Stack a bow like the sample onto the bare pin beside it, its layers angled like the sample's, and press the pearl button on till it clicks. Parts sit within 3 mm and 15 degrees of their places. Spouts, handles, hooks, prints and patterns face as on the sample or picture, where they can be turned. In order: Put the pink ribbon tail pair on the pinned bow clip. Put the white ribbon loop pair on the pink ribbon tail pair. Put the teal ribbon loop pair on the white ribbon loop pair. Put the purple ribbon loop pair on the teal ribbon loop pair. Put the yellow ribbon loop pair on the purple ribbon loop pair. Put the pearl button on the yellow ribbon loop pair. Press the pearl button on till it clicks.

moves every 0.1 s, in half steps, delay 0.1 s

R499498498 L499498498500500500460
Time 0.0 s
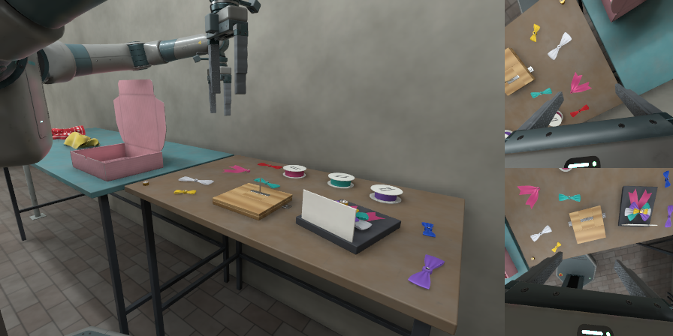C516 R484500428500600500550500414128e504437345 L468522534500600500450500586128e384466545

R500498485 L505506494500500500460
R501498468 L512518492500500500460
R502498439500514500500 L521532487500494500460
R504498409500534500500 L530544482500486500461
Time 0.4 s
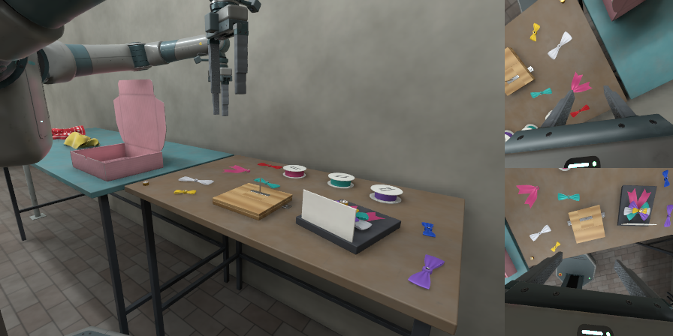C516 R484500425500600500549500413128e504438342 L469524533500600500449500586048e386467545

R507498385500560500500e491500388 L535552479500470500500
R507498372500584500500e482496372 L539556478502452499500
R508498370500598500500e474496368 L539556478502432499500
R506498370500606500500e470502369 L540556480502414499500
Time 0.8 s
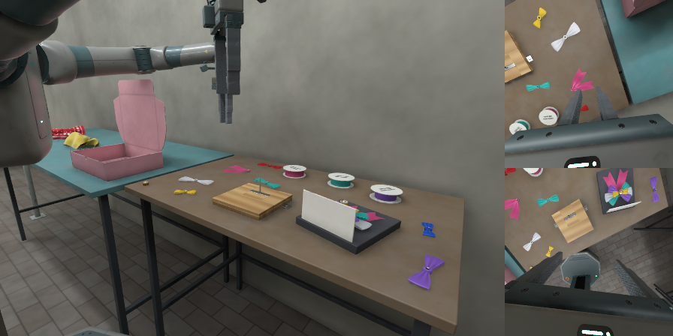C516 R486500409500600500521500402128e503437329 L474531531499600500436500577034e390470544

R505498388500598500500e470504388 L540558480500400500500
R504500411500582500500 L540558480499394498500
R501500443498558501500 L540560480499390498500
R499498469 L540558481499390498500
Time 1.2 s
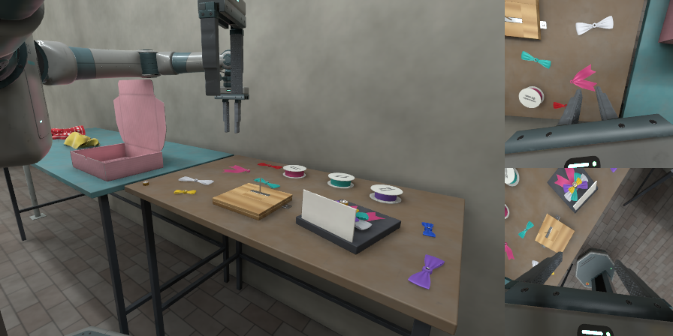C516 R487500391500600501467501406128e497438307 L482542527499600500404499528034e398475540

L540558481500390500500
L540562480500390500500
R502500501500500500500 L501500504500498500500 B500500500
R501498504
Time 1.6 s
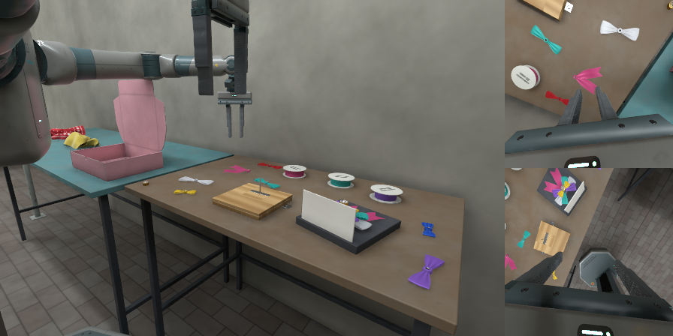C516 R487500390500600500461500408128e497438306 L484544527500600500400500506034e399476539

hold
hold
hold
L500500500500500500500
Le501490498
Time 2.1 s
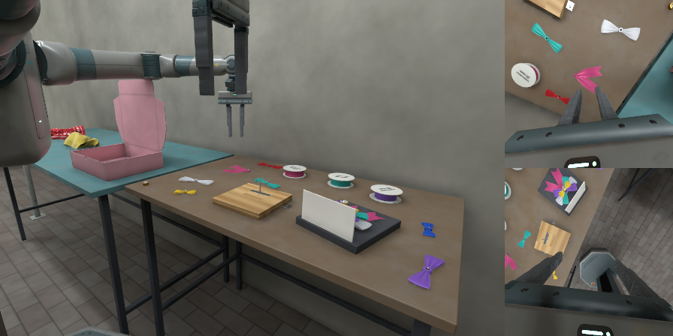C516 R487500390500600500462500408128e497438307 L484543527500600500400500505034e399476539

hold
Le505480496
hold
hold
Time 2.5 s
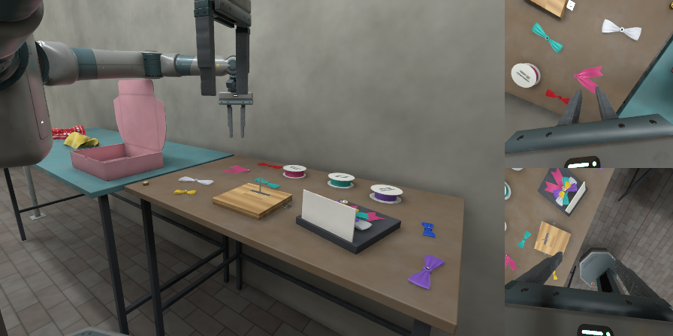C516 R487500390500600500462500408128e497438306 L485544527500600500400500505034e400473539

hold
hold
hold
Le505480494
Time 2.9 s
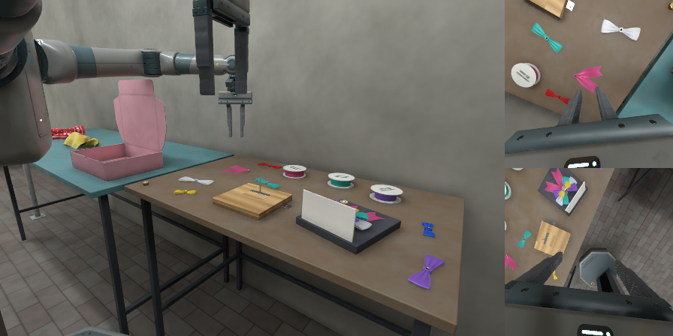C516 R487500390500600500462500408128e497438306 L484544527500600500400500505034e399473539

Le508462491
Le509442487
L498496499e512438484
Le513438481
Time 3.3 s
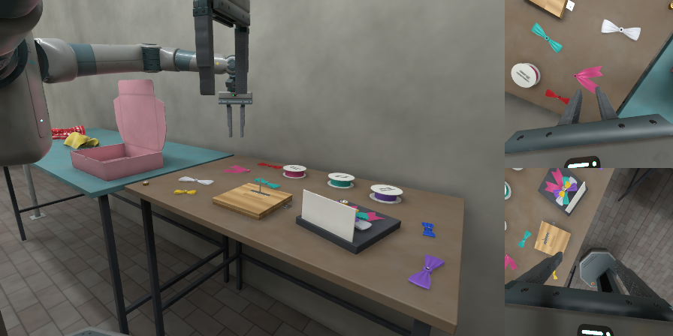C516 R487500390500600500462500408128e497438306 L484544527500600500400500505034e400465538

Le514440479
Le517436474
Le518438471
Le520438469
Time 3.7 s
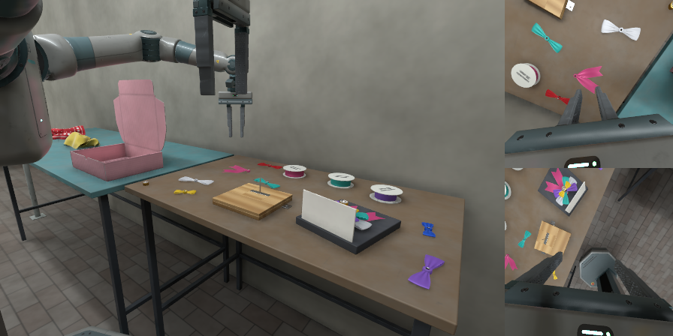C516 R487500390500600500462500408128e497438306 L484544527500600500400500505034e401455535

Le521442466
Le520456471
hold
hold
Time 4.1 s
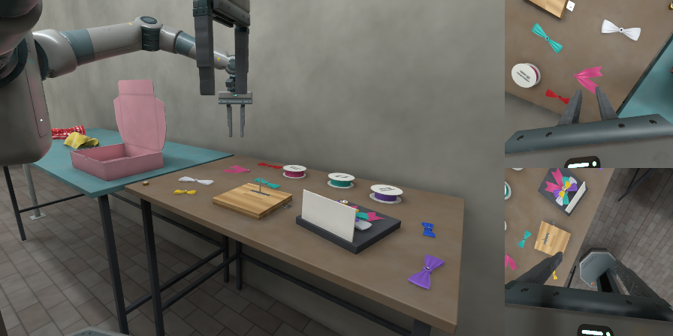C516 R487500390500600500462500408128e497438306 L484544527500600500400500505034e403447530

hold
hold
L498498499500498500500
L501500498500488500500e508514500
L508502493500472500500e511526503
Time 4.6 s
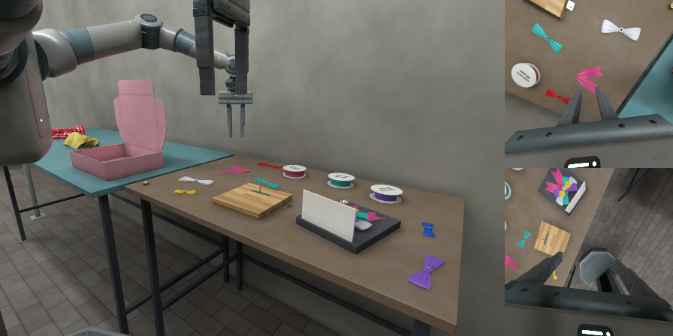C516 R487500390500600500462500408128e497438306 L484544527500600500400500505034e404446530

L519504488500444500500e519538500
L530506482500418500500e529538493
L537508478500398500500e538540486
L543508476499386498500e544530478
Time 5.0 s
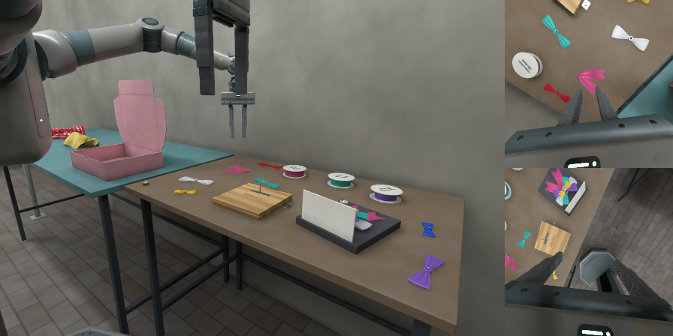C516 R487500390500600500462500408128e497438306 L487544526500600500402500482034e405450530

L542510475499384498500
L540508475499388498500
L532506480500406500500
L523504485500430500500
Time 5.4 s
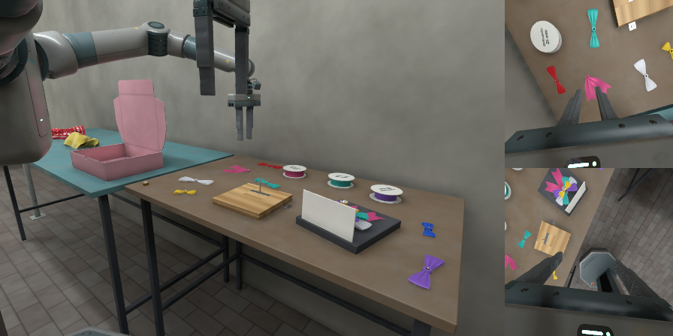C516 R487500390500600500462500408128e497437306 L494546522500600500434500425034e413453525

L514502492500458500500
hold
hold
hold
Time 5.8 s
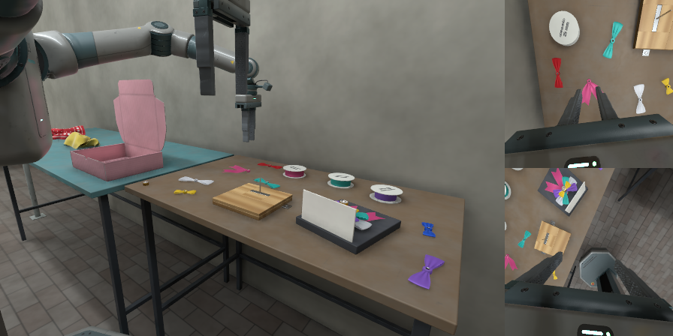C516 R487500390500600500462500408128e497437306 L497547520500600500455500411034e415454524

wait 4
L496496499
hold
hold
L496498499
L496498499
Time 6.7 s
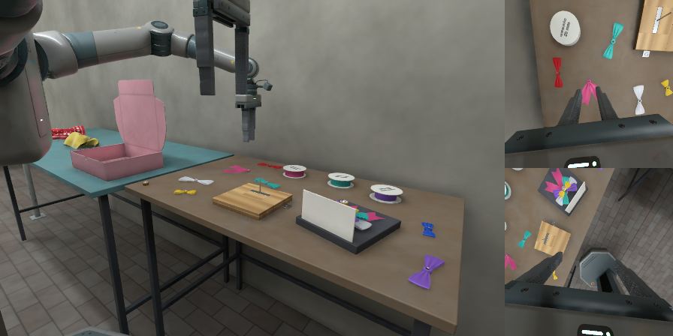C516 R487500390500600500462500408128e497437306 L497546520500600500455500411034e415453524

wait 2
L498510501
L500528500e511532501
L502560499500498500500e512556505
L503588497500496500500
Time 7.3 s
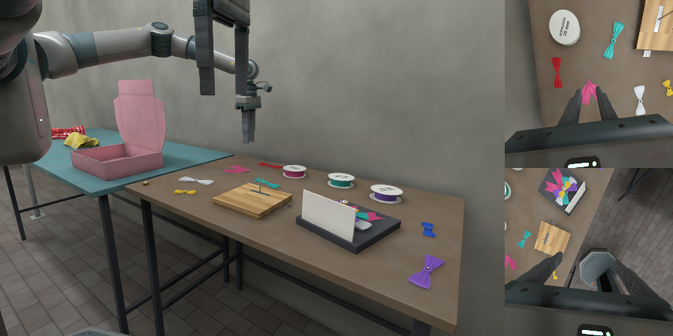C516 R487500390500600500462500408128e497438306 L497550520500600500455500411034e416456524

L503604497500494500500
L503606497501492498500
L501588498
L499566498
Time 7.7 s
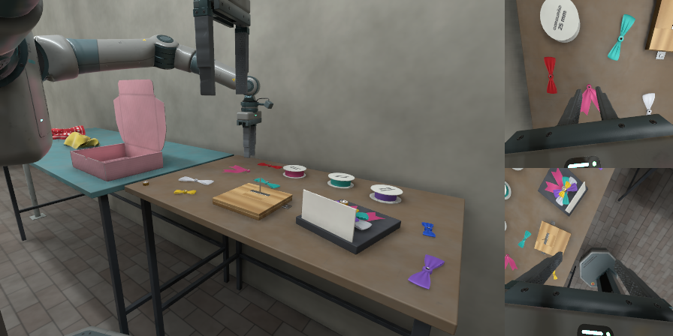C516 R487500390500600500462500408128e497438306 L498566520500600500458500409034e418466524

R496498499 L498540499500498500500
L498520501
L498510501
hold
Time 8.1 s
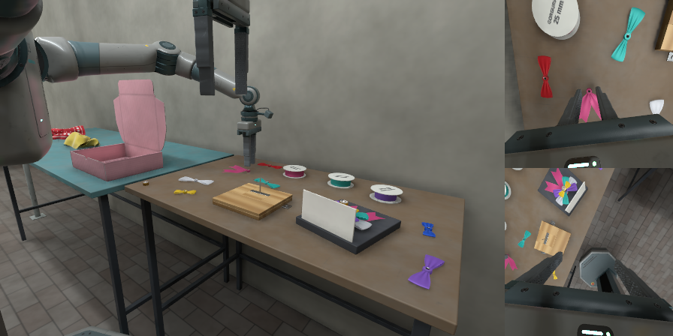C516 R487500390500600500462500408128e497438306 L498571520500600500459500409034e419470524

hold
hold
L498512499
L498528501
L498536501
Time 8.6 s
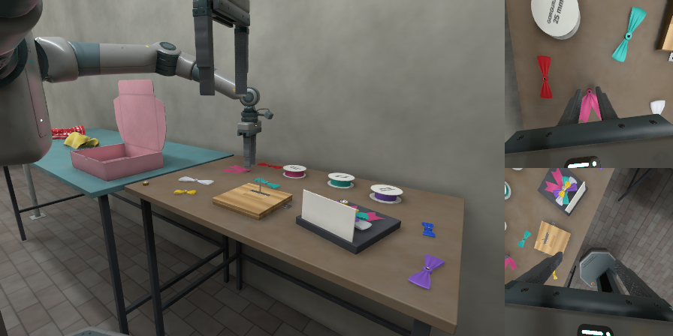C516 R487500390500600500462500408128e497438306 L498573520500600500459500409034e420471524

L498536501
hold
hold
hold
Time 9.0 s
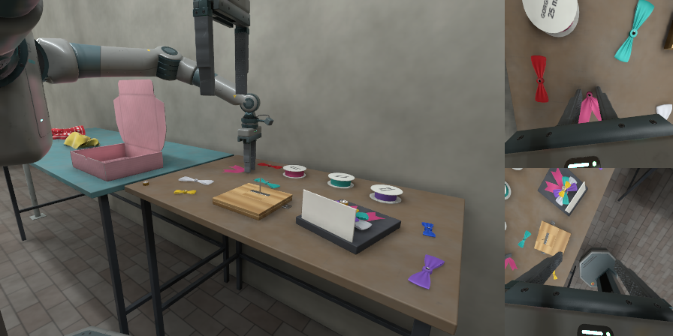C516 R487500390500600500462500408128e497438306 L498578520500600500459500409034e420474523

L496500499499500498466
hold
hold
L498498501500500500500
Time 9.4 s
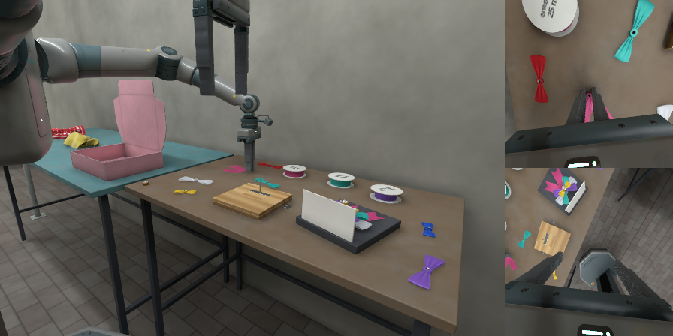C516 R487500390500600500462500408128e497438306 L498578520500600500459500409015e420474524

hold
hold
hold
L498482499
L498460494
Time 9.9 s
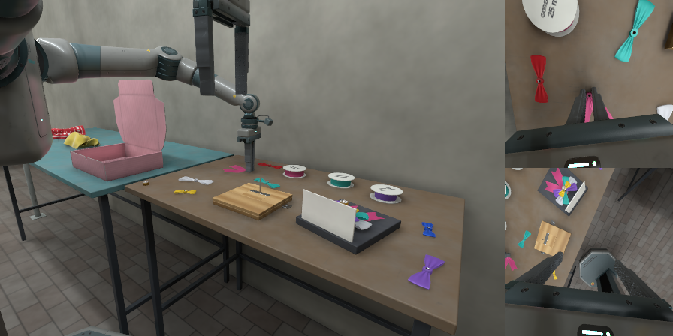C516 R487500390500600500462500408128e497438306 L498578520500600500459500409015e420474524

L501426477500498500500
L504402451500494500500
L508402416500480500500e517430472
L512416383500462500500e528430456
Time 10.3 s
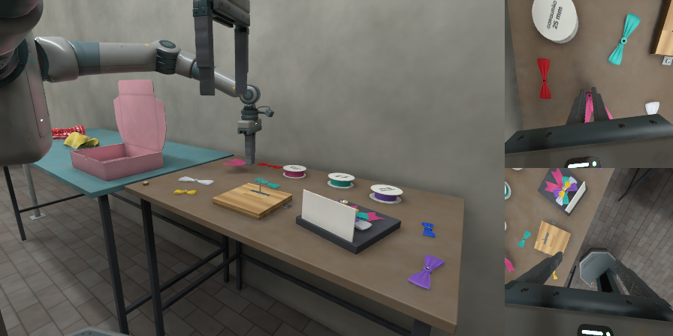C516 R487500390500600500462500408128e497438306 L499565514501600500462500408015e419466523

L516440361500438500500e542438439
L517460349500416500500e553446425
L517474344498402501500
L517482342498396501500e557472418
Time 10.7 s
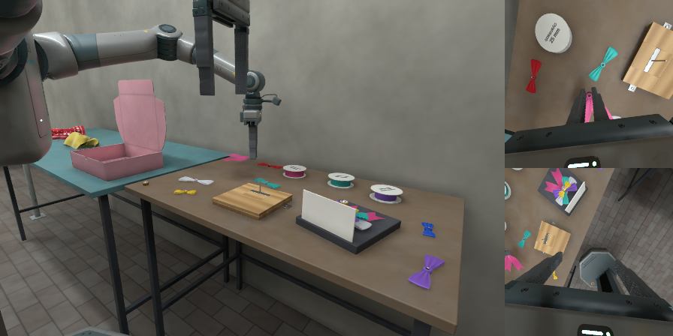C516 R487500390500600500462500408128e497438306 L502558495500600501492501400015e424458516

L519486342498392501500e556486416
L516488340500392500500e556488410
L517490344500398500500e554486402
L516494353499406498500e551482399
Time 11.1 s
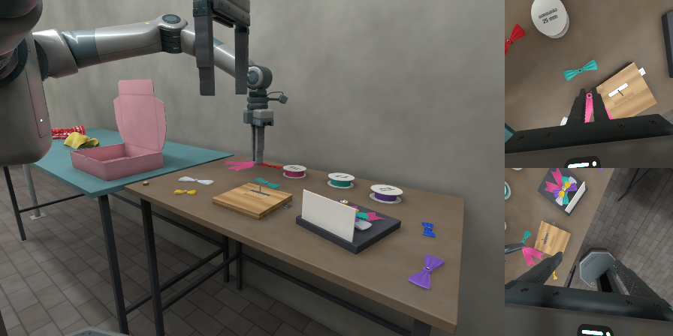C516 R487500390500600500462500408128e497438306 L505556468500600501553501415015e434452499

L512504381498428499500
L507514414498450499500
L504516453
L501516477500488500500
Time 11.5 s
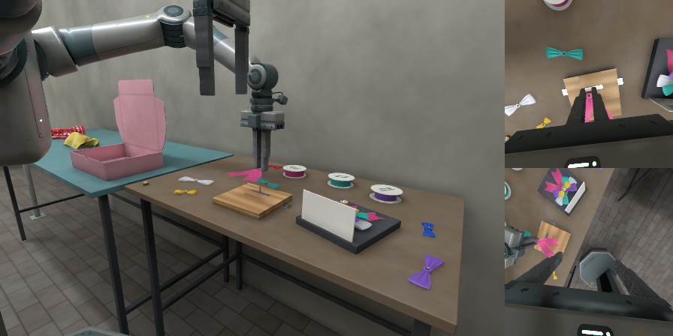C516 R487500390500600500462500408128e497437306 L507557453500600500576500435015e439450489

L498510494
L497506497500498500500
hold
hold
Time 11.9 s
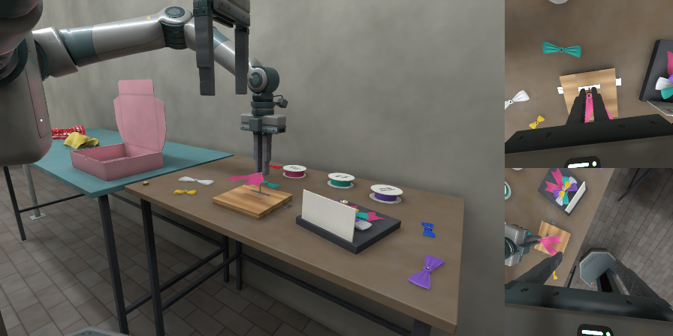C516 R487500390500600500462500408128e497437307 L507559451500600500578500438015e441452487

L496500501
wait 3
L496500501
L496504501
L496510501
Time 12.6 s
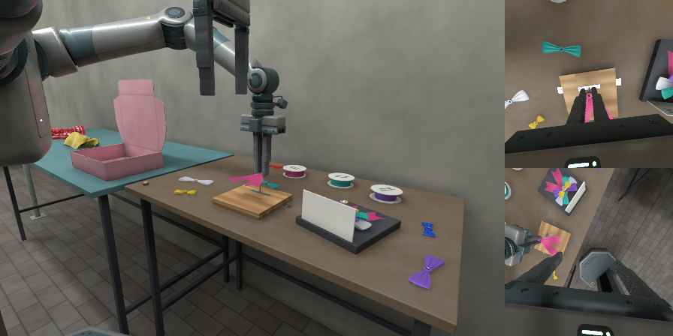C516 R487500390500600500462500408128e497437306 L507560451500600500578500438015e441452487

L496514501
L498518501
L498522501
L498530501
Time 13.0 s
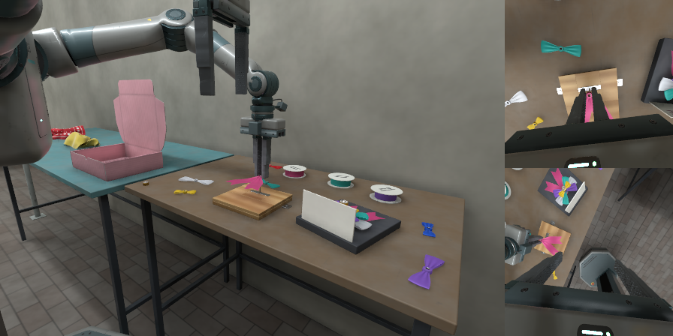C516 R487500390500600500462500408128e497437306 L507562451500600500578500438015e441454487

L498538501e509542503
L496542501e509548508
L496542501e507552510
L498536501e506544506
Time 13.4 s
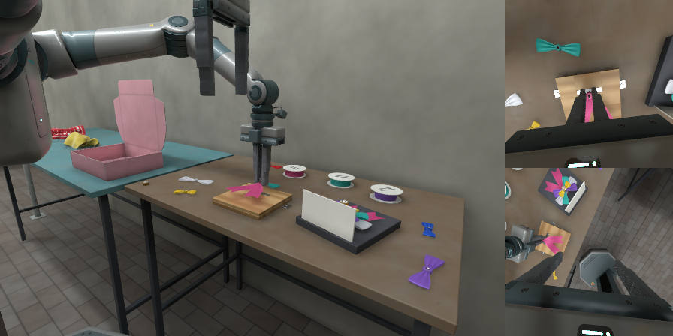C516 R487500390500600500462500408128e497437306 L507569451500600500578500438015e442459488

L498530501
L498518501
hold
hold
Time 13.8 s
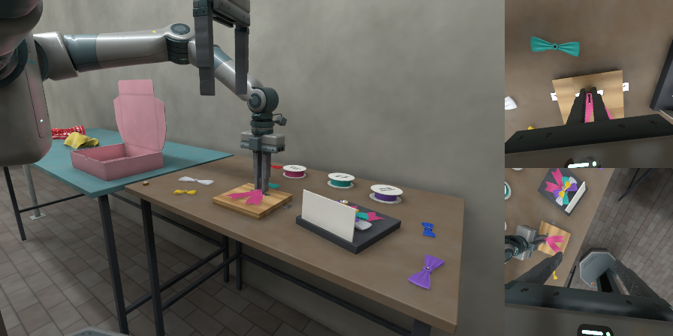C516 R487500390500600500462500408128e497438306 L507573451500600500578500438015e443463489

hold
hold
L498498501500500500517
hold
hold
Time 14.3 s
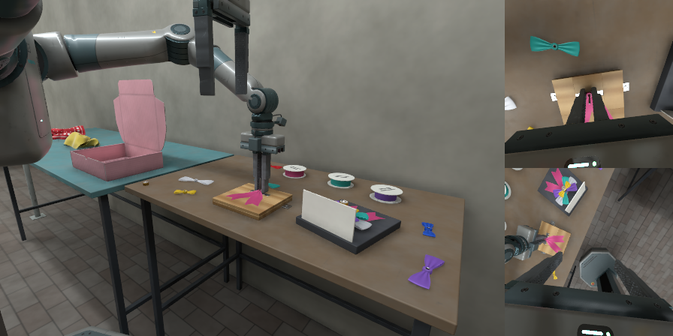C516 R487500390500600500462500408128e497438306 L507573451500600500578500438032e443463489

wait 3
L496484501
R497500503500500500460 L496464501
R491506513500500500460 L495432506
R484518530500500500460 L492406515
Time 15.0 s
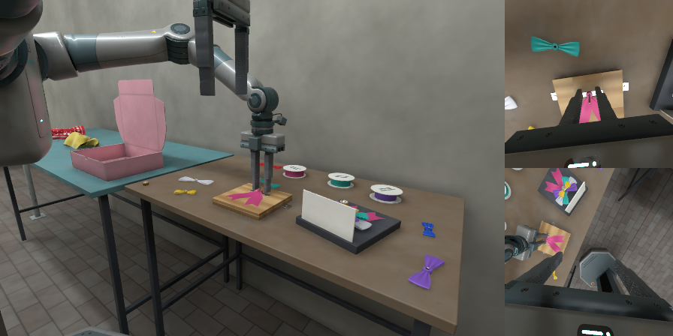C516 R487500390500600500462500408104e497438307 L507570451500600500578500438032e442460489

R473538561500500500460 L482394550
R462558593500500500460e530496604 L470396587
R453576619500500500482e534498638 L460408621
R445586636e532502660 L451422642
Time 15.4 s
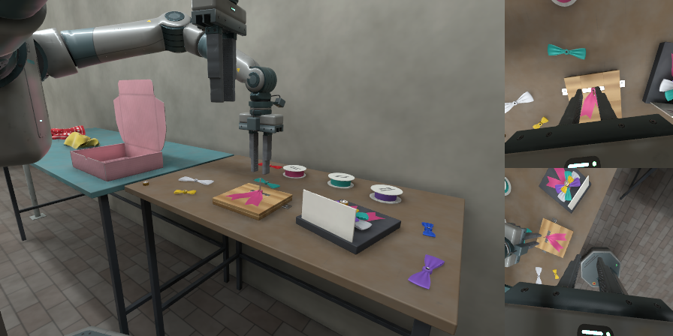C516 R483506399500600500462500408032e501437320 L505555459500600501578500438032e435450498

R441590641 L448430652
R439592642 L447432654
R439594644 L447432654
R439594644e500538680 L447434654
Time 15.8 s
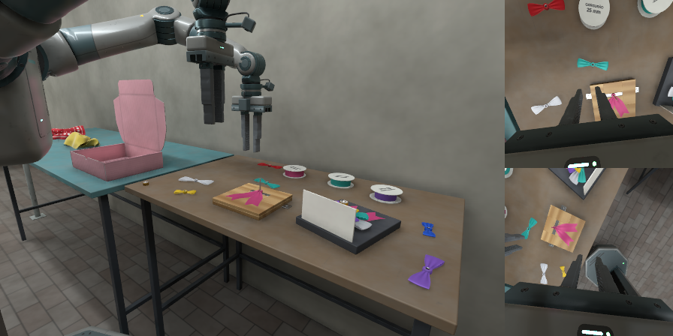C516 R475520421500600499462499408032e505439347 L498544482501600500578500438032e422444513

R439594644 L447434656
R439594644 L447434656e418486567
R440594646 L447434656e422488559
R440594646 L447434654e426490552
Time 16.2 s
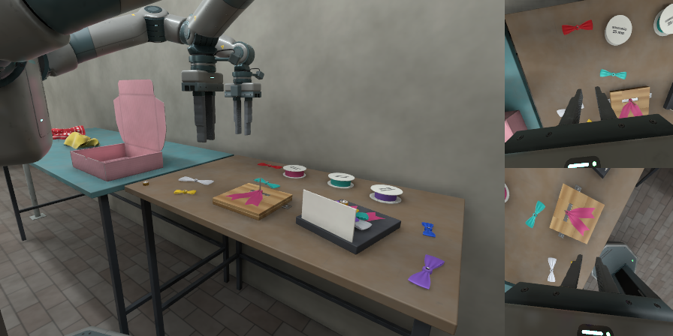C516 R466535443500600499462499408032e502446374 L490534506500600500578499438032e408441524

R441594643 L447434654
R441594643 L447434650
R443594643 L452440638e447514539
R445594640 L460448621e458522534
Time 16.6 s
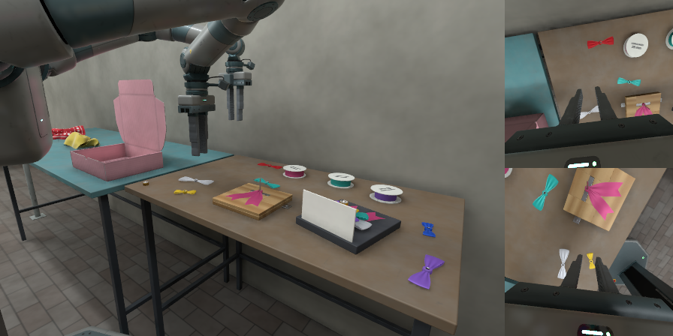C516 R458548463500600499462499408032e497454393 L483525527500600500578499438032e399440530

R449594628 L469460591e474522525
R456590610 L478470563
R469578576 L487482533
R483562547 L494488514
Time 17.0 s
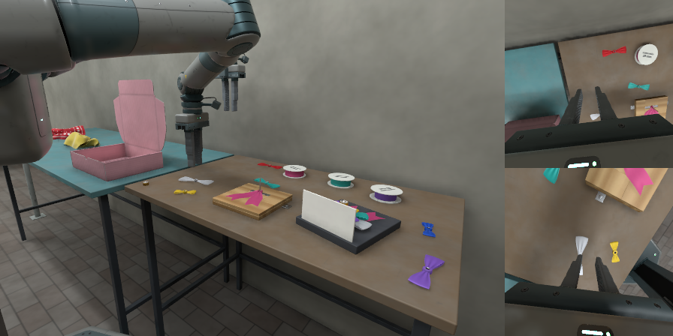C516 R449564485500600499462499408032e485469415 L477518545500600499578499438032e392442535

R494542521 L497494503
hold
R501510502
hold
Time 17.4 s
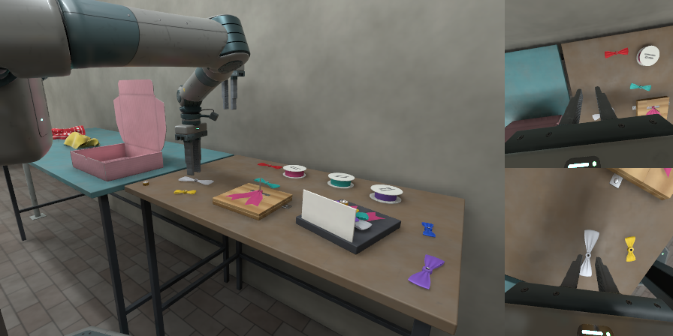C516 R448571490500600500462500408032e483474418 L477518546500600500578500438032e392442535

R499500498
hold
hold
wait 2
R500496494 L500496494
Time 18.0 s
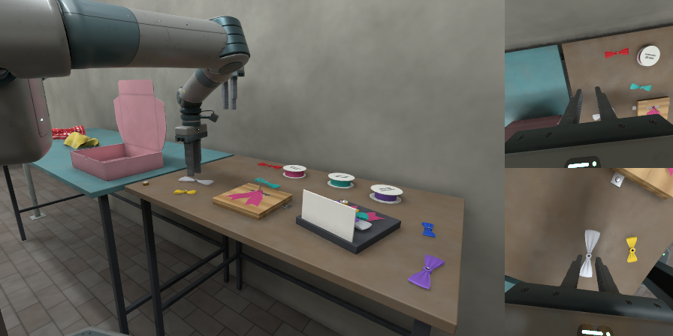C516 R448572490500600500462500408032e483474418 L477518546500600500578500438032e392442535

hold
hold
R499496496
L501498496
hold
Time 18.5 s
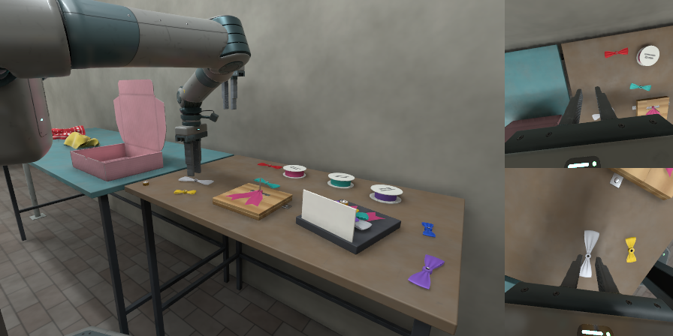C516 R448571489500600500462500408032e483474418 L477518546500600500578500438032e392442535

hold
R499514498
R501528498
R501538498
R501534498
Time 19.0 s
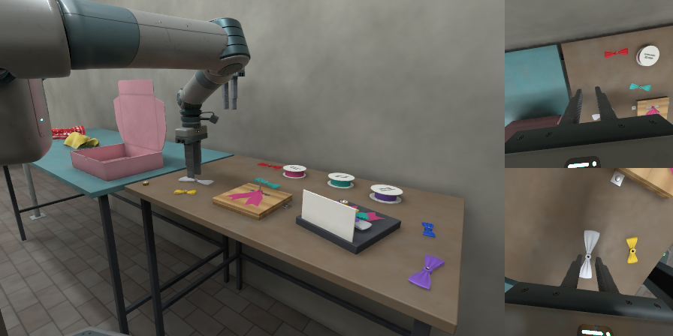C516 R448575489500600500462500408032e483476418 L477518546500600500578500438032e392442535

R501524498
hold
hold
R499498498500500500468
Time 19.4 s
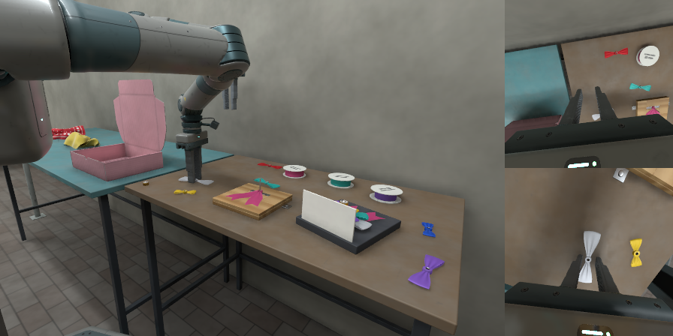C516 R448578489500600500462500408032e483478418 L477518546500600500578500438032e392442535

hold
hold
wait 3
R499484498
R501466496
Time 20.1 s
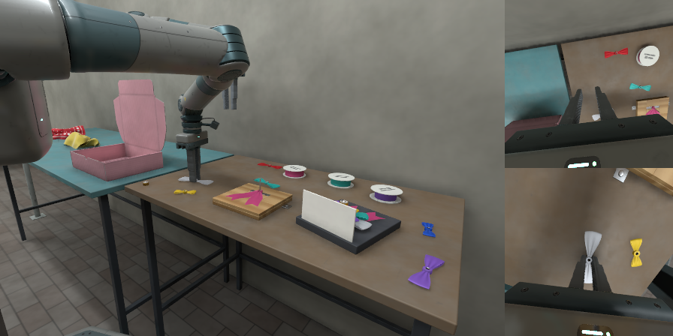C516 R448578489500600500462500408015e482478418 L477518546500600500578500438032e392442535

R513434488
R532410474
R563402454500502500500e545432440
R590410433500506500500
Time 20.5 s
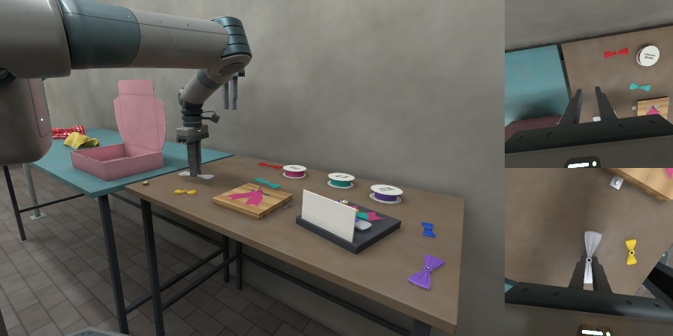C516 R451568488500600500462500408016e486470414 L477518546500600500578500438032e392442535

R617432416500510500500
R630454406500516500500
R637470402498518501500
R639480401498520501500
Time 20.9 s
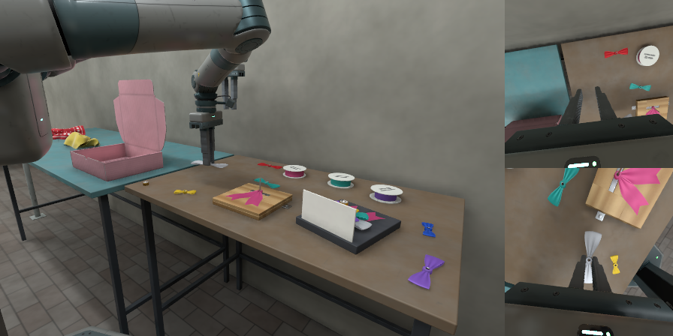C516 R468558476500600501457501410015e497463397 L477518546500600500578500438032e392442535

R639484401498520501500e555494385
R639488401500520500500e547492387
R632490405499520498500e539496396
R618496414499518498500e531500409
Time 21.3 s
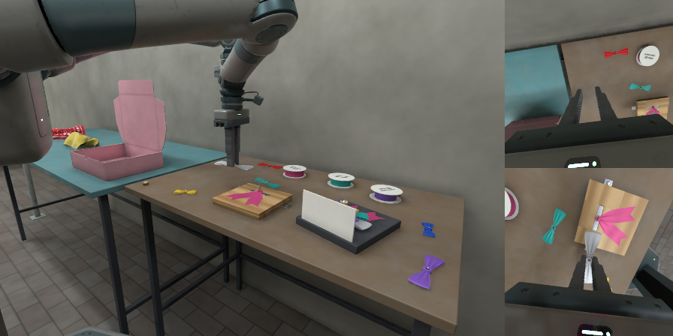C516 R490556461499600500447500415015e505462379 L477518546500600500578500438032e392442535

R590504433499514498500e522508435
R563514454e514514458
R534516473e509518481
R515516487500502500500 L498498499
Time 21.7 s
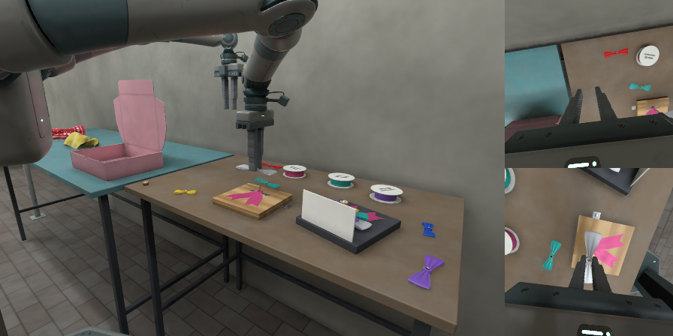C516 R503556451500600500442500419015e508462371 L477518545500600500578500438032e392442535

R505510494
R501506498
hold
hold
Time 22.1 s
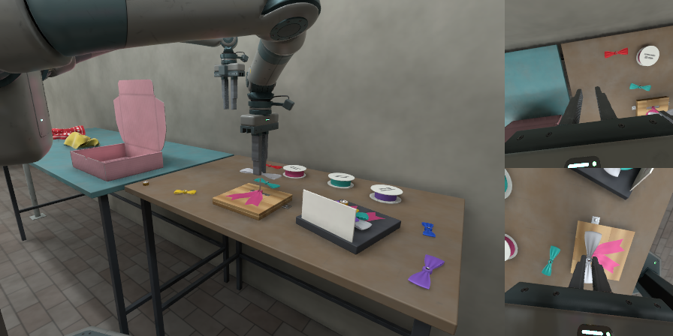C516 R506559450500600500441500419015e509464369 L477518546500600500578500438032e392442535

R498500499
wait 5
R498498499
hold
hold
hold
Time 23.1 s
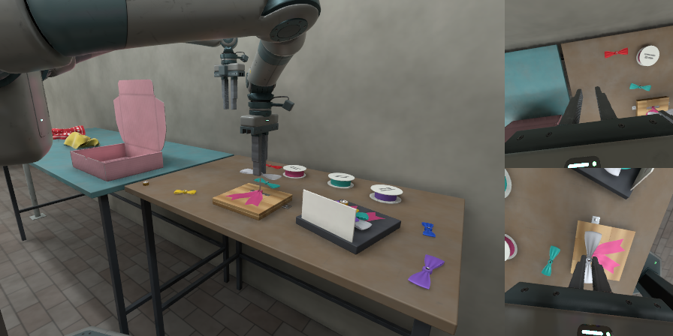C516 R505559450500600500441500419015e509464369 L477518546500600500578500438032e392442535

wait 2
R498500494
R498500492
R500502492
R500504494
R499510496
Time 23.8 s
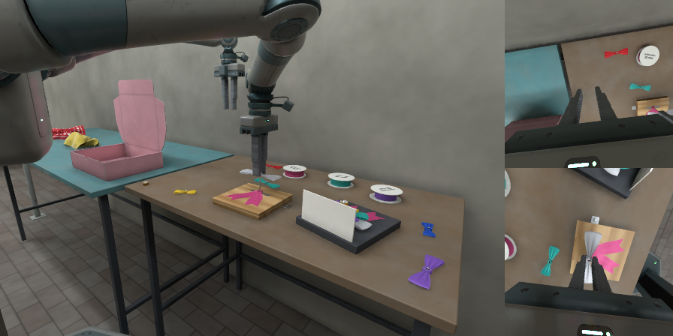C516 R505560450500600500441500419015e509464369 L477518546500600500578500438032e392442535

R499514498
R499518498
R499522498
R499532496
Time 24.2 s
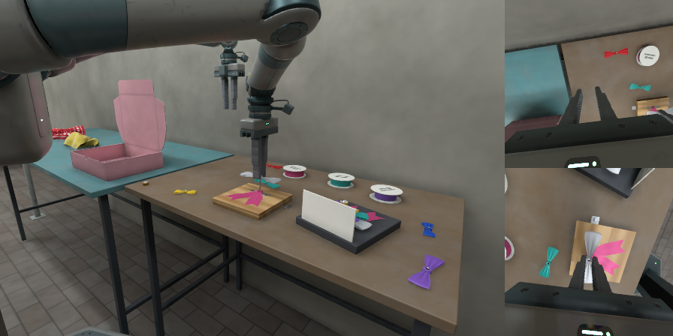C516 R505562450500600500441500419015e509466369 L477518546500600500578500438032e392442535

R497542497
R498546499
R498542499
R499526498
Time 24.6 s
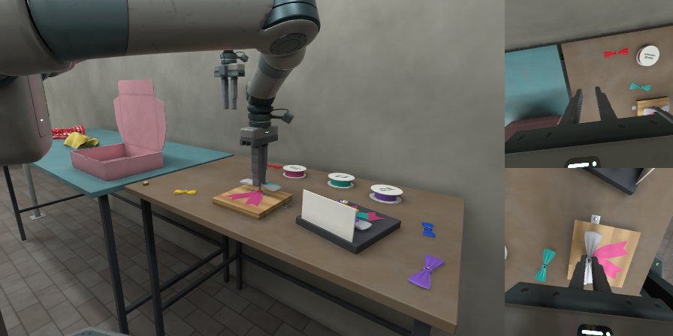C516 R505569449500600500441500419015e509470370 L477518546500600500578500438032e392442535

hold
R499504498
hold
hold
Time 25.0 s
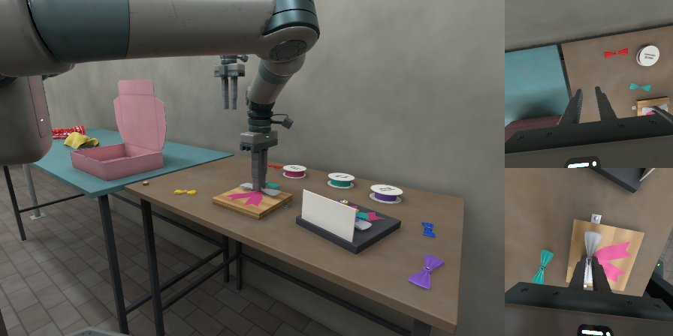C516 R505571449500600500441500419015e509471370 L477518546500600500578500438032e392442535

hold
R499498498500500500517
hold
hold
hold
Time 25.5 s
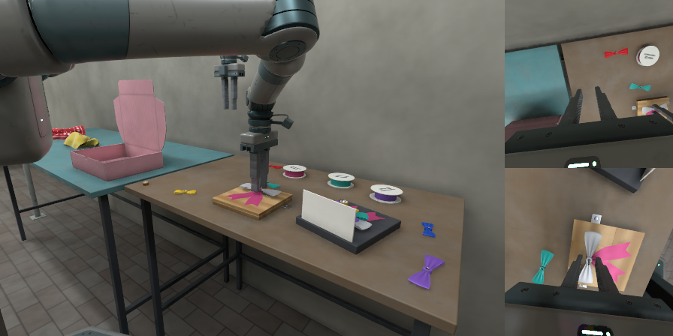C516 R505571449500600500441500419032e509471370 L477518546500600500578500438032e392442535

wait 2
R498482499
R498462499
R499434504
R502420512
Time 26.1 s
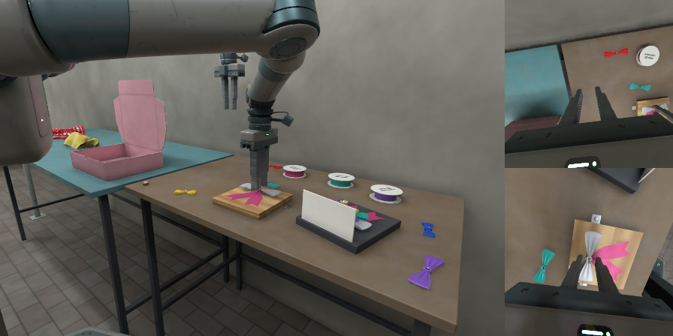C516 R505567450500600500441500419032e509469370 L477518546500600500578500438032e392442535

R510430545500506500500e484468538
R516458581500514500500
R524494620500522500500
R527524642500530500500
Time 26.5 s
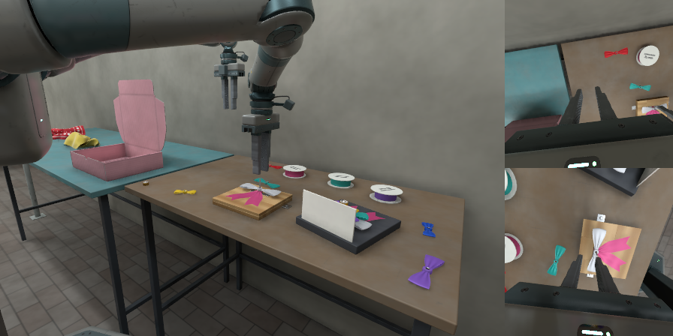C516 R507559457500600500438500422032e508465374 L477517545500600500578500438032e392442535

R527546642499534498500
R525556628501536498500
R518556593501530498500
R511550555503522497500
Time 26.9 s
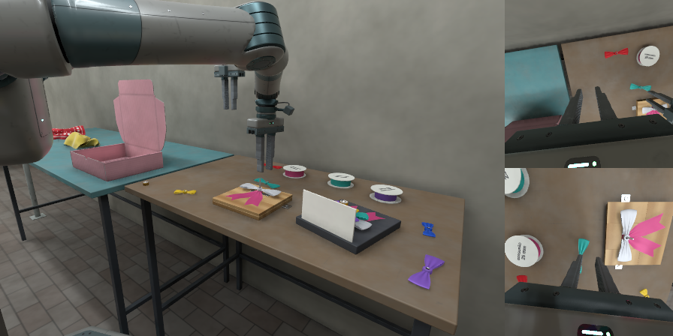C516 R512566480499600499424499435032e497476400 L477518546500600500578500438032e392442535

R506536525
R502524508
hold
hold
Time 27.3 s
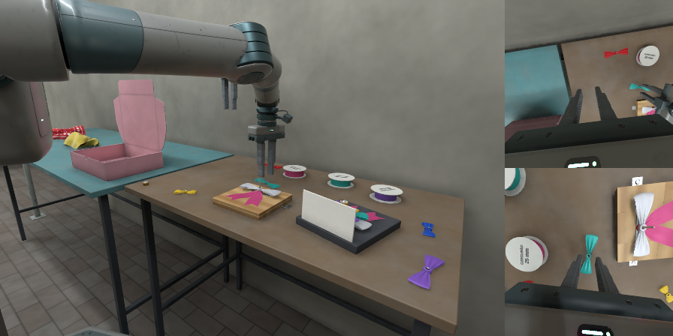C516 R513571484500600500421500439032e495480403 L477518546500600500578500438032e392442535

hold
R499498498500500500500
hold
hold
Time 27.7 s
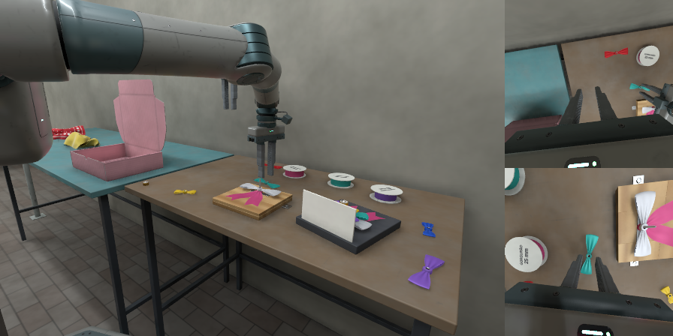C516 R512571484500600500421500439032e495480403 L477518546500600500578500438032e392442535

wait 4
R499498496
hold
hold
R499512496
R499528496
R498538494
R499534496
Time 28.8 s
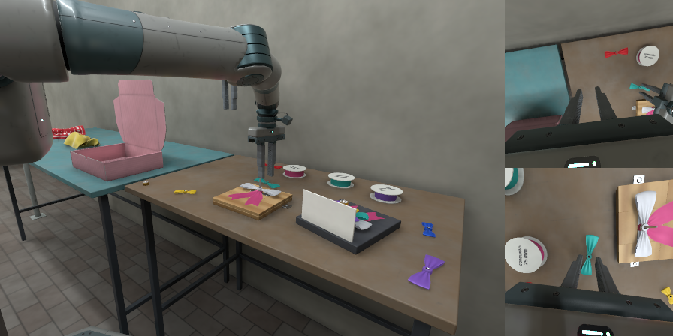C516 R513573484500600500421500439032e495481403 L477518546500600500578500438032e392442535

R499522496
hold
hold
R499500498500500500468
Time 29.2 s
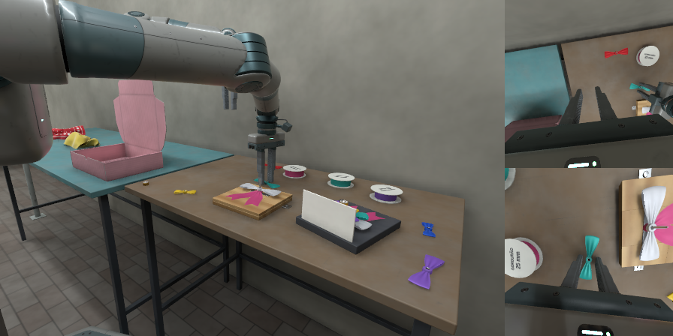C516 R513578484500600500421500439032e494484404 L477518546500600500578500438032e392442535

R499498498
hold
hold
hold
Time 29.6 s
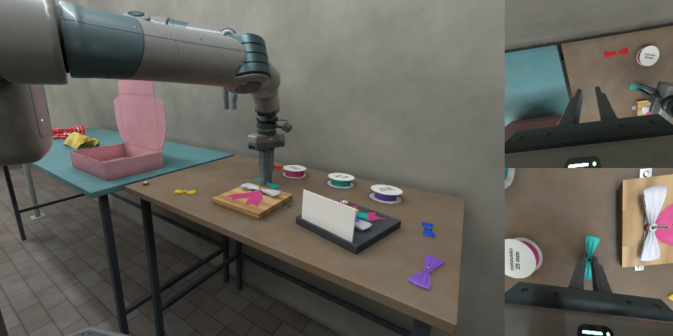C516 R513578484500600500421500439015e494485404 L477518546500600500578500438032e392442535

hold
R499480496
R498460494
R496428480500498500500
R491408463500492500500
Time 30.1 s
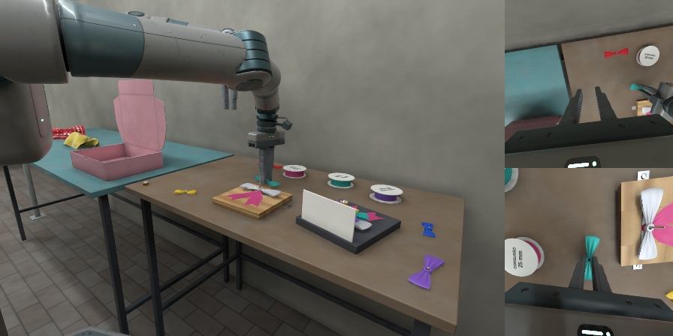C516 R512574483500600500421500439015e495481403 L477518546500600500578500438032e392442535

R487404437500472500500
R482414413500448500500e544428411
R478432394501422502500e547438400
R475450384499406502500e545456388
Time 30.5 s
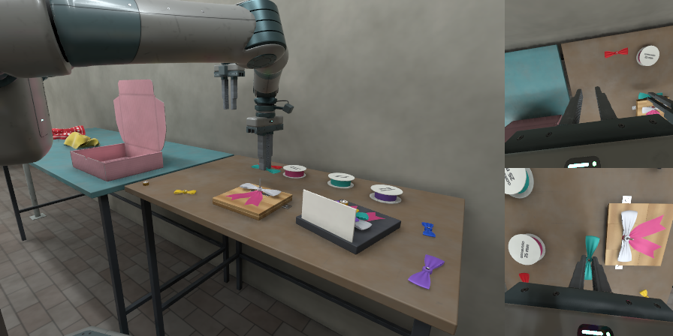C516 R510560473501600500436501424015e502469390 L477518546500600500578500438032e392442535

R473466377499398502500e541468389
R471480379498398501500e536484393
R477496398498416501500
R481510424498438501500
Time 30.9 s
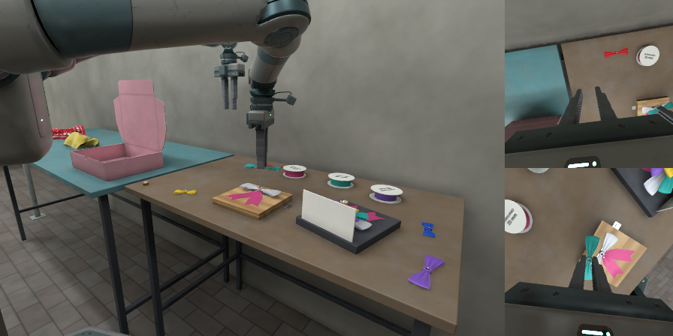C516 R507556455501600501482501402015e508465372 L477518546500600500578500438032e392442535

R490516453498464501500
R493516477
R497512490
hold
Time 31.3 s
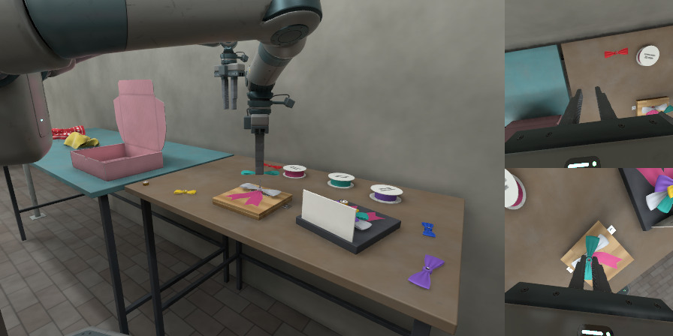C516 R505559449500600500498500400015e509466368 L477518546500600500578500438032e392442535

hold
hold
hold
R499502496
R500506494
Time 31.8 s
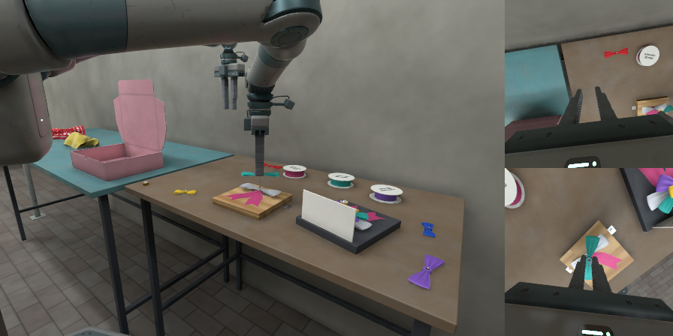C516 R505559449500600500498500400015e509466368 L477518546500600500578500438032e392442535

R500510494
R501514496
R499518496
R499522498
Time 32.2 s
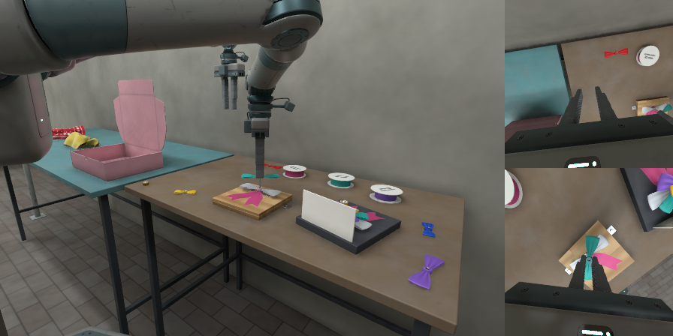C516 R506561449500600500498500400015e510467368 L477518546500600500578500438032e392442535

R498528499
R499532498
R499534498
R499530498
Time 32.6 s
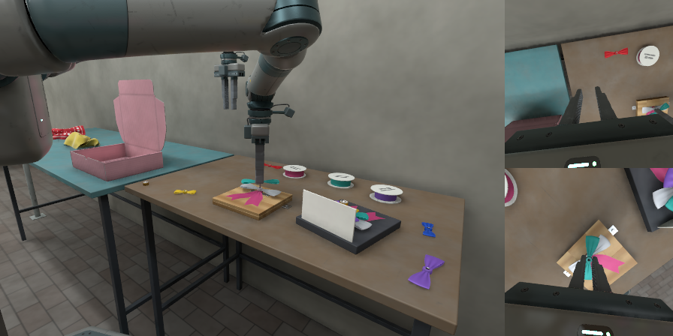C516 R506566449500600500498500400015e510471368 L477518546500600500578500438032e392442535

hold
hold
hold
R497500497
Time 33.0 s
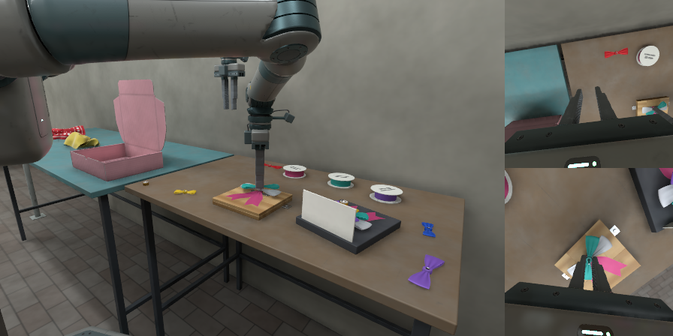C516 R505569449500600500498500400015e510472369 L477518546500600500578500438032e392442535

hold
hold
R499498498500500500517
hold
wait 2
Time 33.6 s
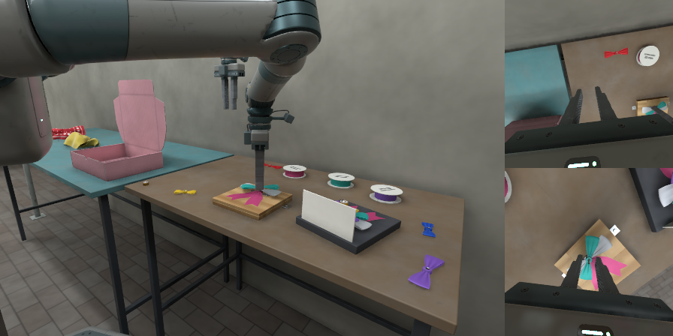C516 R505569449500600500498500400032e510472369 L477518546500600500578500438032e392442535

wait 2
R499480498
R499458496
R504422493
R510398484500502500500e498442473
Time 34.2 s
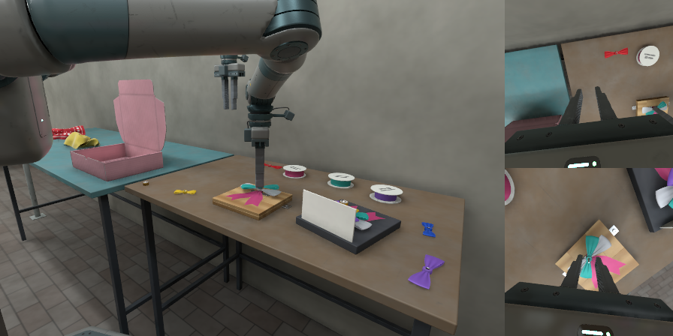C516 R506564449500600500498500400032e510470368 L477518546500600500578500438032e392442535

R533398458500506500500e502442451
R557416432500514500500e506454429
R580450407500528500500e510476409
R593476392501544502500e511494398
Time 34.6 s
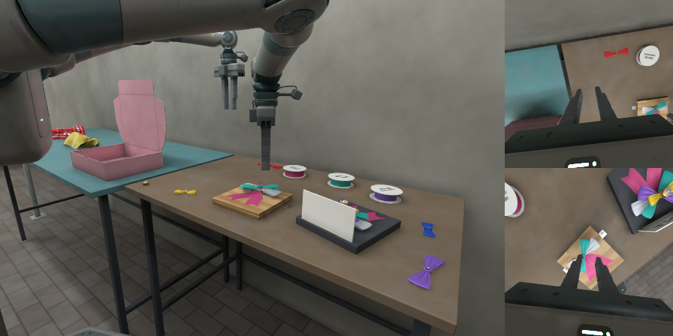C516 R513550441501600500492500400032e510461358 L477518546500600500578500438032e392442535

R598496384501564502500e509506401
R600506382500580500500e506510404
R600510382500594500500e502508411
R600510382500602500500
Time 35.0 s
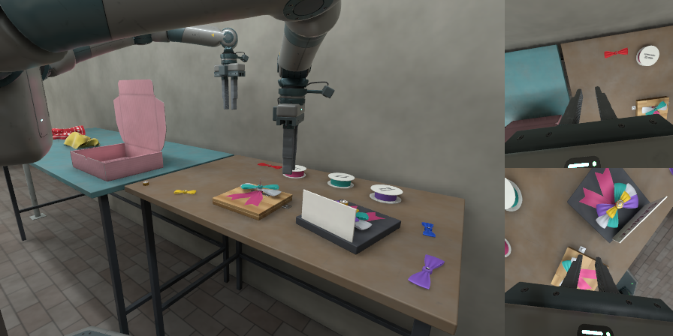C516 R526550426500600500462500408032e511462346 L477518545500600500578500438032e392442535

R602510383500606500500
R602512383500608500500
R602512383499610498500
R600512382499610498500
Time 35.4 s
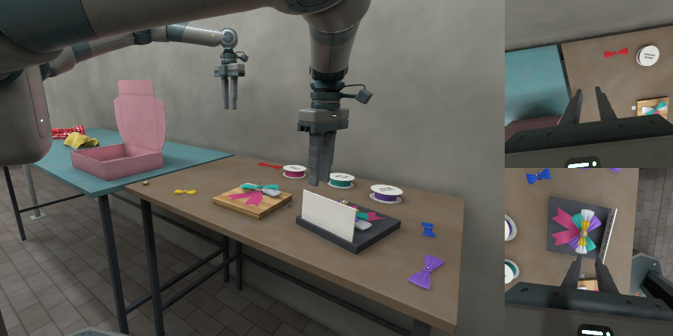C516 R542552408499600500418500443032e511463332 L477518545500600500578500438032e392442535

R600512382499610498500e494510452
R600512382500610500500
R600512384500608500500
R600512384500608500500
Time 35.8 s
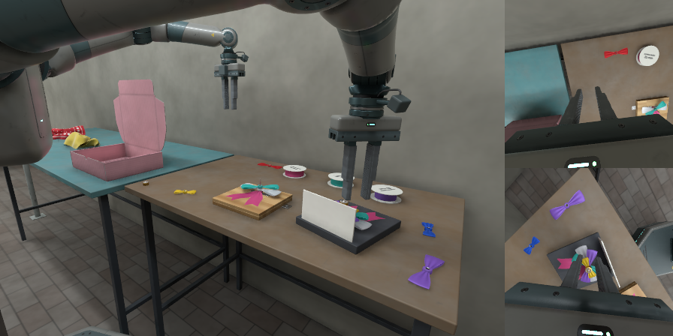C516 R558555390500600501400500498032e510465323 L477518545500600500578500438032e392442535

R598520384498602499500
R595528387498596499500
R586550398498582499500
R572568413499566498500
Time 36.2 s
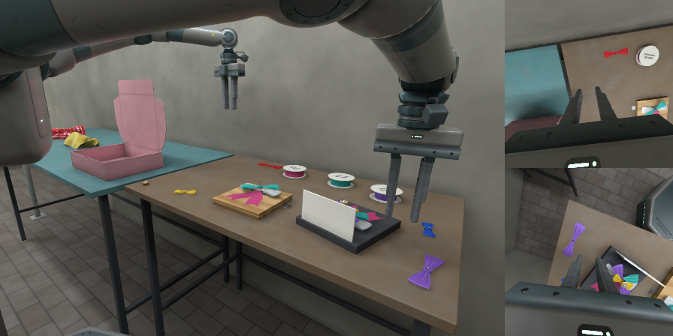C516 R575559370499600500417499555032e510470319 L477518545500600500578500438032e392442535

R551572441499544498500
R529564464499528498500
R512544486
R503524495
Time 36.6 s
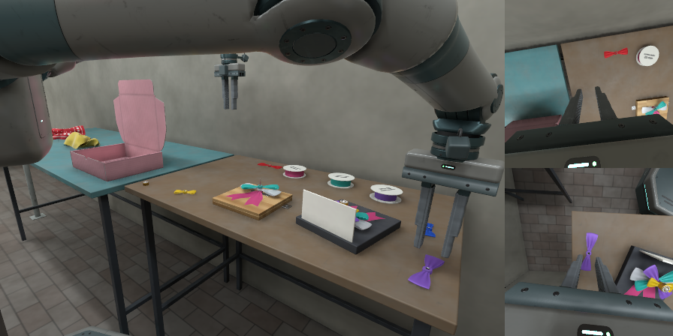C516 R582569363499600500429499570032e511476321 L477518545500600500578500438032e392442535

R498510499
R498502499499500498500
hold
hold
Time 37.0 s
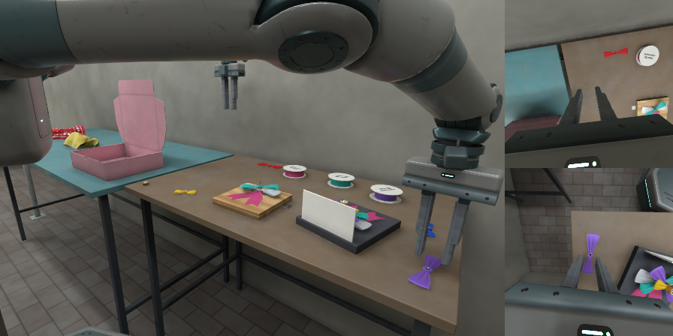C516 R582571362500600500430500572032e511478321 L477518545500600500578500438032e392442535

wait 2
R496496501
R496490501
R494480500
R494474500
R493476498e499486502
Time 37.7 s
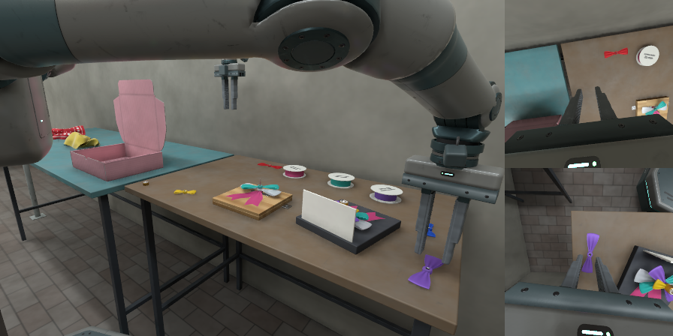C516 R582570363500600500430500572032e511477321 L477518545500600500578500438032e392442535

R493490498
R496508499
R496518501
R496518501
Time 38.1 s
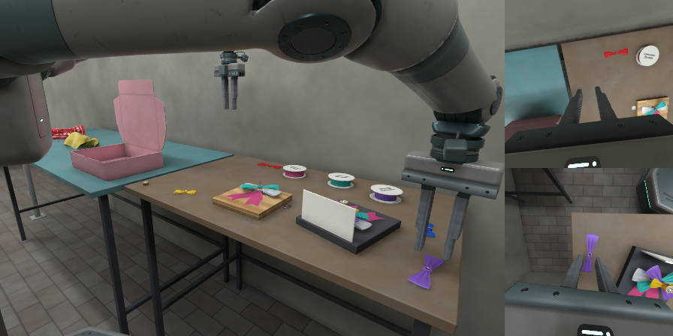C516 R581570362500600500430500572032e511476321 L477518545500600500578500438032e392442535

hold
hold
hold
R498498499
hold
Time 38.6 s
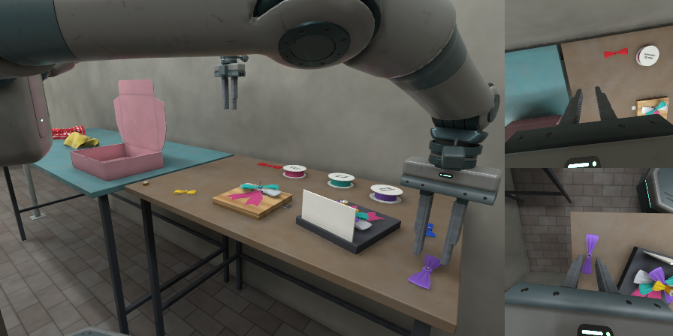C516 R581571362500600500430500572032e511477321 L477518545500600500578500438032e392442535

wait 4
R494496502
hold
hold
hold
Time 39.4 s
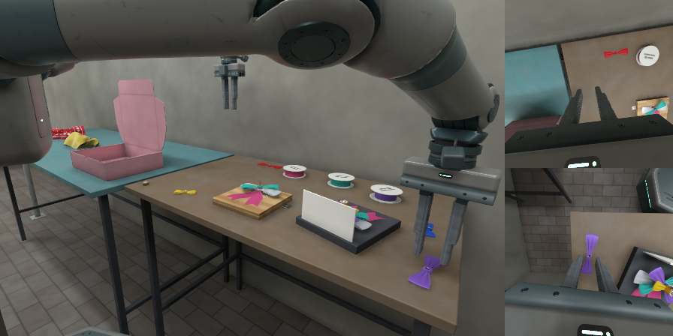C516 R581571363500600500430500572032e511477321 L477518545500600500578500438032e392442535

R498498501
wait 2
R496512501
R496528499
R498536499
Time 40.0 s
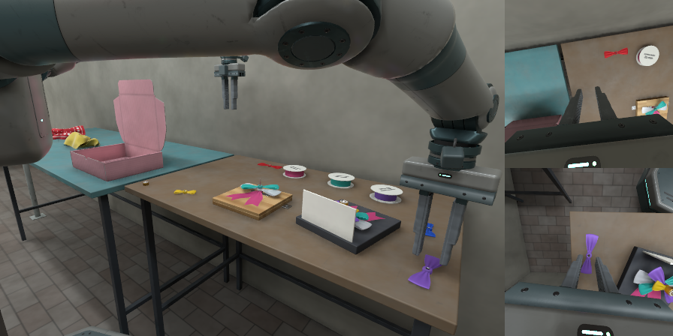C516 R581572363500600500430500572032e511478321 L477518545500600500578500438032e392442535

R498534499
R498522501
hold
hold
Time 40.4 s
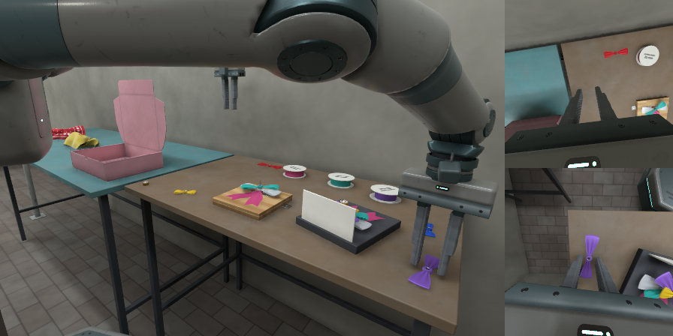C516 R581578363500600500430500572032e511481322 L477518545500600500578500438032e392442535

R498498501500500500468
hold
hold
hold
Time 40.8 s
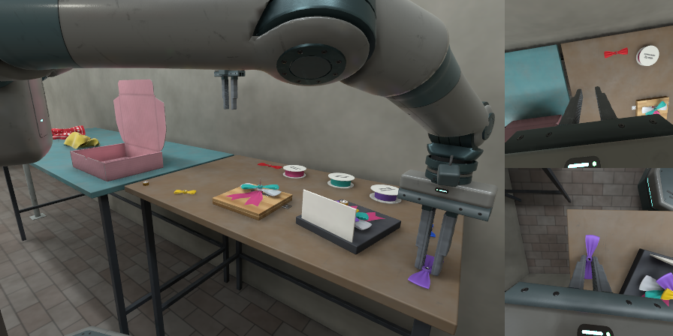C516 R581578363500600500430500572015e511481322 L477518545500600500578500438032e392442535

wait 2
R496480499
R496458501
R490416507
R479382519
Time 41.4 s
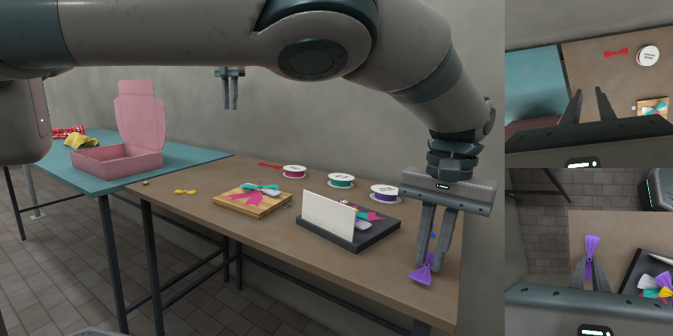C516 R581573363500600500430500572015e511478321 L477518545500600500578500438032e392442535

R454370548500496500500e493422490
R428378579500492500500
R404408609500482500500
R386438627500472500500
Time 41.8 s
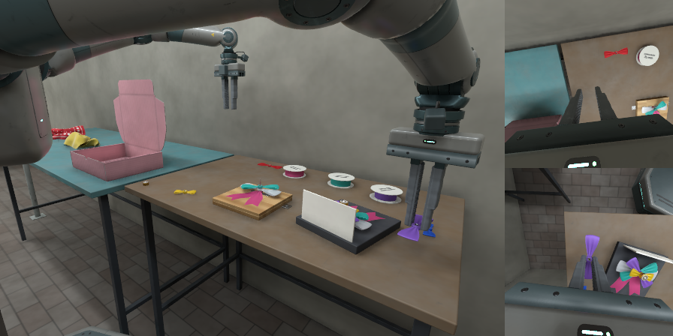C516 R573555373501600500428501569015e509466318 L477517545500600500578500438032e392442535

R379464637501460502500
R374482641501450502500e507472556
R374490643501444502500
R372496644501440502500
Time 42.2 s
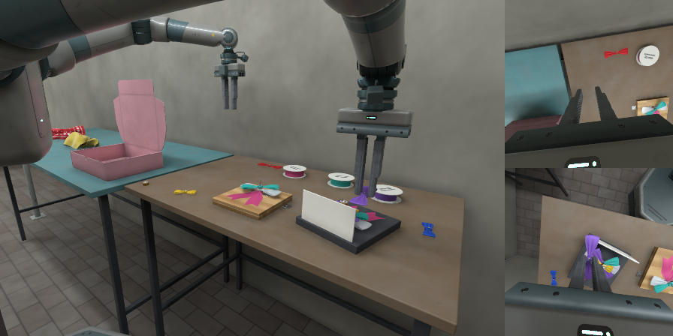C516 R557551391501600500416501554015e509462322 L477518545500600500578500438032e392442535

R372498644501438502500
R372498644501438502500
R372500644500438500500e505492611
R372500642500440500500e501494619
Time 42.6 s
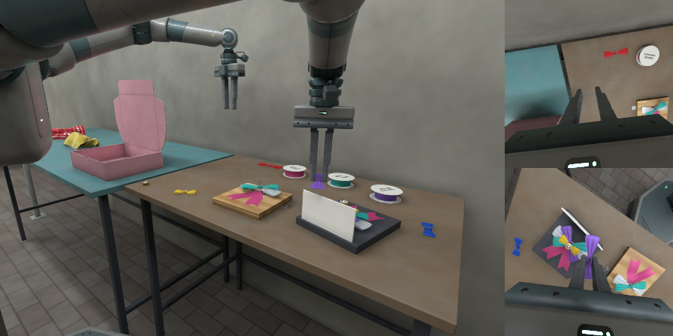C516 R535551416500600500402500519015e511459338 L477518545500600500578500438032e392442535

R372500642500440500500e495494627
R374502641501442502500e490502633
R380508633501448502500
R393518621501456502500
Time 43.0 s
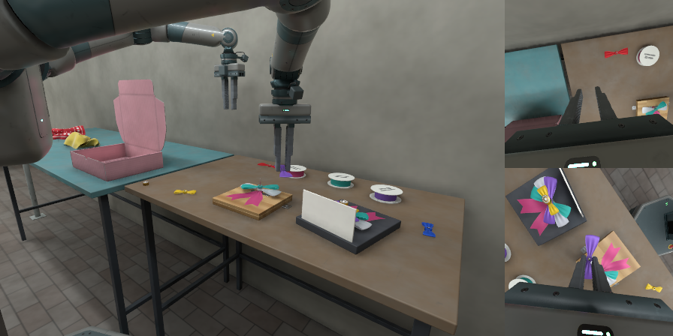C516 R516551438500600499401500488015e510458358 L477518546500600500578500438032e392442535

R421532589502468499500
R448542556502480499500
R473538527
R488528510502496501500
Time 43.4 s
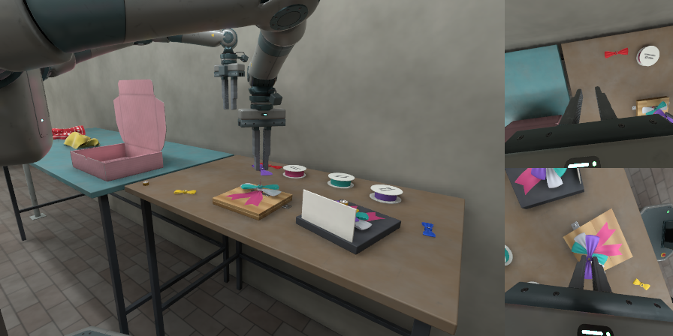C516 R506557450500600499403500474015e508461370 L477518546500600500578500438032e392442535

R496516501
hold
hold
hold
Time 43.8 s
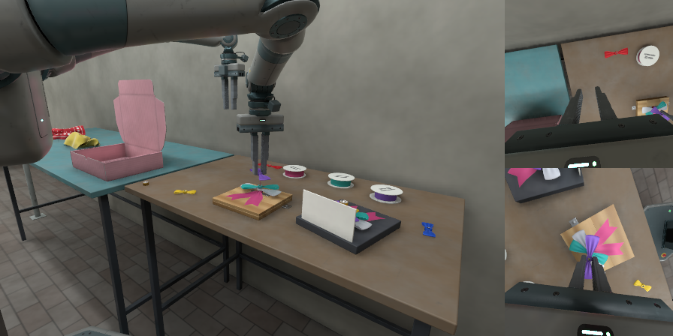C516 R505559451500600500404500474015e508463370 L477518546500600500578500438032e392442535

hold
hold
hold
R501500496
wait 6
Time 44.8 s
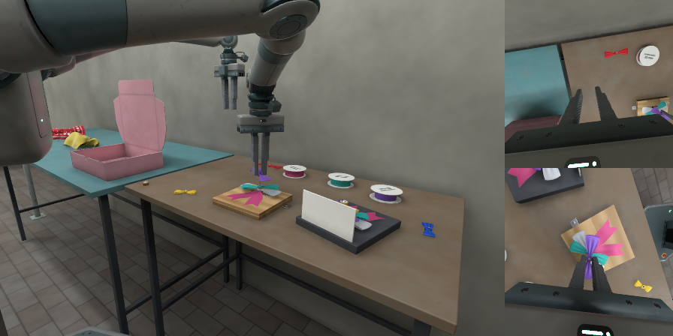C516 R506559450500600500404500474015e508463370 L477518546500600500578500438032e392442535

hold
R499502496
R500504494500498500500
R500510494
R501514496
R499518498
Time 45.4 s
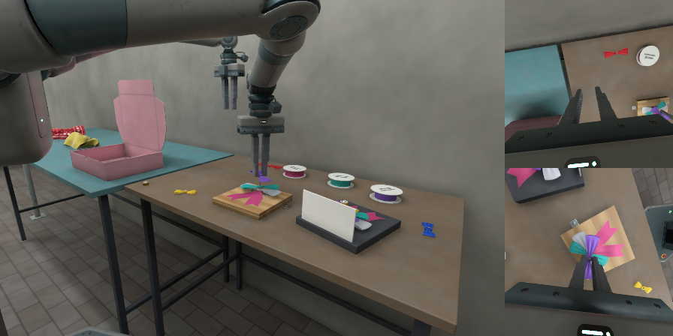C516 R506561450500600500404500473015e509464369 L477518546500600500578500438032e392442535

R499522498
R498528499
R499532498
R499526498
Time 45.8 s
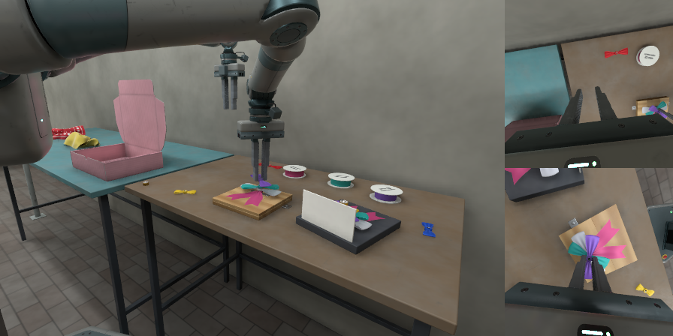C516 R506564450500600500404500473015e509466370 L477518546500600500578500438032e392442535

hold
hold
hold
hold
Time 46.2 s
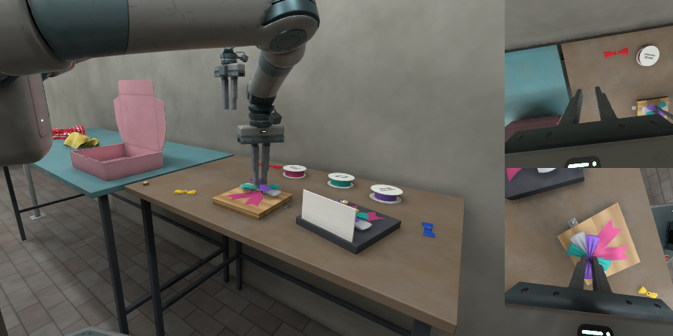C516 R506567450500600500404500473015e509468370 L477518546500600500578500438032e392442535

R499498496500500500517
hold
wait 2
R498498499
hold
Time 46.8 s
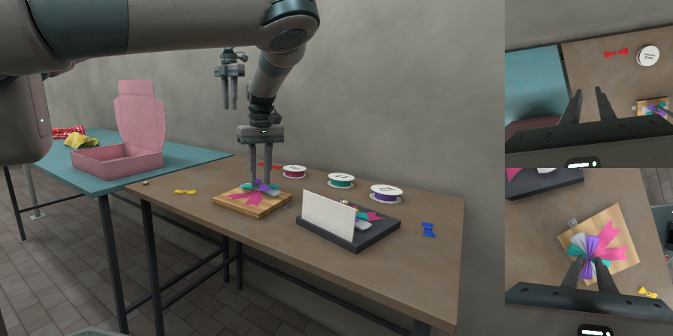C516 R506567450500600500404500473032e509468370 L477518546500600500578500438032e392442535

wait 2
R499480498
R493462498e496476501
R468446504500494500500
R434446510500486500500
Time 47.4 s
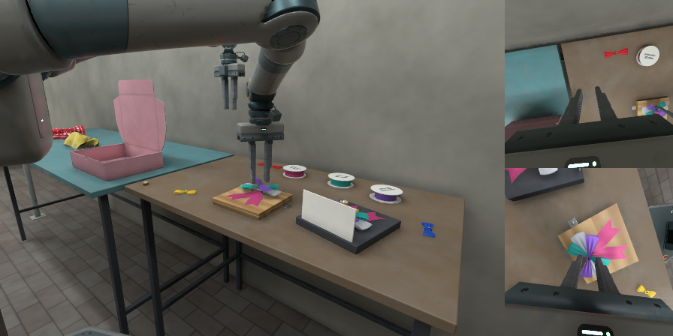C516 R505563450500600500404500473032e509465370 L477518546500600500578500438032e392442535

R392466516499462498500
R362490521500436500500
R341510526500412500500
R332520526500398500500e474510579
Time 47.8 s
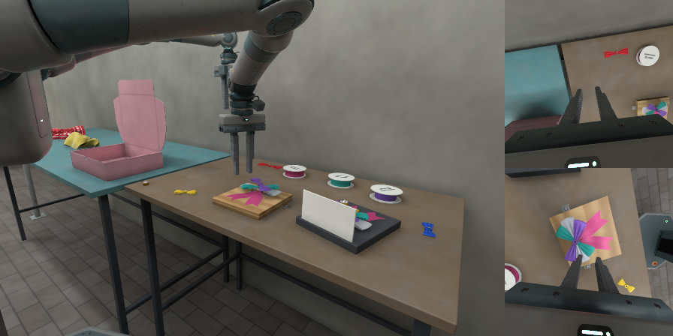C516 R487559453500600500415500448032e506461376 L477518546500600500578500438032e392442535

R328524525500390500500e467516592
R328524525500388500500e461516598
R336530525501392502500e457526599
R350536523501400502500
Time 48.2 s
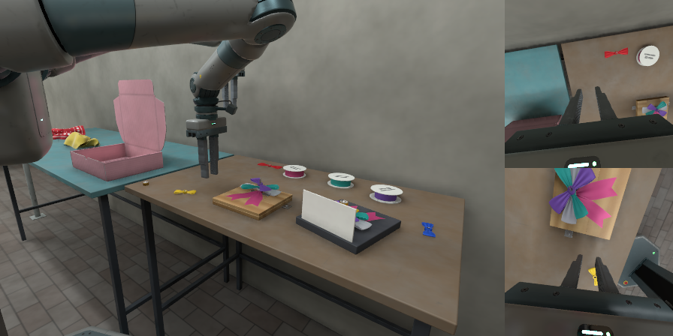C516 R461563458501600500458500409032e501463391 L477518546500600500578500438032e392442535

R388542515499424502500
R427544508500448500500
R463534501500472500500
R483522499
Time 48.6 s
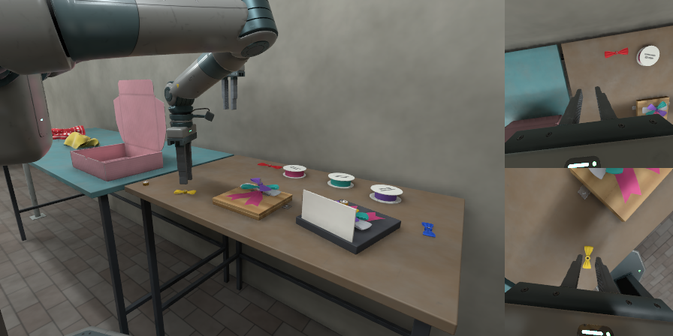C516 R446570460501600500492500400032e496468401 L477518546500600500578500438032e392442535

R493510498
hold
R499500498
hold
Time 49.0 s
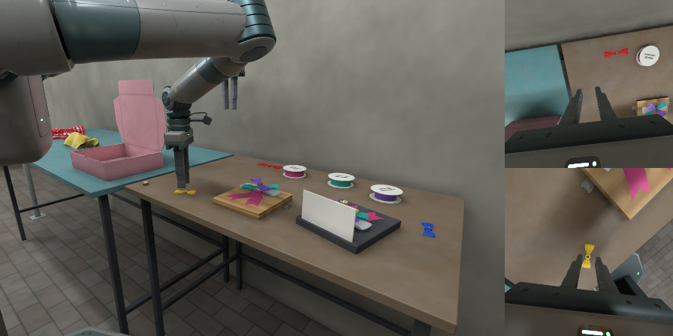C516 R445572460501600500494500400032e495469401 L477518546500600500578500438032e392442535

hold
R499514498
R499528498
R499538498
R499534498
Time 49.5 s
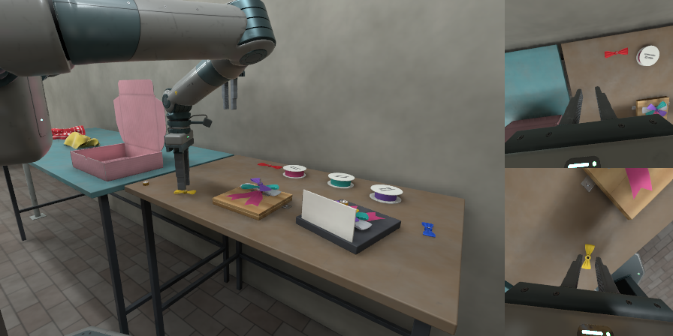C516 R445575460500600500494500400032e495472402 L477518546500600500578500438032e392442535

R499524498
hold
hold
R499500498500500500468
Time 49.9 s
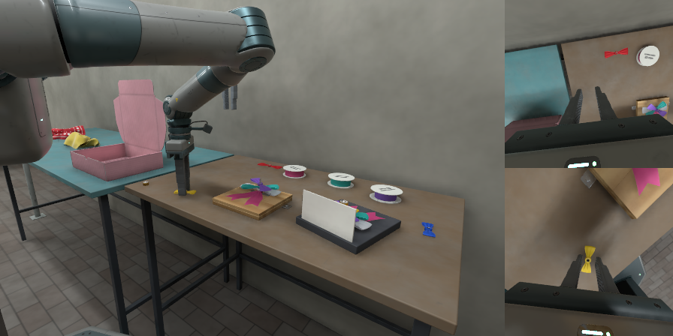C516 R446578460500600500494500400032e495474402 L477518546500600500578500438032e392442535

hold
hold
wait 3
R499482496
R501462498
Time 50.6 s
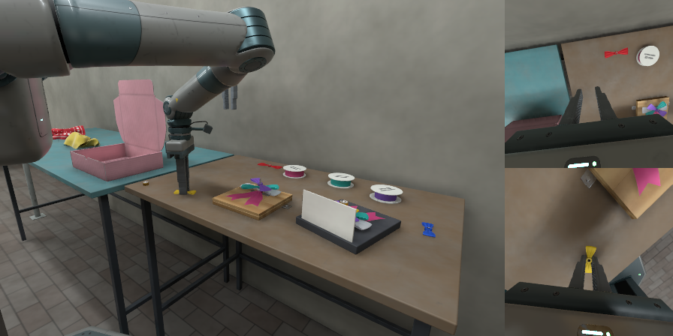C516 R446578460500600500494500400015e495474402 L477518546500600500578500438032e392442535

R519428494
R545404490500502500500
R587400482500510500500e532434427
R622412473501522502500e539442409
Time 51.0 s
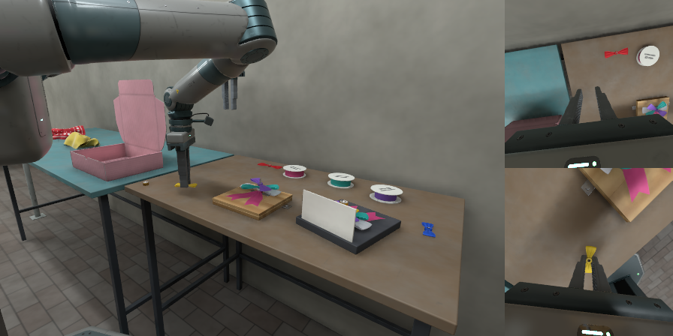C516 R448570460501600500494500400015e496468399 L477518546500600500578500438032e392442535

R649436469501536502500e544462397
R667456466500546500500
R676472465500552500500
R676480465499554498500
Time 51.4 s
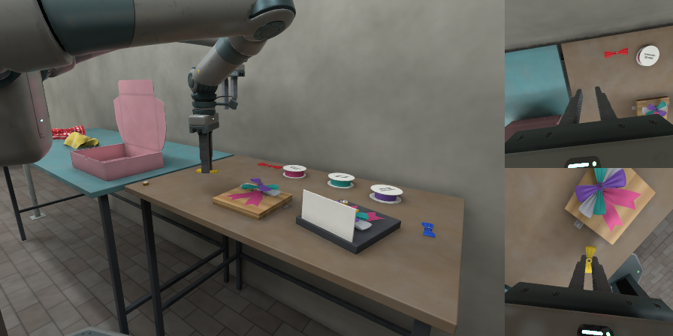C516 R472558456500600500475500403015e504461381 L477518546500600500578500438032e392442535

R668488468499554498500
R653494468499550498500
R620504474499540498500
R584512481501528498500
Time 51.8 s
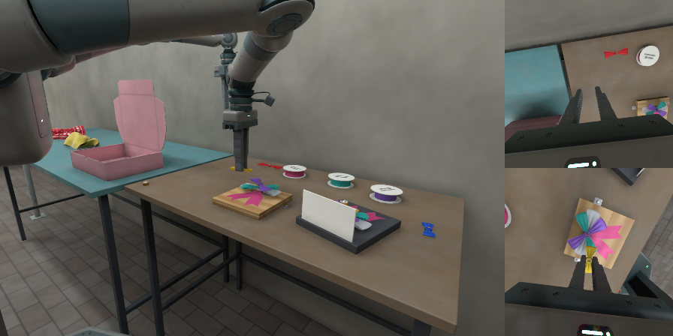C516 R497556451499600500449499414015e508462370 L477518546500600500578500438032e392442535

R546516488
R521516494
R508510498
R502506499
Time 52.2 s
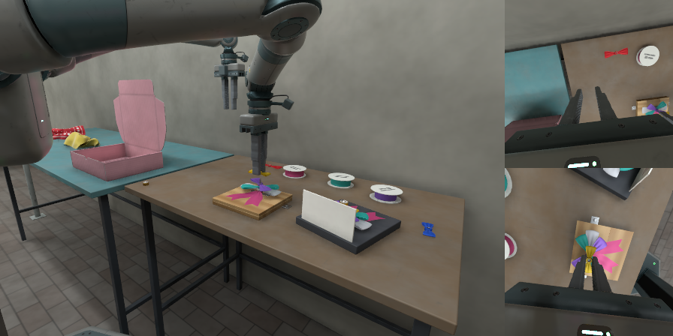C516 R505559449500600500442500419015e509464368 L477518546500600500578500438032e392442535

hold
hold
hold
hold
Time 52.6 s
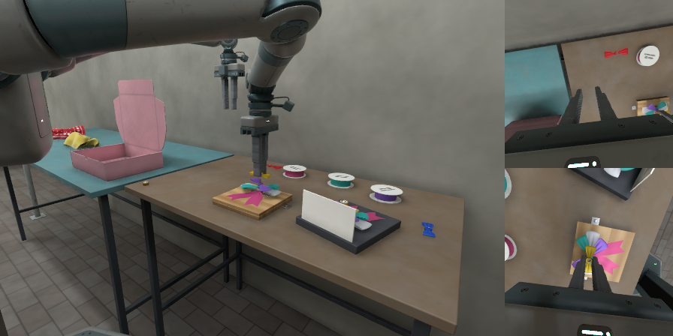C516 R506560449500600500442500419015e509465369 L477518546500600500578500438032e392442535

R499502496
R499506496500502500500
R499510496
R499514496
R499518496e500508506
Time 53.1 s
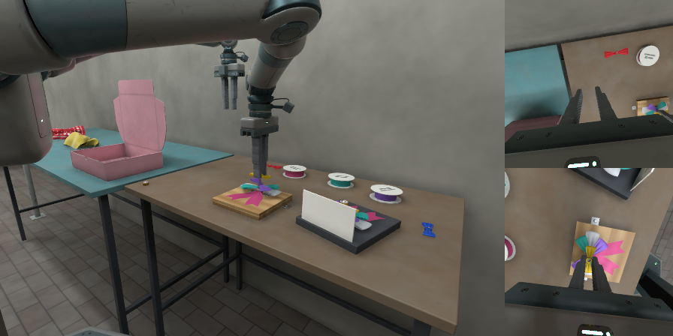C516 R506561449500600500441500419015e509465369 L477518546500600500578500438032e392442535

R499520496
R499520498
R499518498
hold
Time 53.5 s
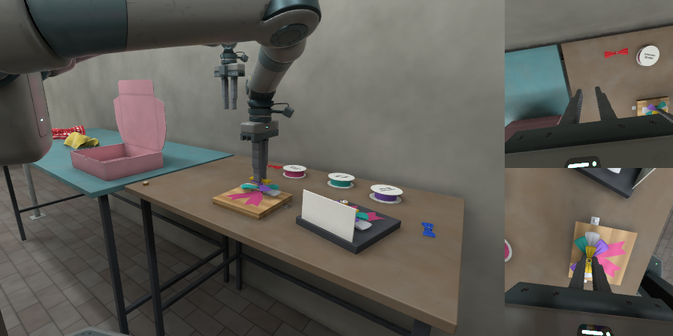C516 R506564449500600500441500419015e509467369 L477518546500600500578500438032e392442535

hold
hold
hold
R498500499500500500517
hold
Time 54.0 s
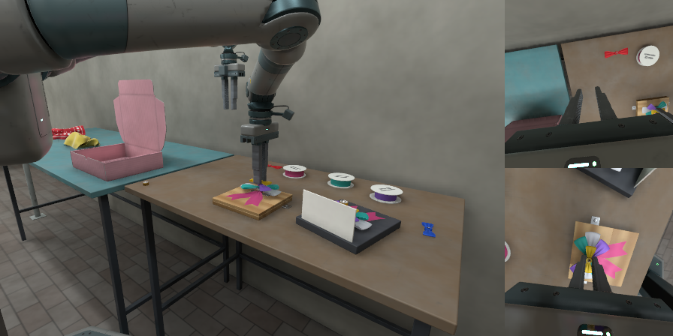C516 R506565449500600500441500419015e509467369 L477518546500600500578500438032e392442535

hold
R499498498
hold
hold
R499482498500500500506
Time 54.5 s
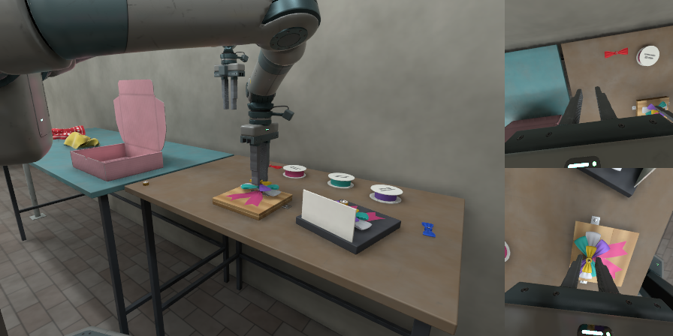C516 R506565449500600500441500419032e509467370 L477518546500600500578500438032e392442535

R494466500
R469452507
R436452515
R394466528
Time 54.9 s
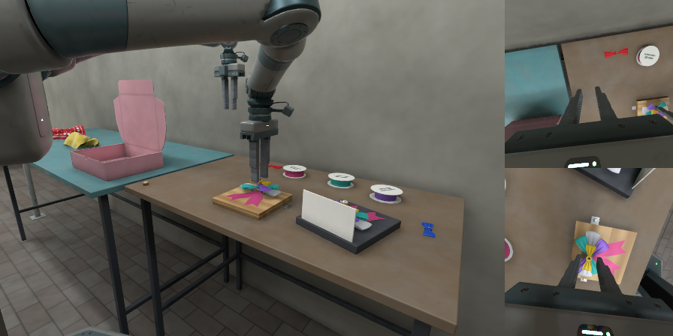C516 R504561450500600500441500419038e508464370 L477518546500600500578500438032e392442535

R359486539
R339502547500502500500e468488587
R329510550e461494600
R325514549501504502500e454498608
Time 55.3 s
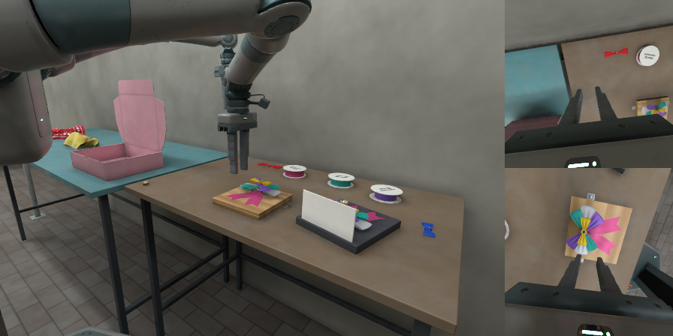C516 R483559456501600500440500420038e504461382 L477518546500600500578500438032e392442535

R324514547
R324516547501504502500
R324516547
R323516550
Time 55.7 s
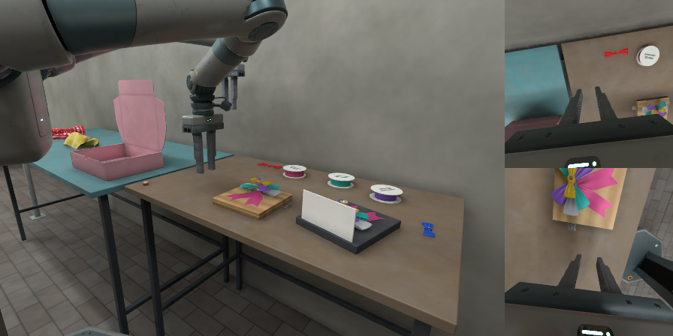C516 R457561464500600500439500421038e495461399 L477518546500600500578500438032e392442535

R323514550500502500500
R323514550e404514617
R327516549501504502500e395514614
R338522543e396522603
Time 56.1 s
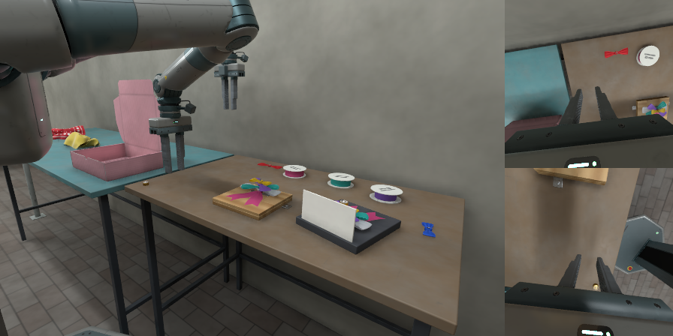C516 R430564472501600499438500421038e480463418 L477518546500600500578500438032e392442535

R359528539e403530588
R397534525e429540563
R436538515
R468530506502500499500e482536518
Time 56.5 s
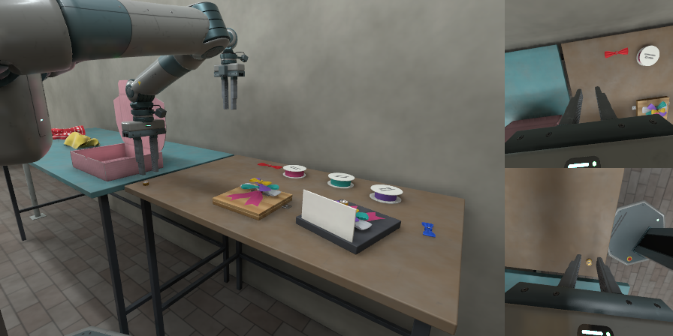C516 R409568478500600499437499422038e468467430 L477518546500600500578500438032e392442535

R488520502e496536507
hold
hold
hold
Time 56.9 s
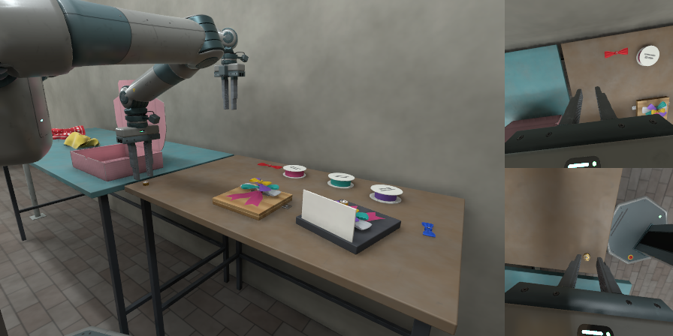C516 R406572479500600500437500422038e467471431 L477518546500600500578500438032e392442535

hold
R500514500
R501528502e508540498
R501538502e510558497
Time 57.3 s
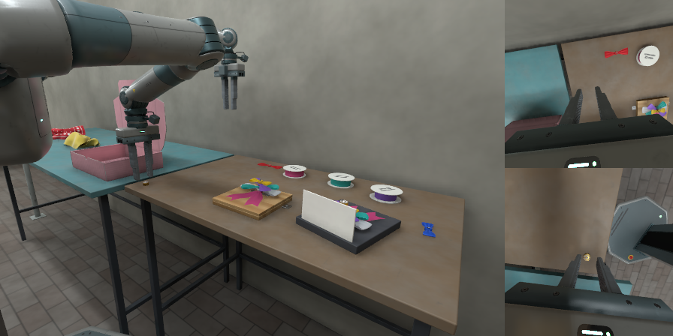C516 R406573479500600500437500422038e467473431 L477518546500600500578500438032e392442535

R500536500e508558498
R501524498e508544498
Re505524496
hold
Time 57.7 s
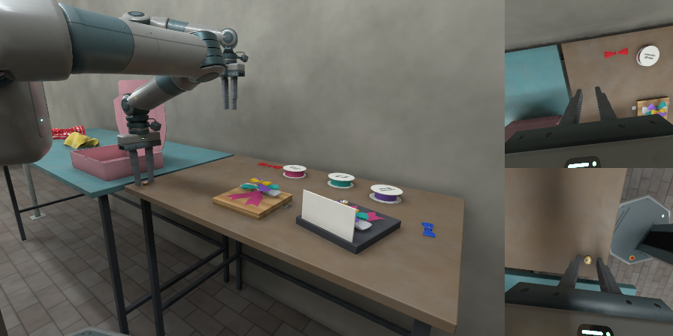C516 R407578480500600500437500422038e468480430 L477518546500600500578500438032e392442535

R499500498500500500462
hold
hold
hold
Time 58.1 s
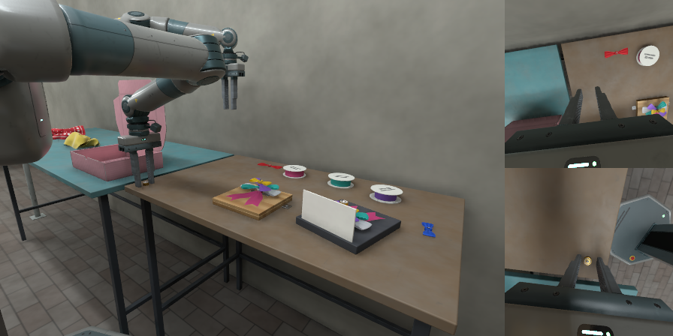C516 R407578480500600500437500422038e468480430 L477518546500600500578500438032e392442535

hold
hold
hold
hold
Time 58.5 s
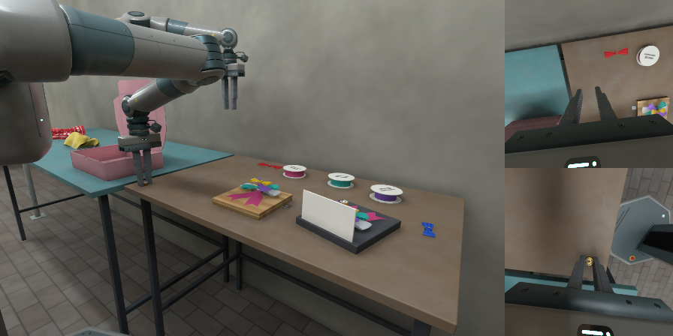C516 R407578480500600499437500422019e468480430 L477518546500600500578500438032e392442535

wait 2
R499482496
R503462495
R520428492
R545404484
R585402472
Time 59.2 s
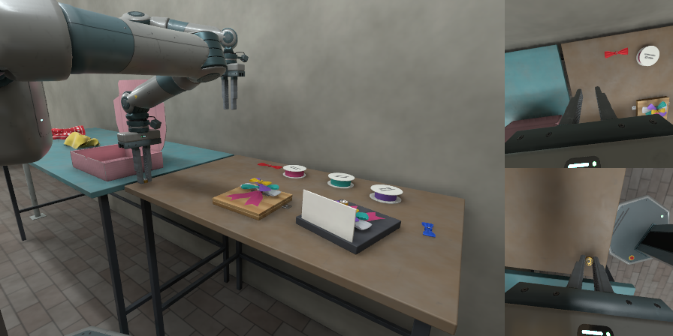C516 R408572479500600500437500422019e471475428 L477518546500600500578500438032e392442535

R620414461
R648440451
R664460448
R669478444
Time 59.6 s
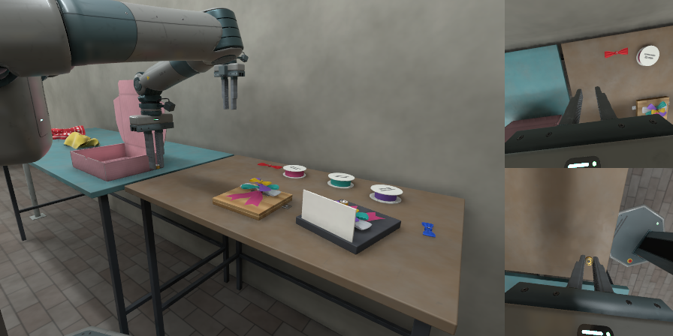C516 R426560474500600500437500422019e485467414 L477518546500600500578500438032e392442535

R673486445e588490379
R673490443e578492380
R673490443
R673492443
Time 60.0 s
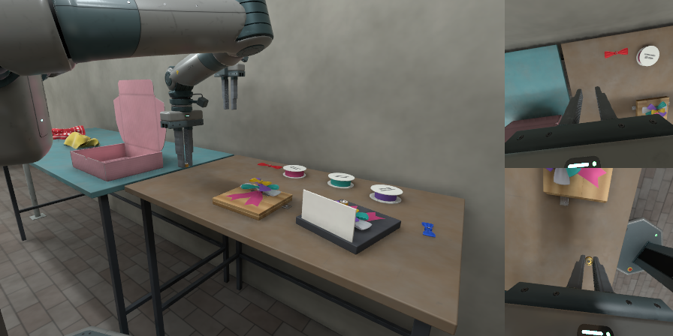C516 R453558466500600500437500422019e499466395 L477518546500600500578500438032e392442535

R673492443
R675492442
R673492443
R664494448
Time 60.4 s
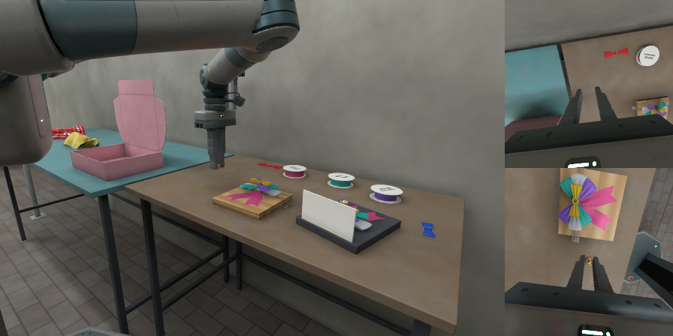C516 R476557459500600500437499422019e505466382 L477518546500600500578500438032e392442535

R649498453e522508428
R616506461
R581514471
R545518484
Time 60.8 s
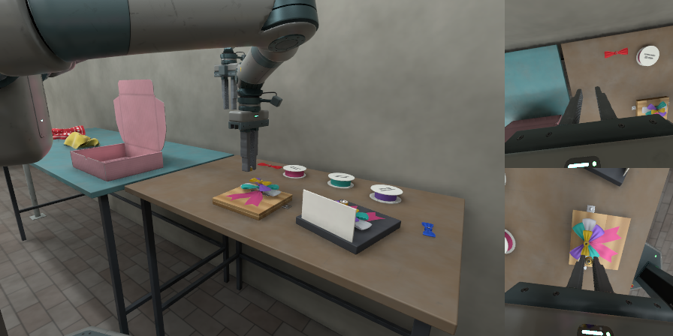C516 R502557451499600500437499422019e510468368 L477518546500600500578500438032e392442535

R522516491
R507510496
R501506498
hold
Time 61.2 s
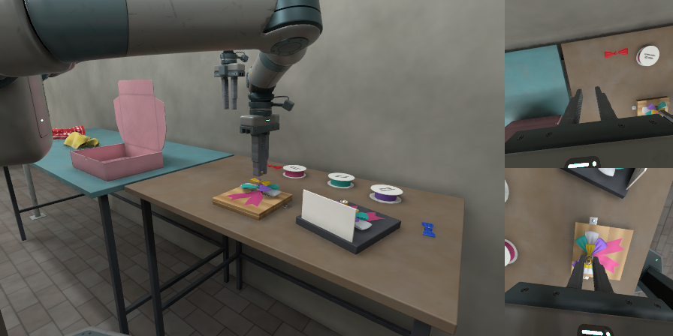C516 R506559449500600499437500422019e510470367 L477518546500600500578500438032e392442535

hold
hold
hold
R499502496
R499504496
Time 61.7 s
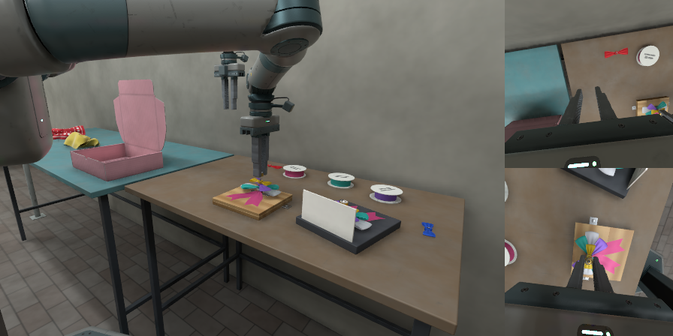C516 R506560449500600499437500422019e510470367 L477518546500600500578500438032e392442535

R499510496
R499512496
R499514498
R499512498
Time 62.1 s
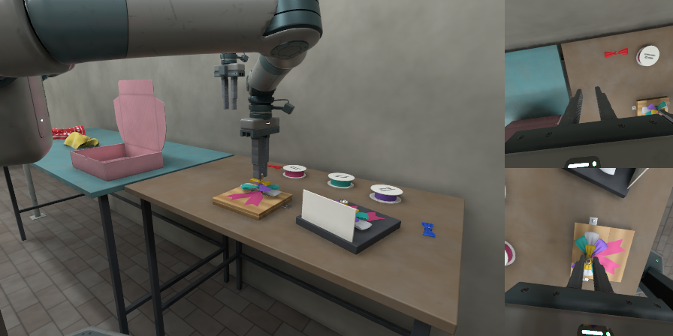C516 R506562449500600499437500422019e510471367 L477518546500600500578500438032e392442535

hold
hold
hold
hold
R498498499502500499513
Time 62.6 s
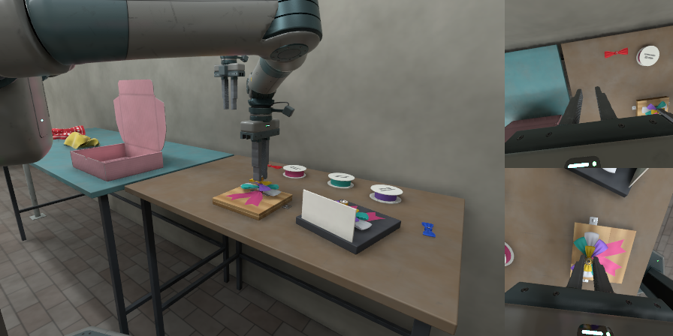C516 R506563449500600499437500422019e510472368 L477518546500600500578500438032e392442535

hold
hold
hold
hold
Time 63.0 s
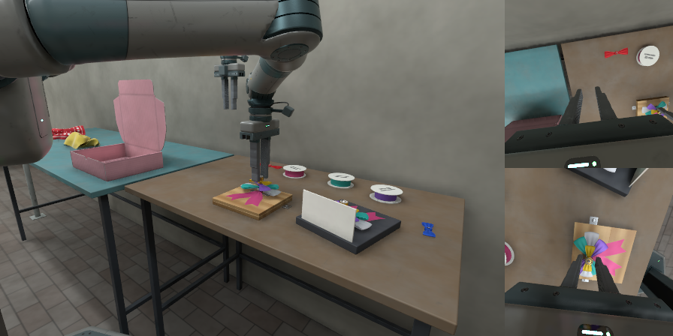C516 R506563449500600500437500422032e510472367 L477518546500600500578500438032e392442535

hold
R499486496
R499476496
R499470498
R499476498
hold
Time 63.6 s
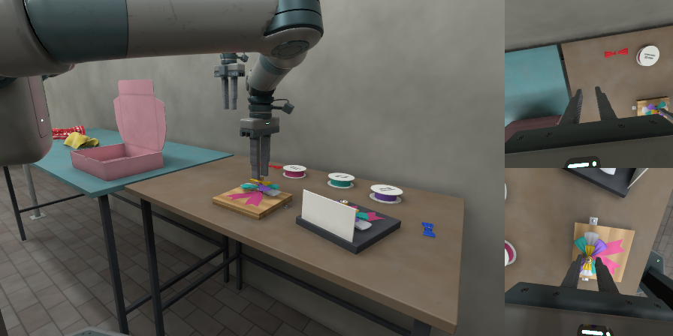C516 R506560449500600500437500422032e510470367 L477518546500600500578500438032e392442535

R499492498
hold
R499496498500500500468
hold
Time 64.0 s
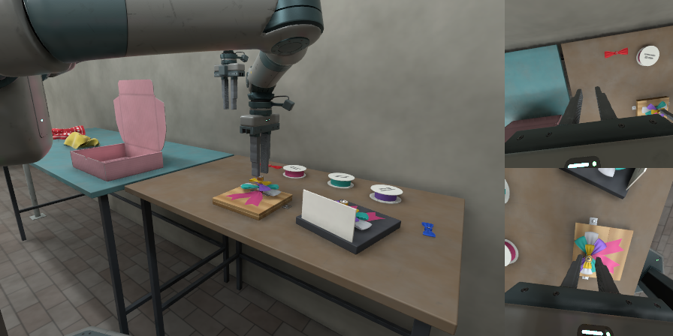C516 R506559449500600500437500422032e510469367 L477518546500600500578500438032e392442535

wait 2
R498500499
R498504499
R498510499
R499518498
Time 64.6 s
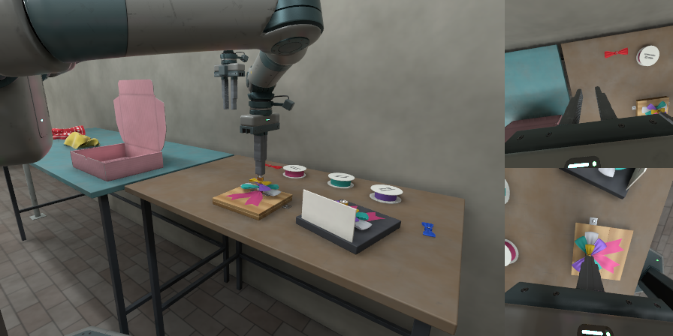C516 R506559449500600500437500422000e510470367 L477518546500600500578500438032e392442535

R499522498
R499524496
R499530496
R499534496
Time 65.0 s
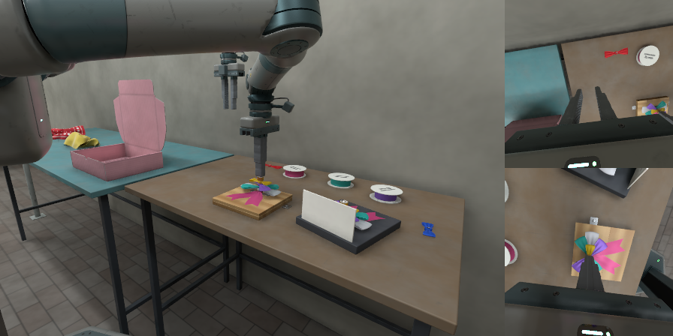C516 R506560449501600500437501422000e510471367 L477517545500600500578500438032e392442535

R499536496
hold
hold
hold
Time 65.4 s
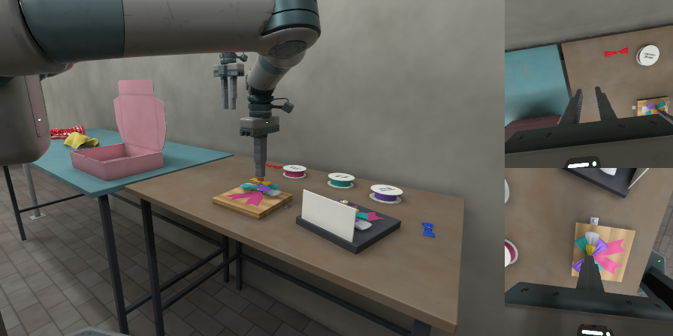C516 R506560450501600501437501422000e510471367 L477518545500600500578500438032e393443535

R496518495
R498496492499500502540
R497456490499500502540
R501414483498500501540e498450480
R506376456500500500540e499426450
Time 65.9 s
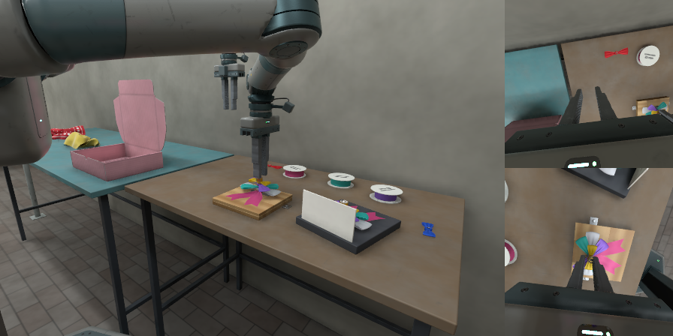C516 R506559449500600500437500422042e510469366 L478518546500600500578500438032e392443535

R511368421500500500540
R522392380500500500540
R531418355500500500540
R535446347500500500517
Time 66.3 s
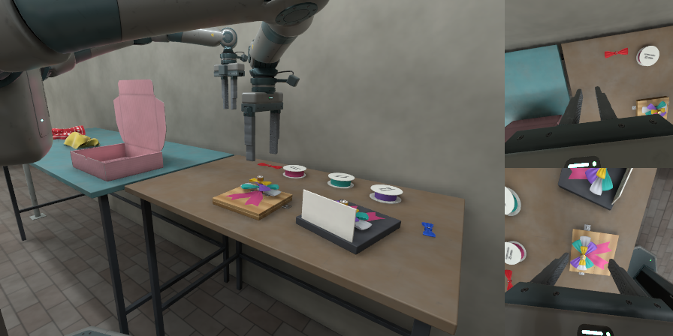C516 R508542440500600500437500422111e510459356 L477517546500600500578500438032e392442535

R531464357e495490361
R524478386e493494394
R515486418
R507492454
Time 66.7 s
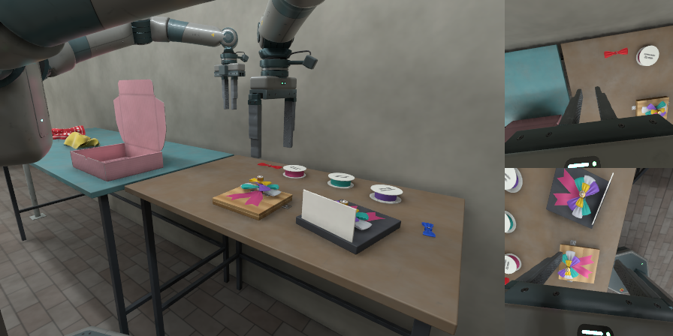C516 R513534416500600501437501422128e510456330 L477517545500600500578500438032e392442535

hold
hold
hold
hold
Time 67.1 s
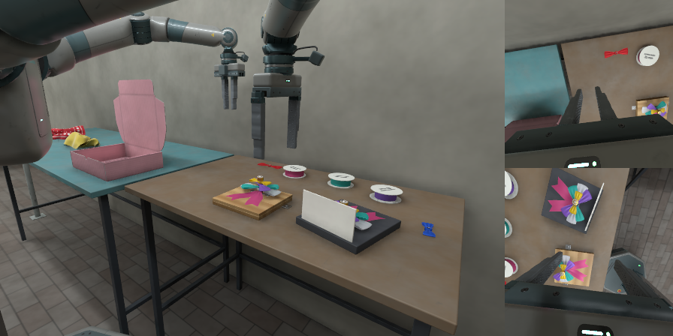C516 R514534413500600500437500422128e509456328 L477518546500600500578500438032e392442535

hold
hold
hold
hold
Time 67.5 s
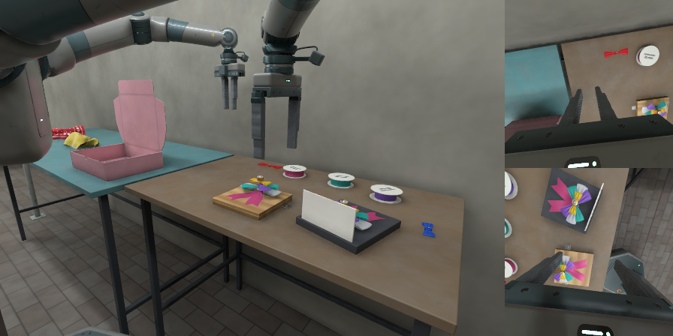C516 R514534413500600500437500422128e509456328 L477518545500600500578500438032e392442535

hold
hold
hold
hold
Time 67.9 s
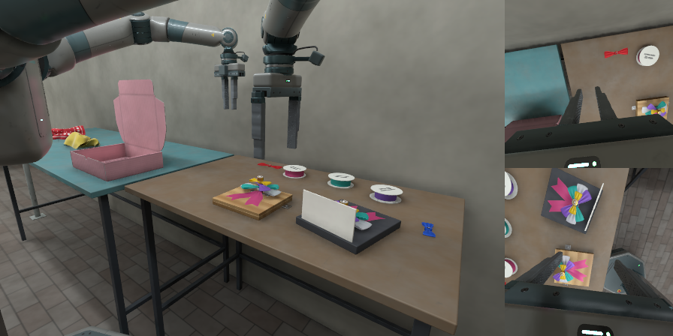C516 R514534413500600500437500422128e509456328 L477518545500600500578500438032e392442535

done
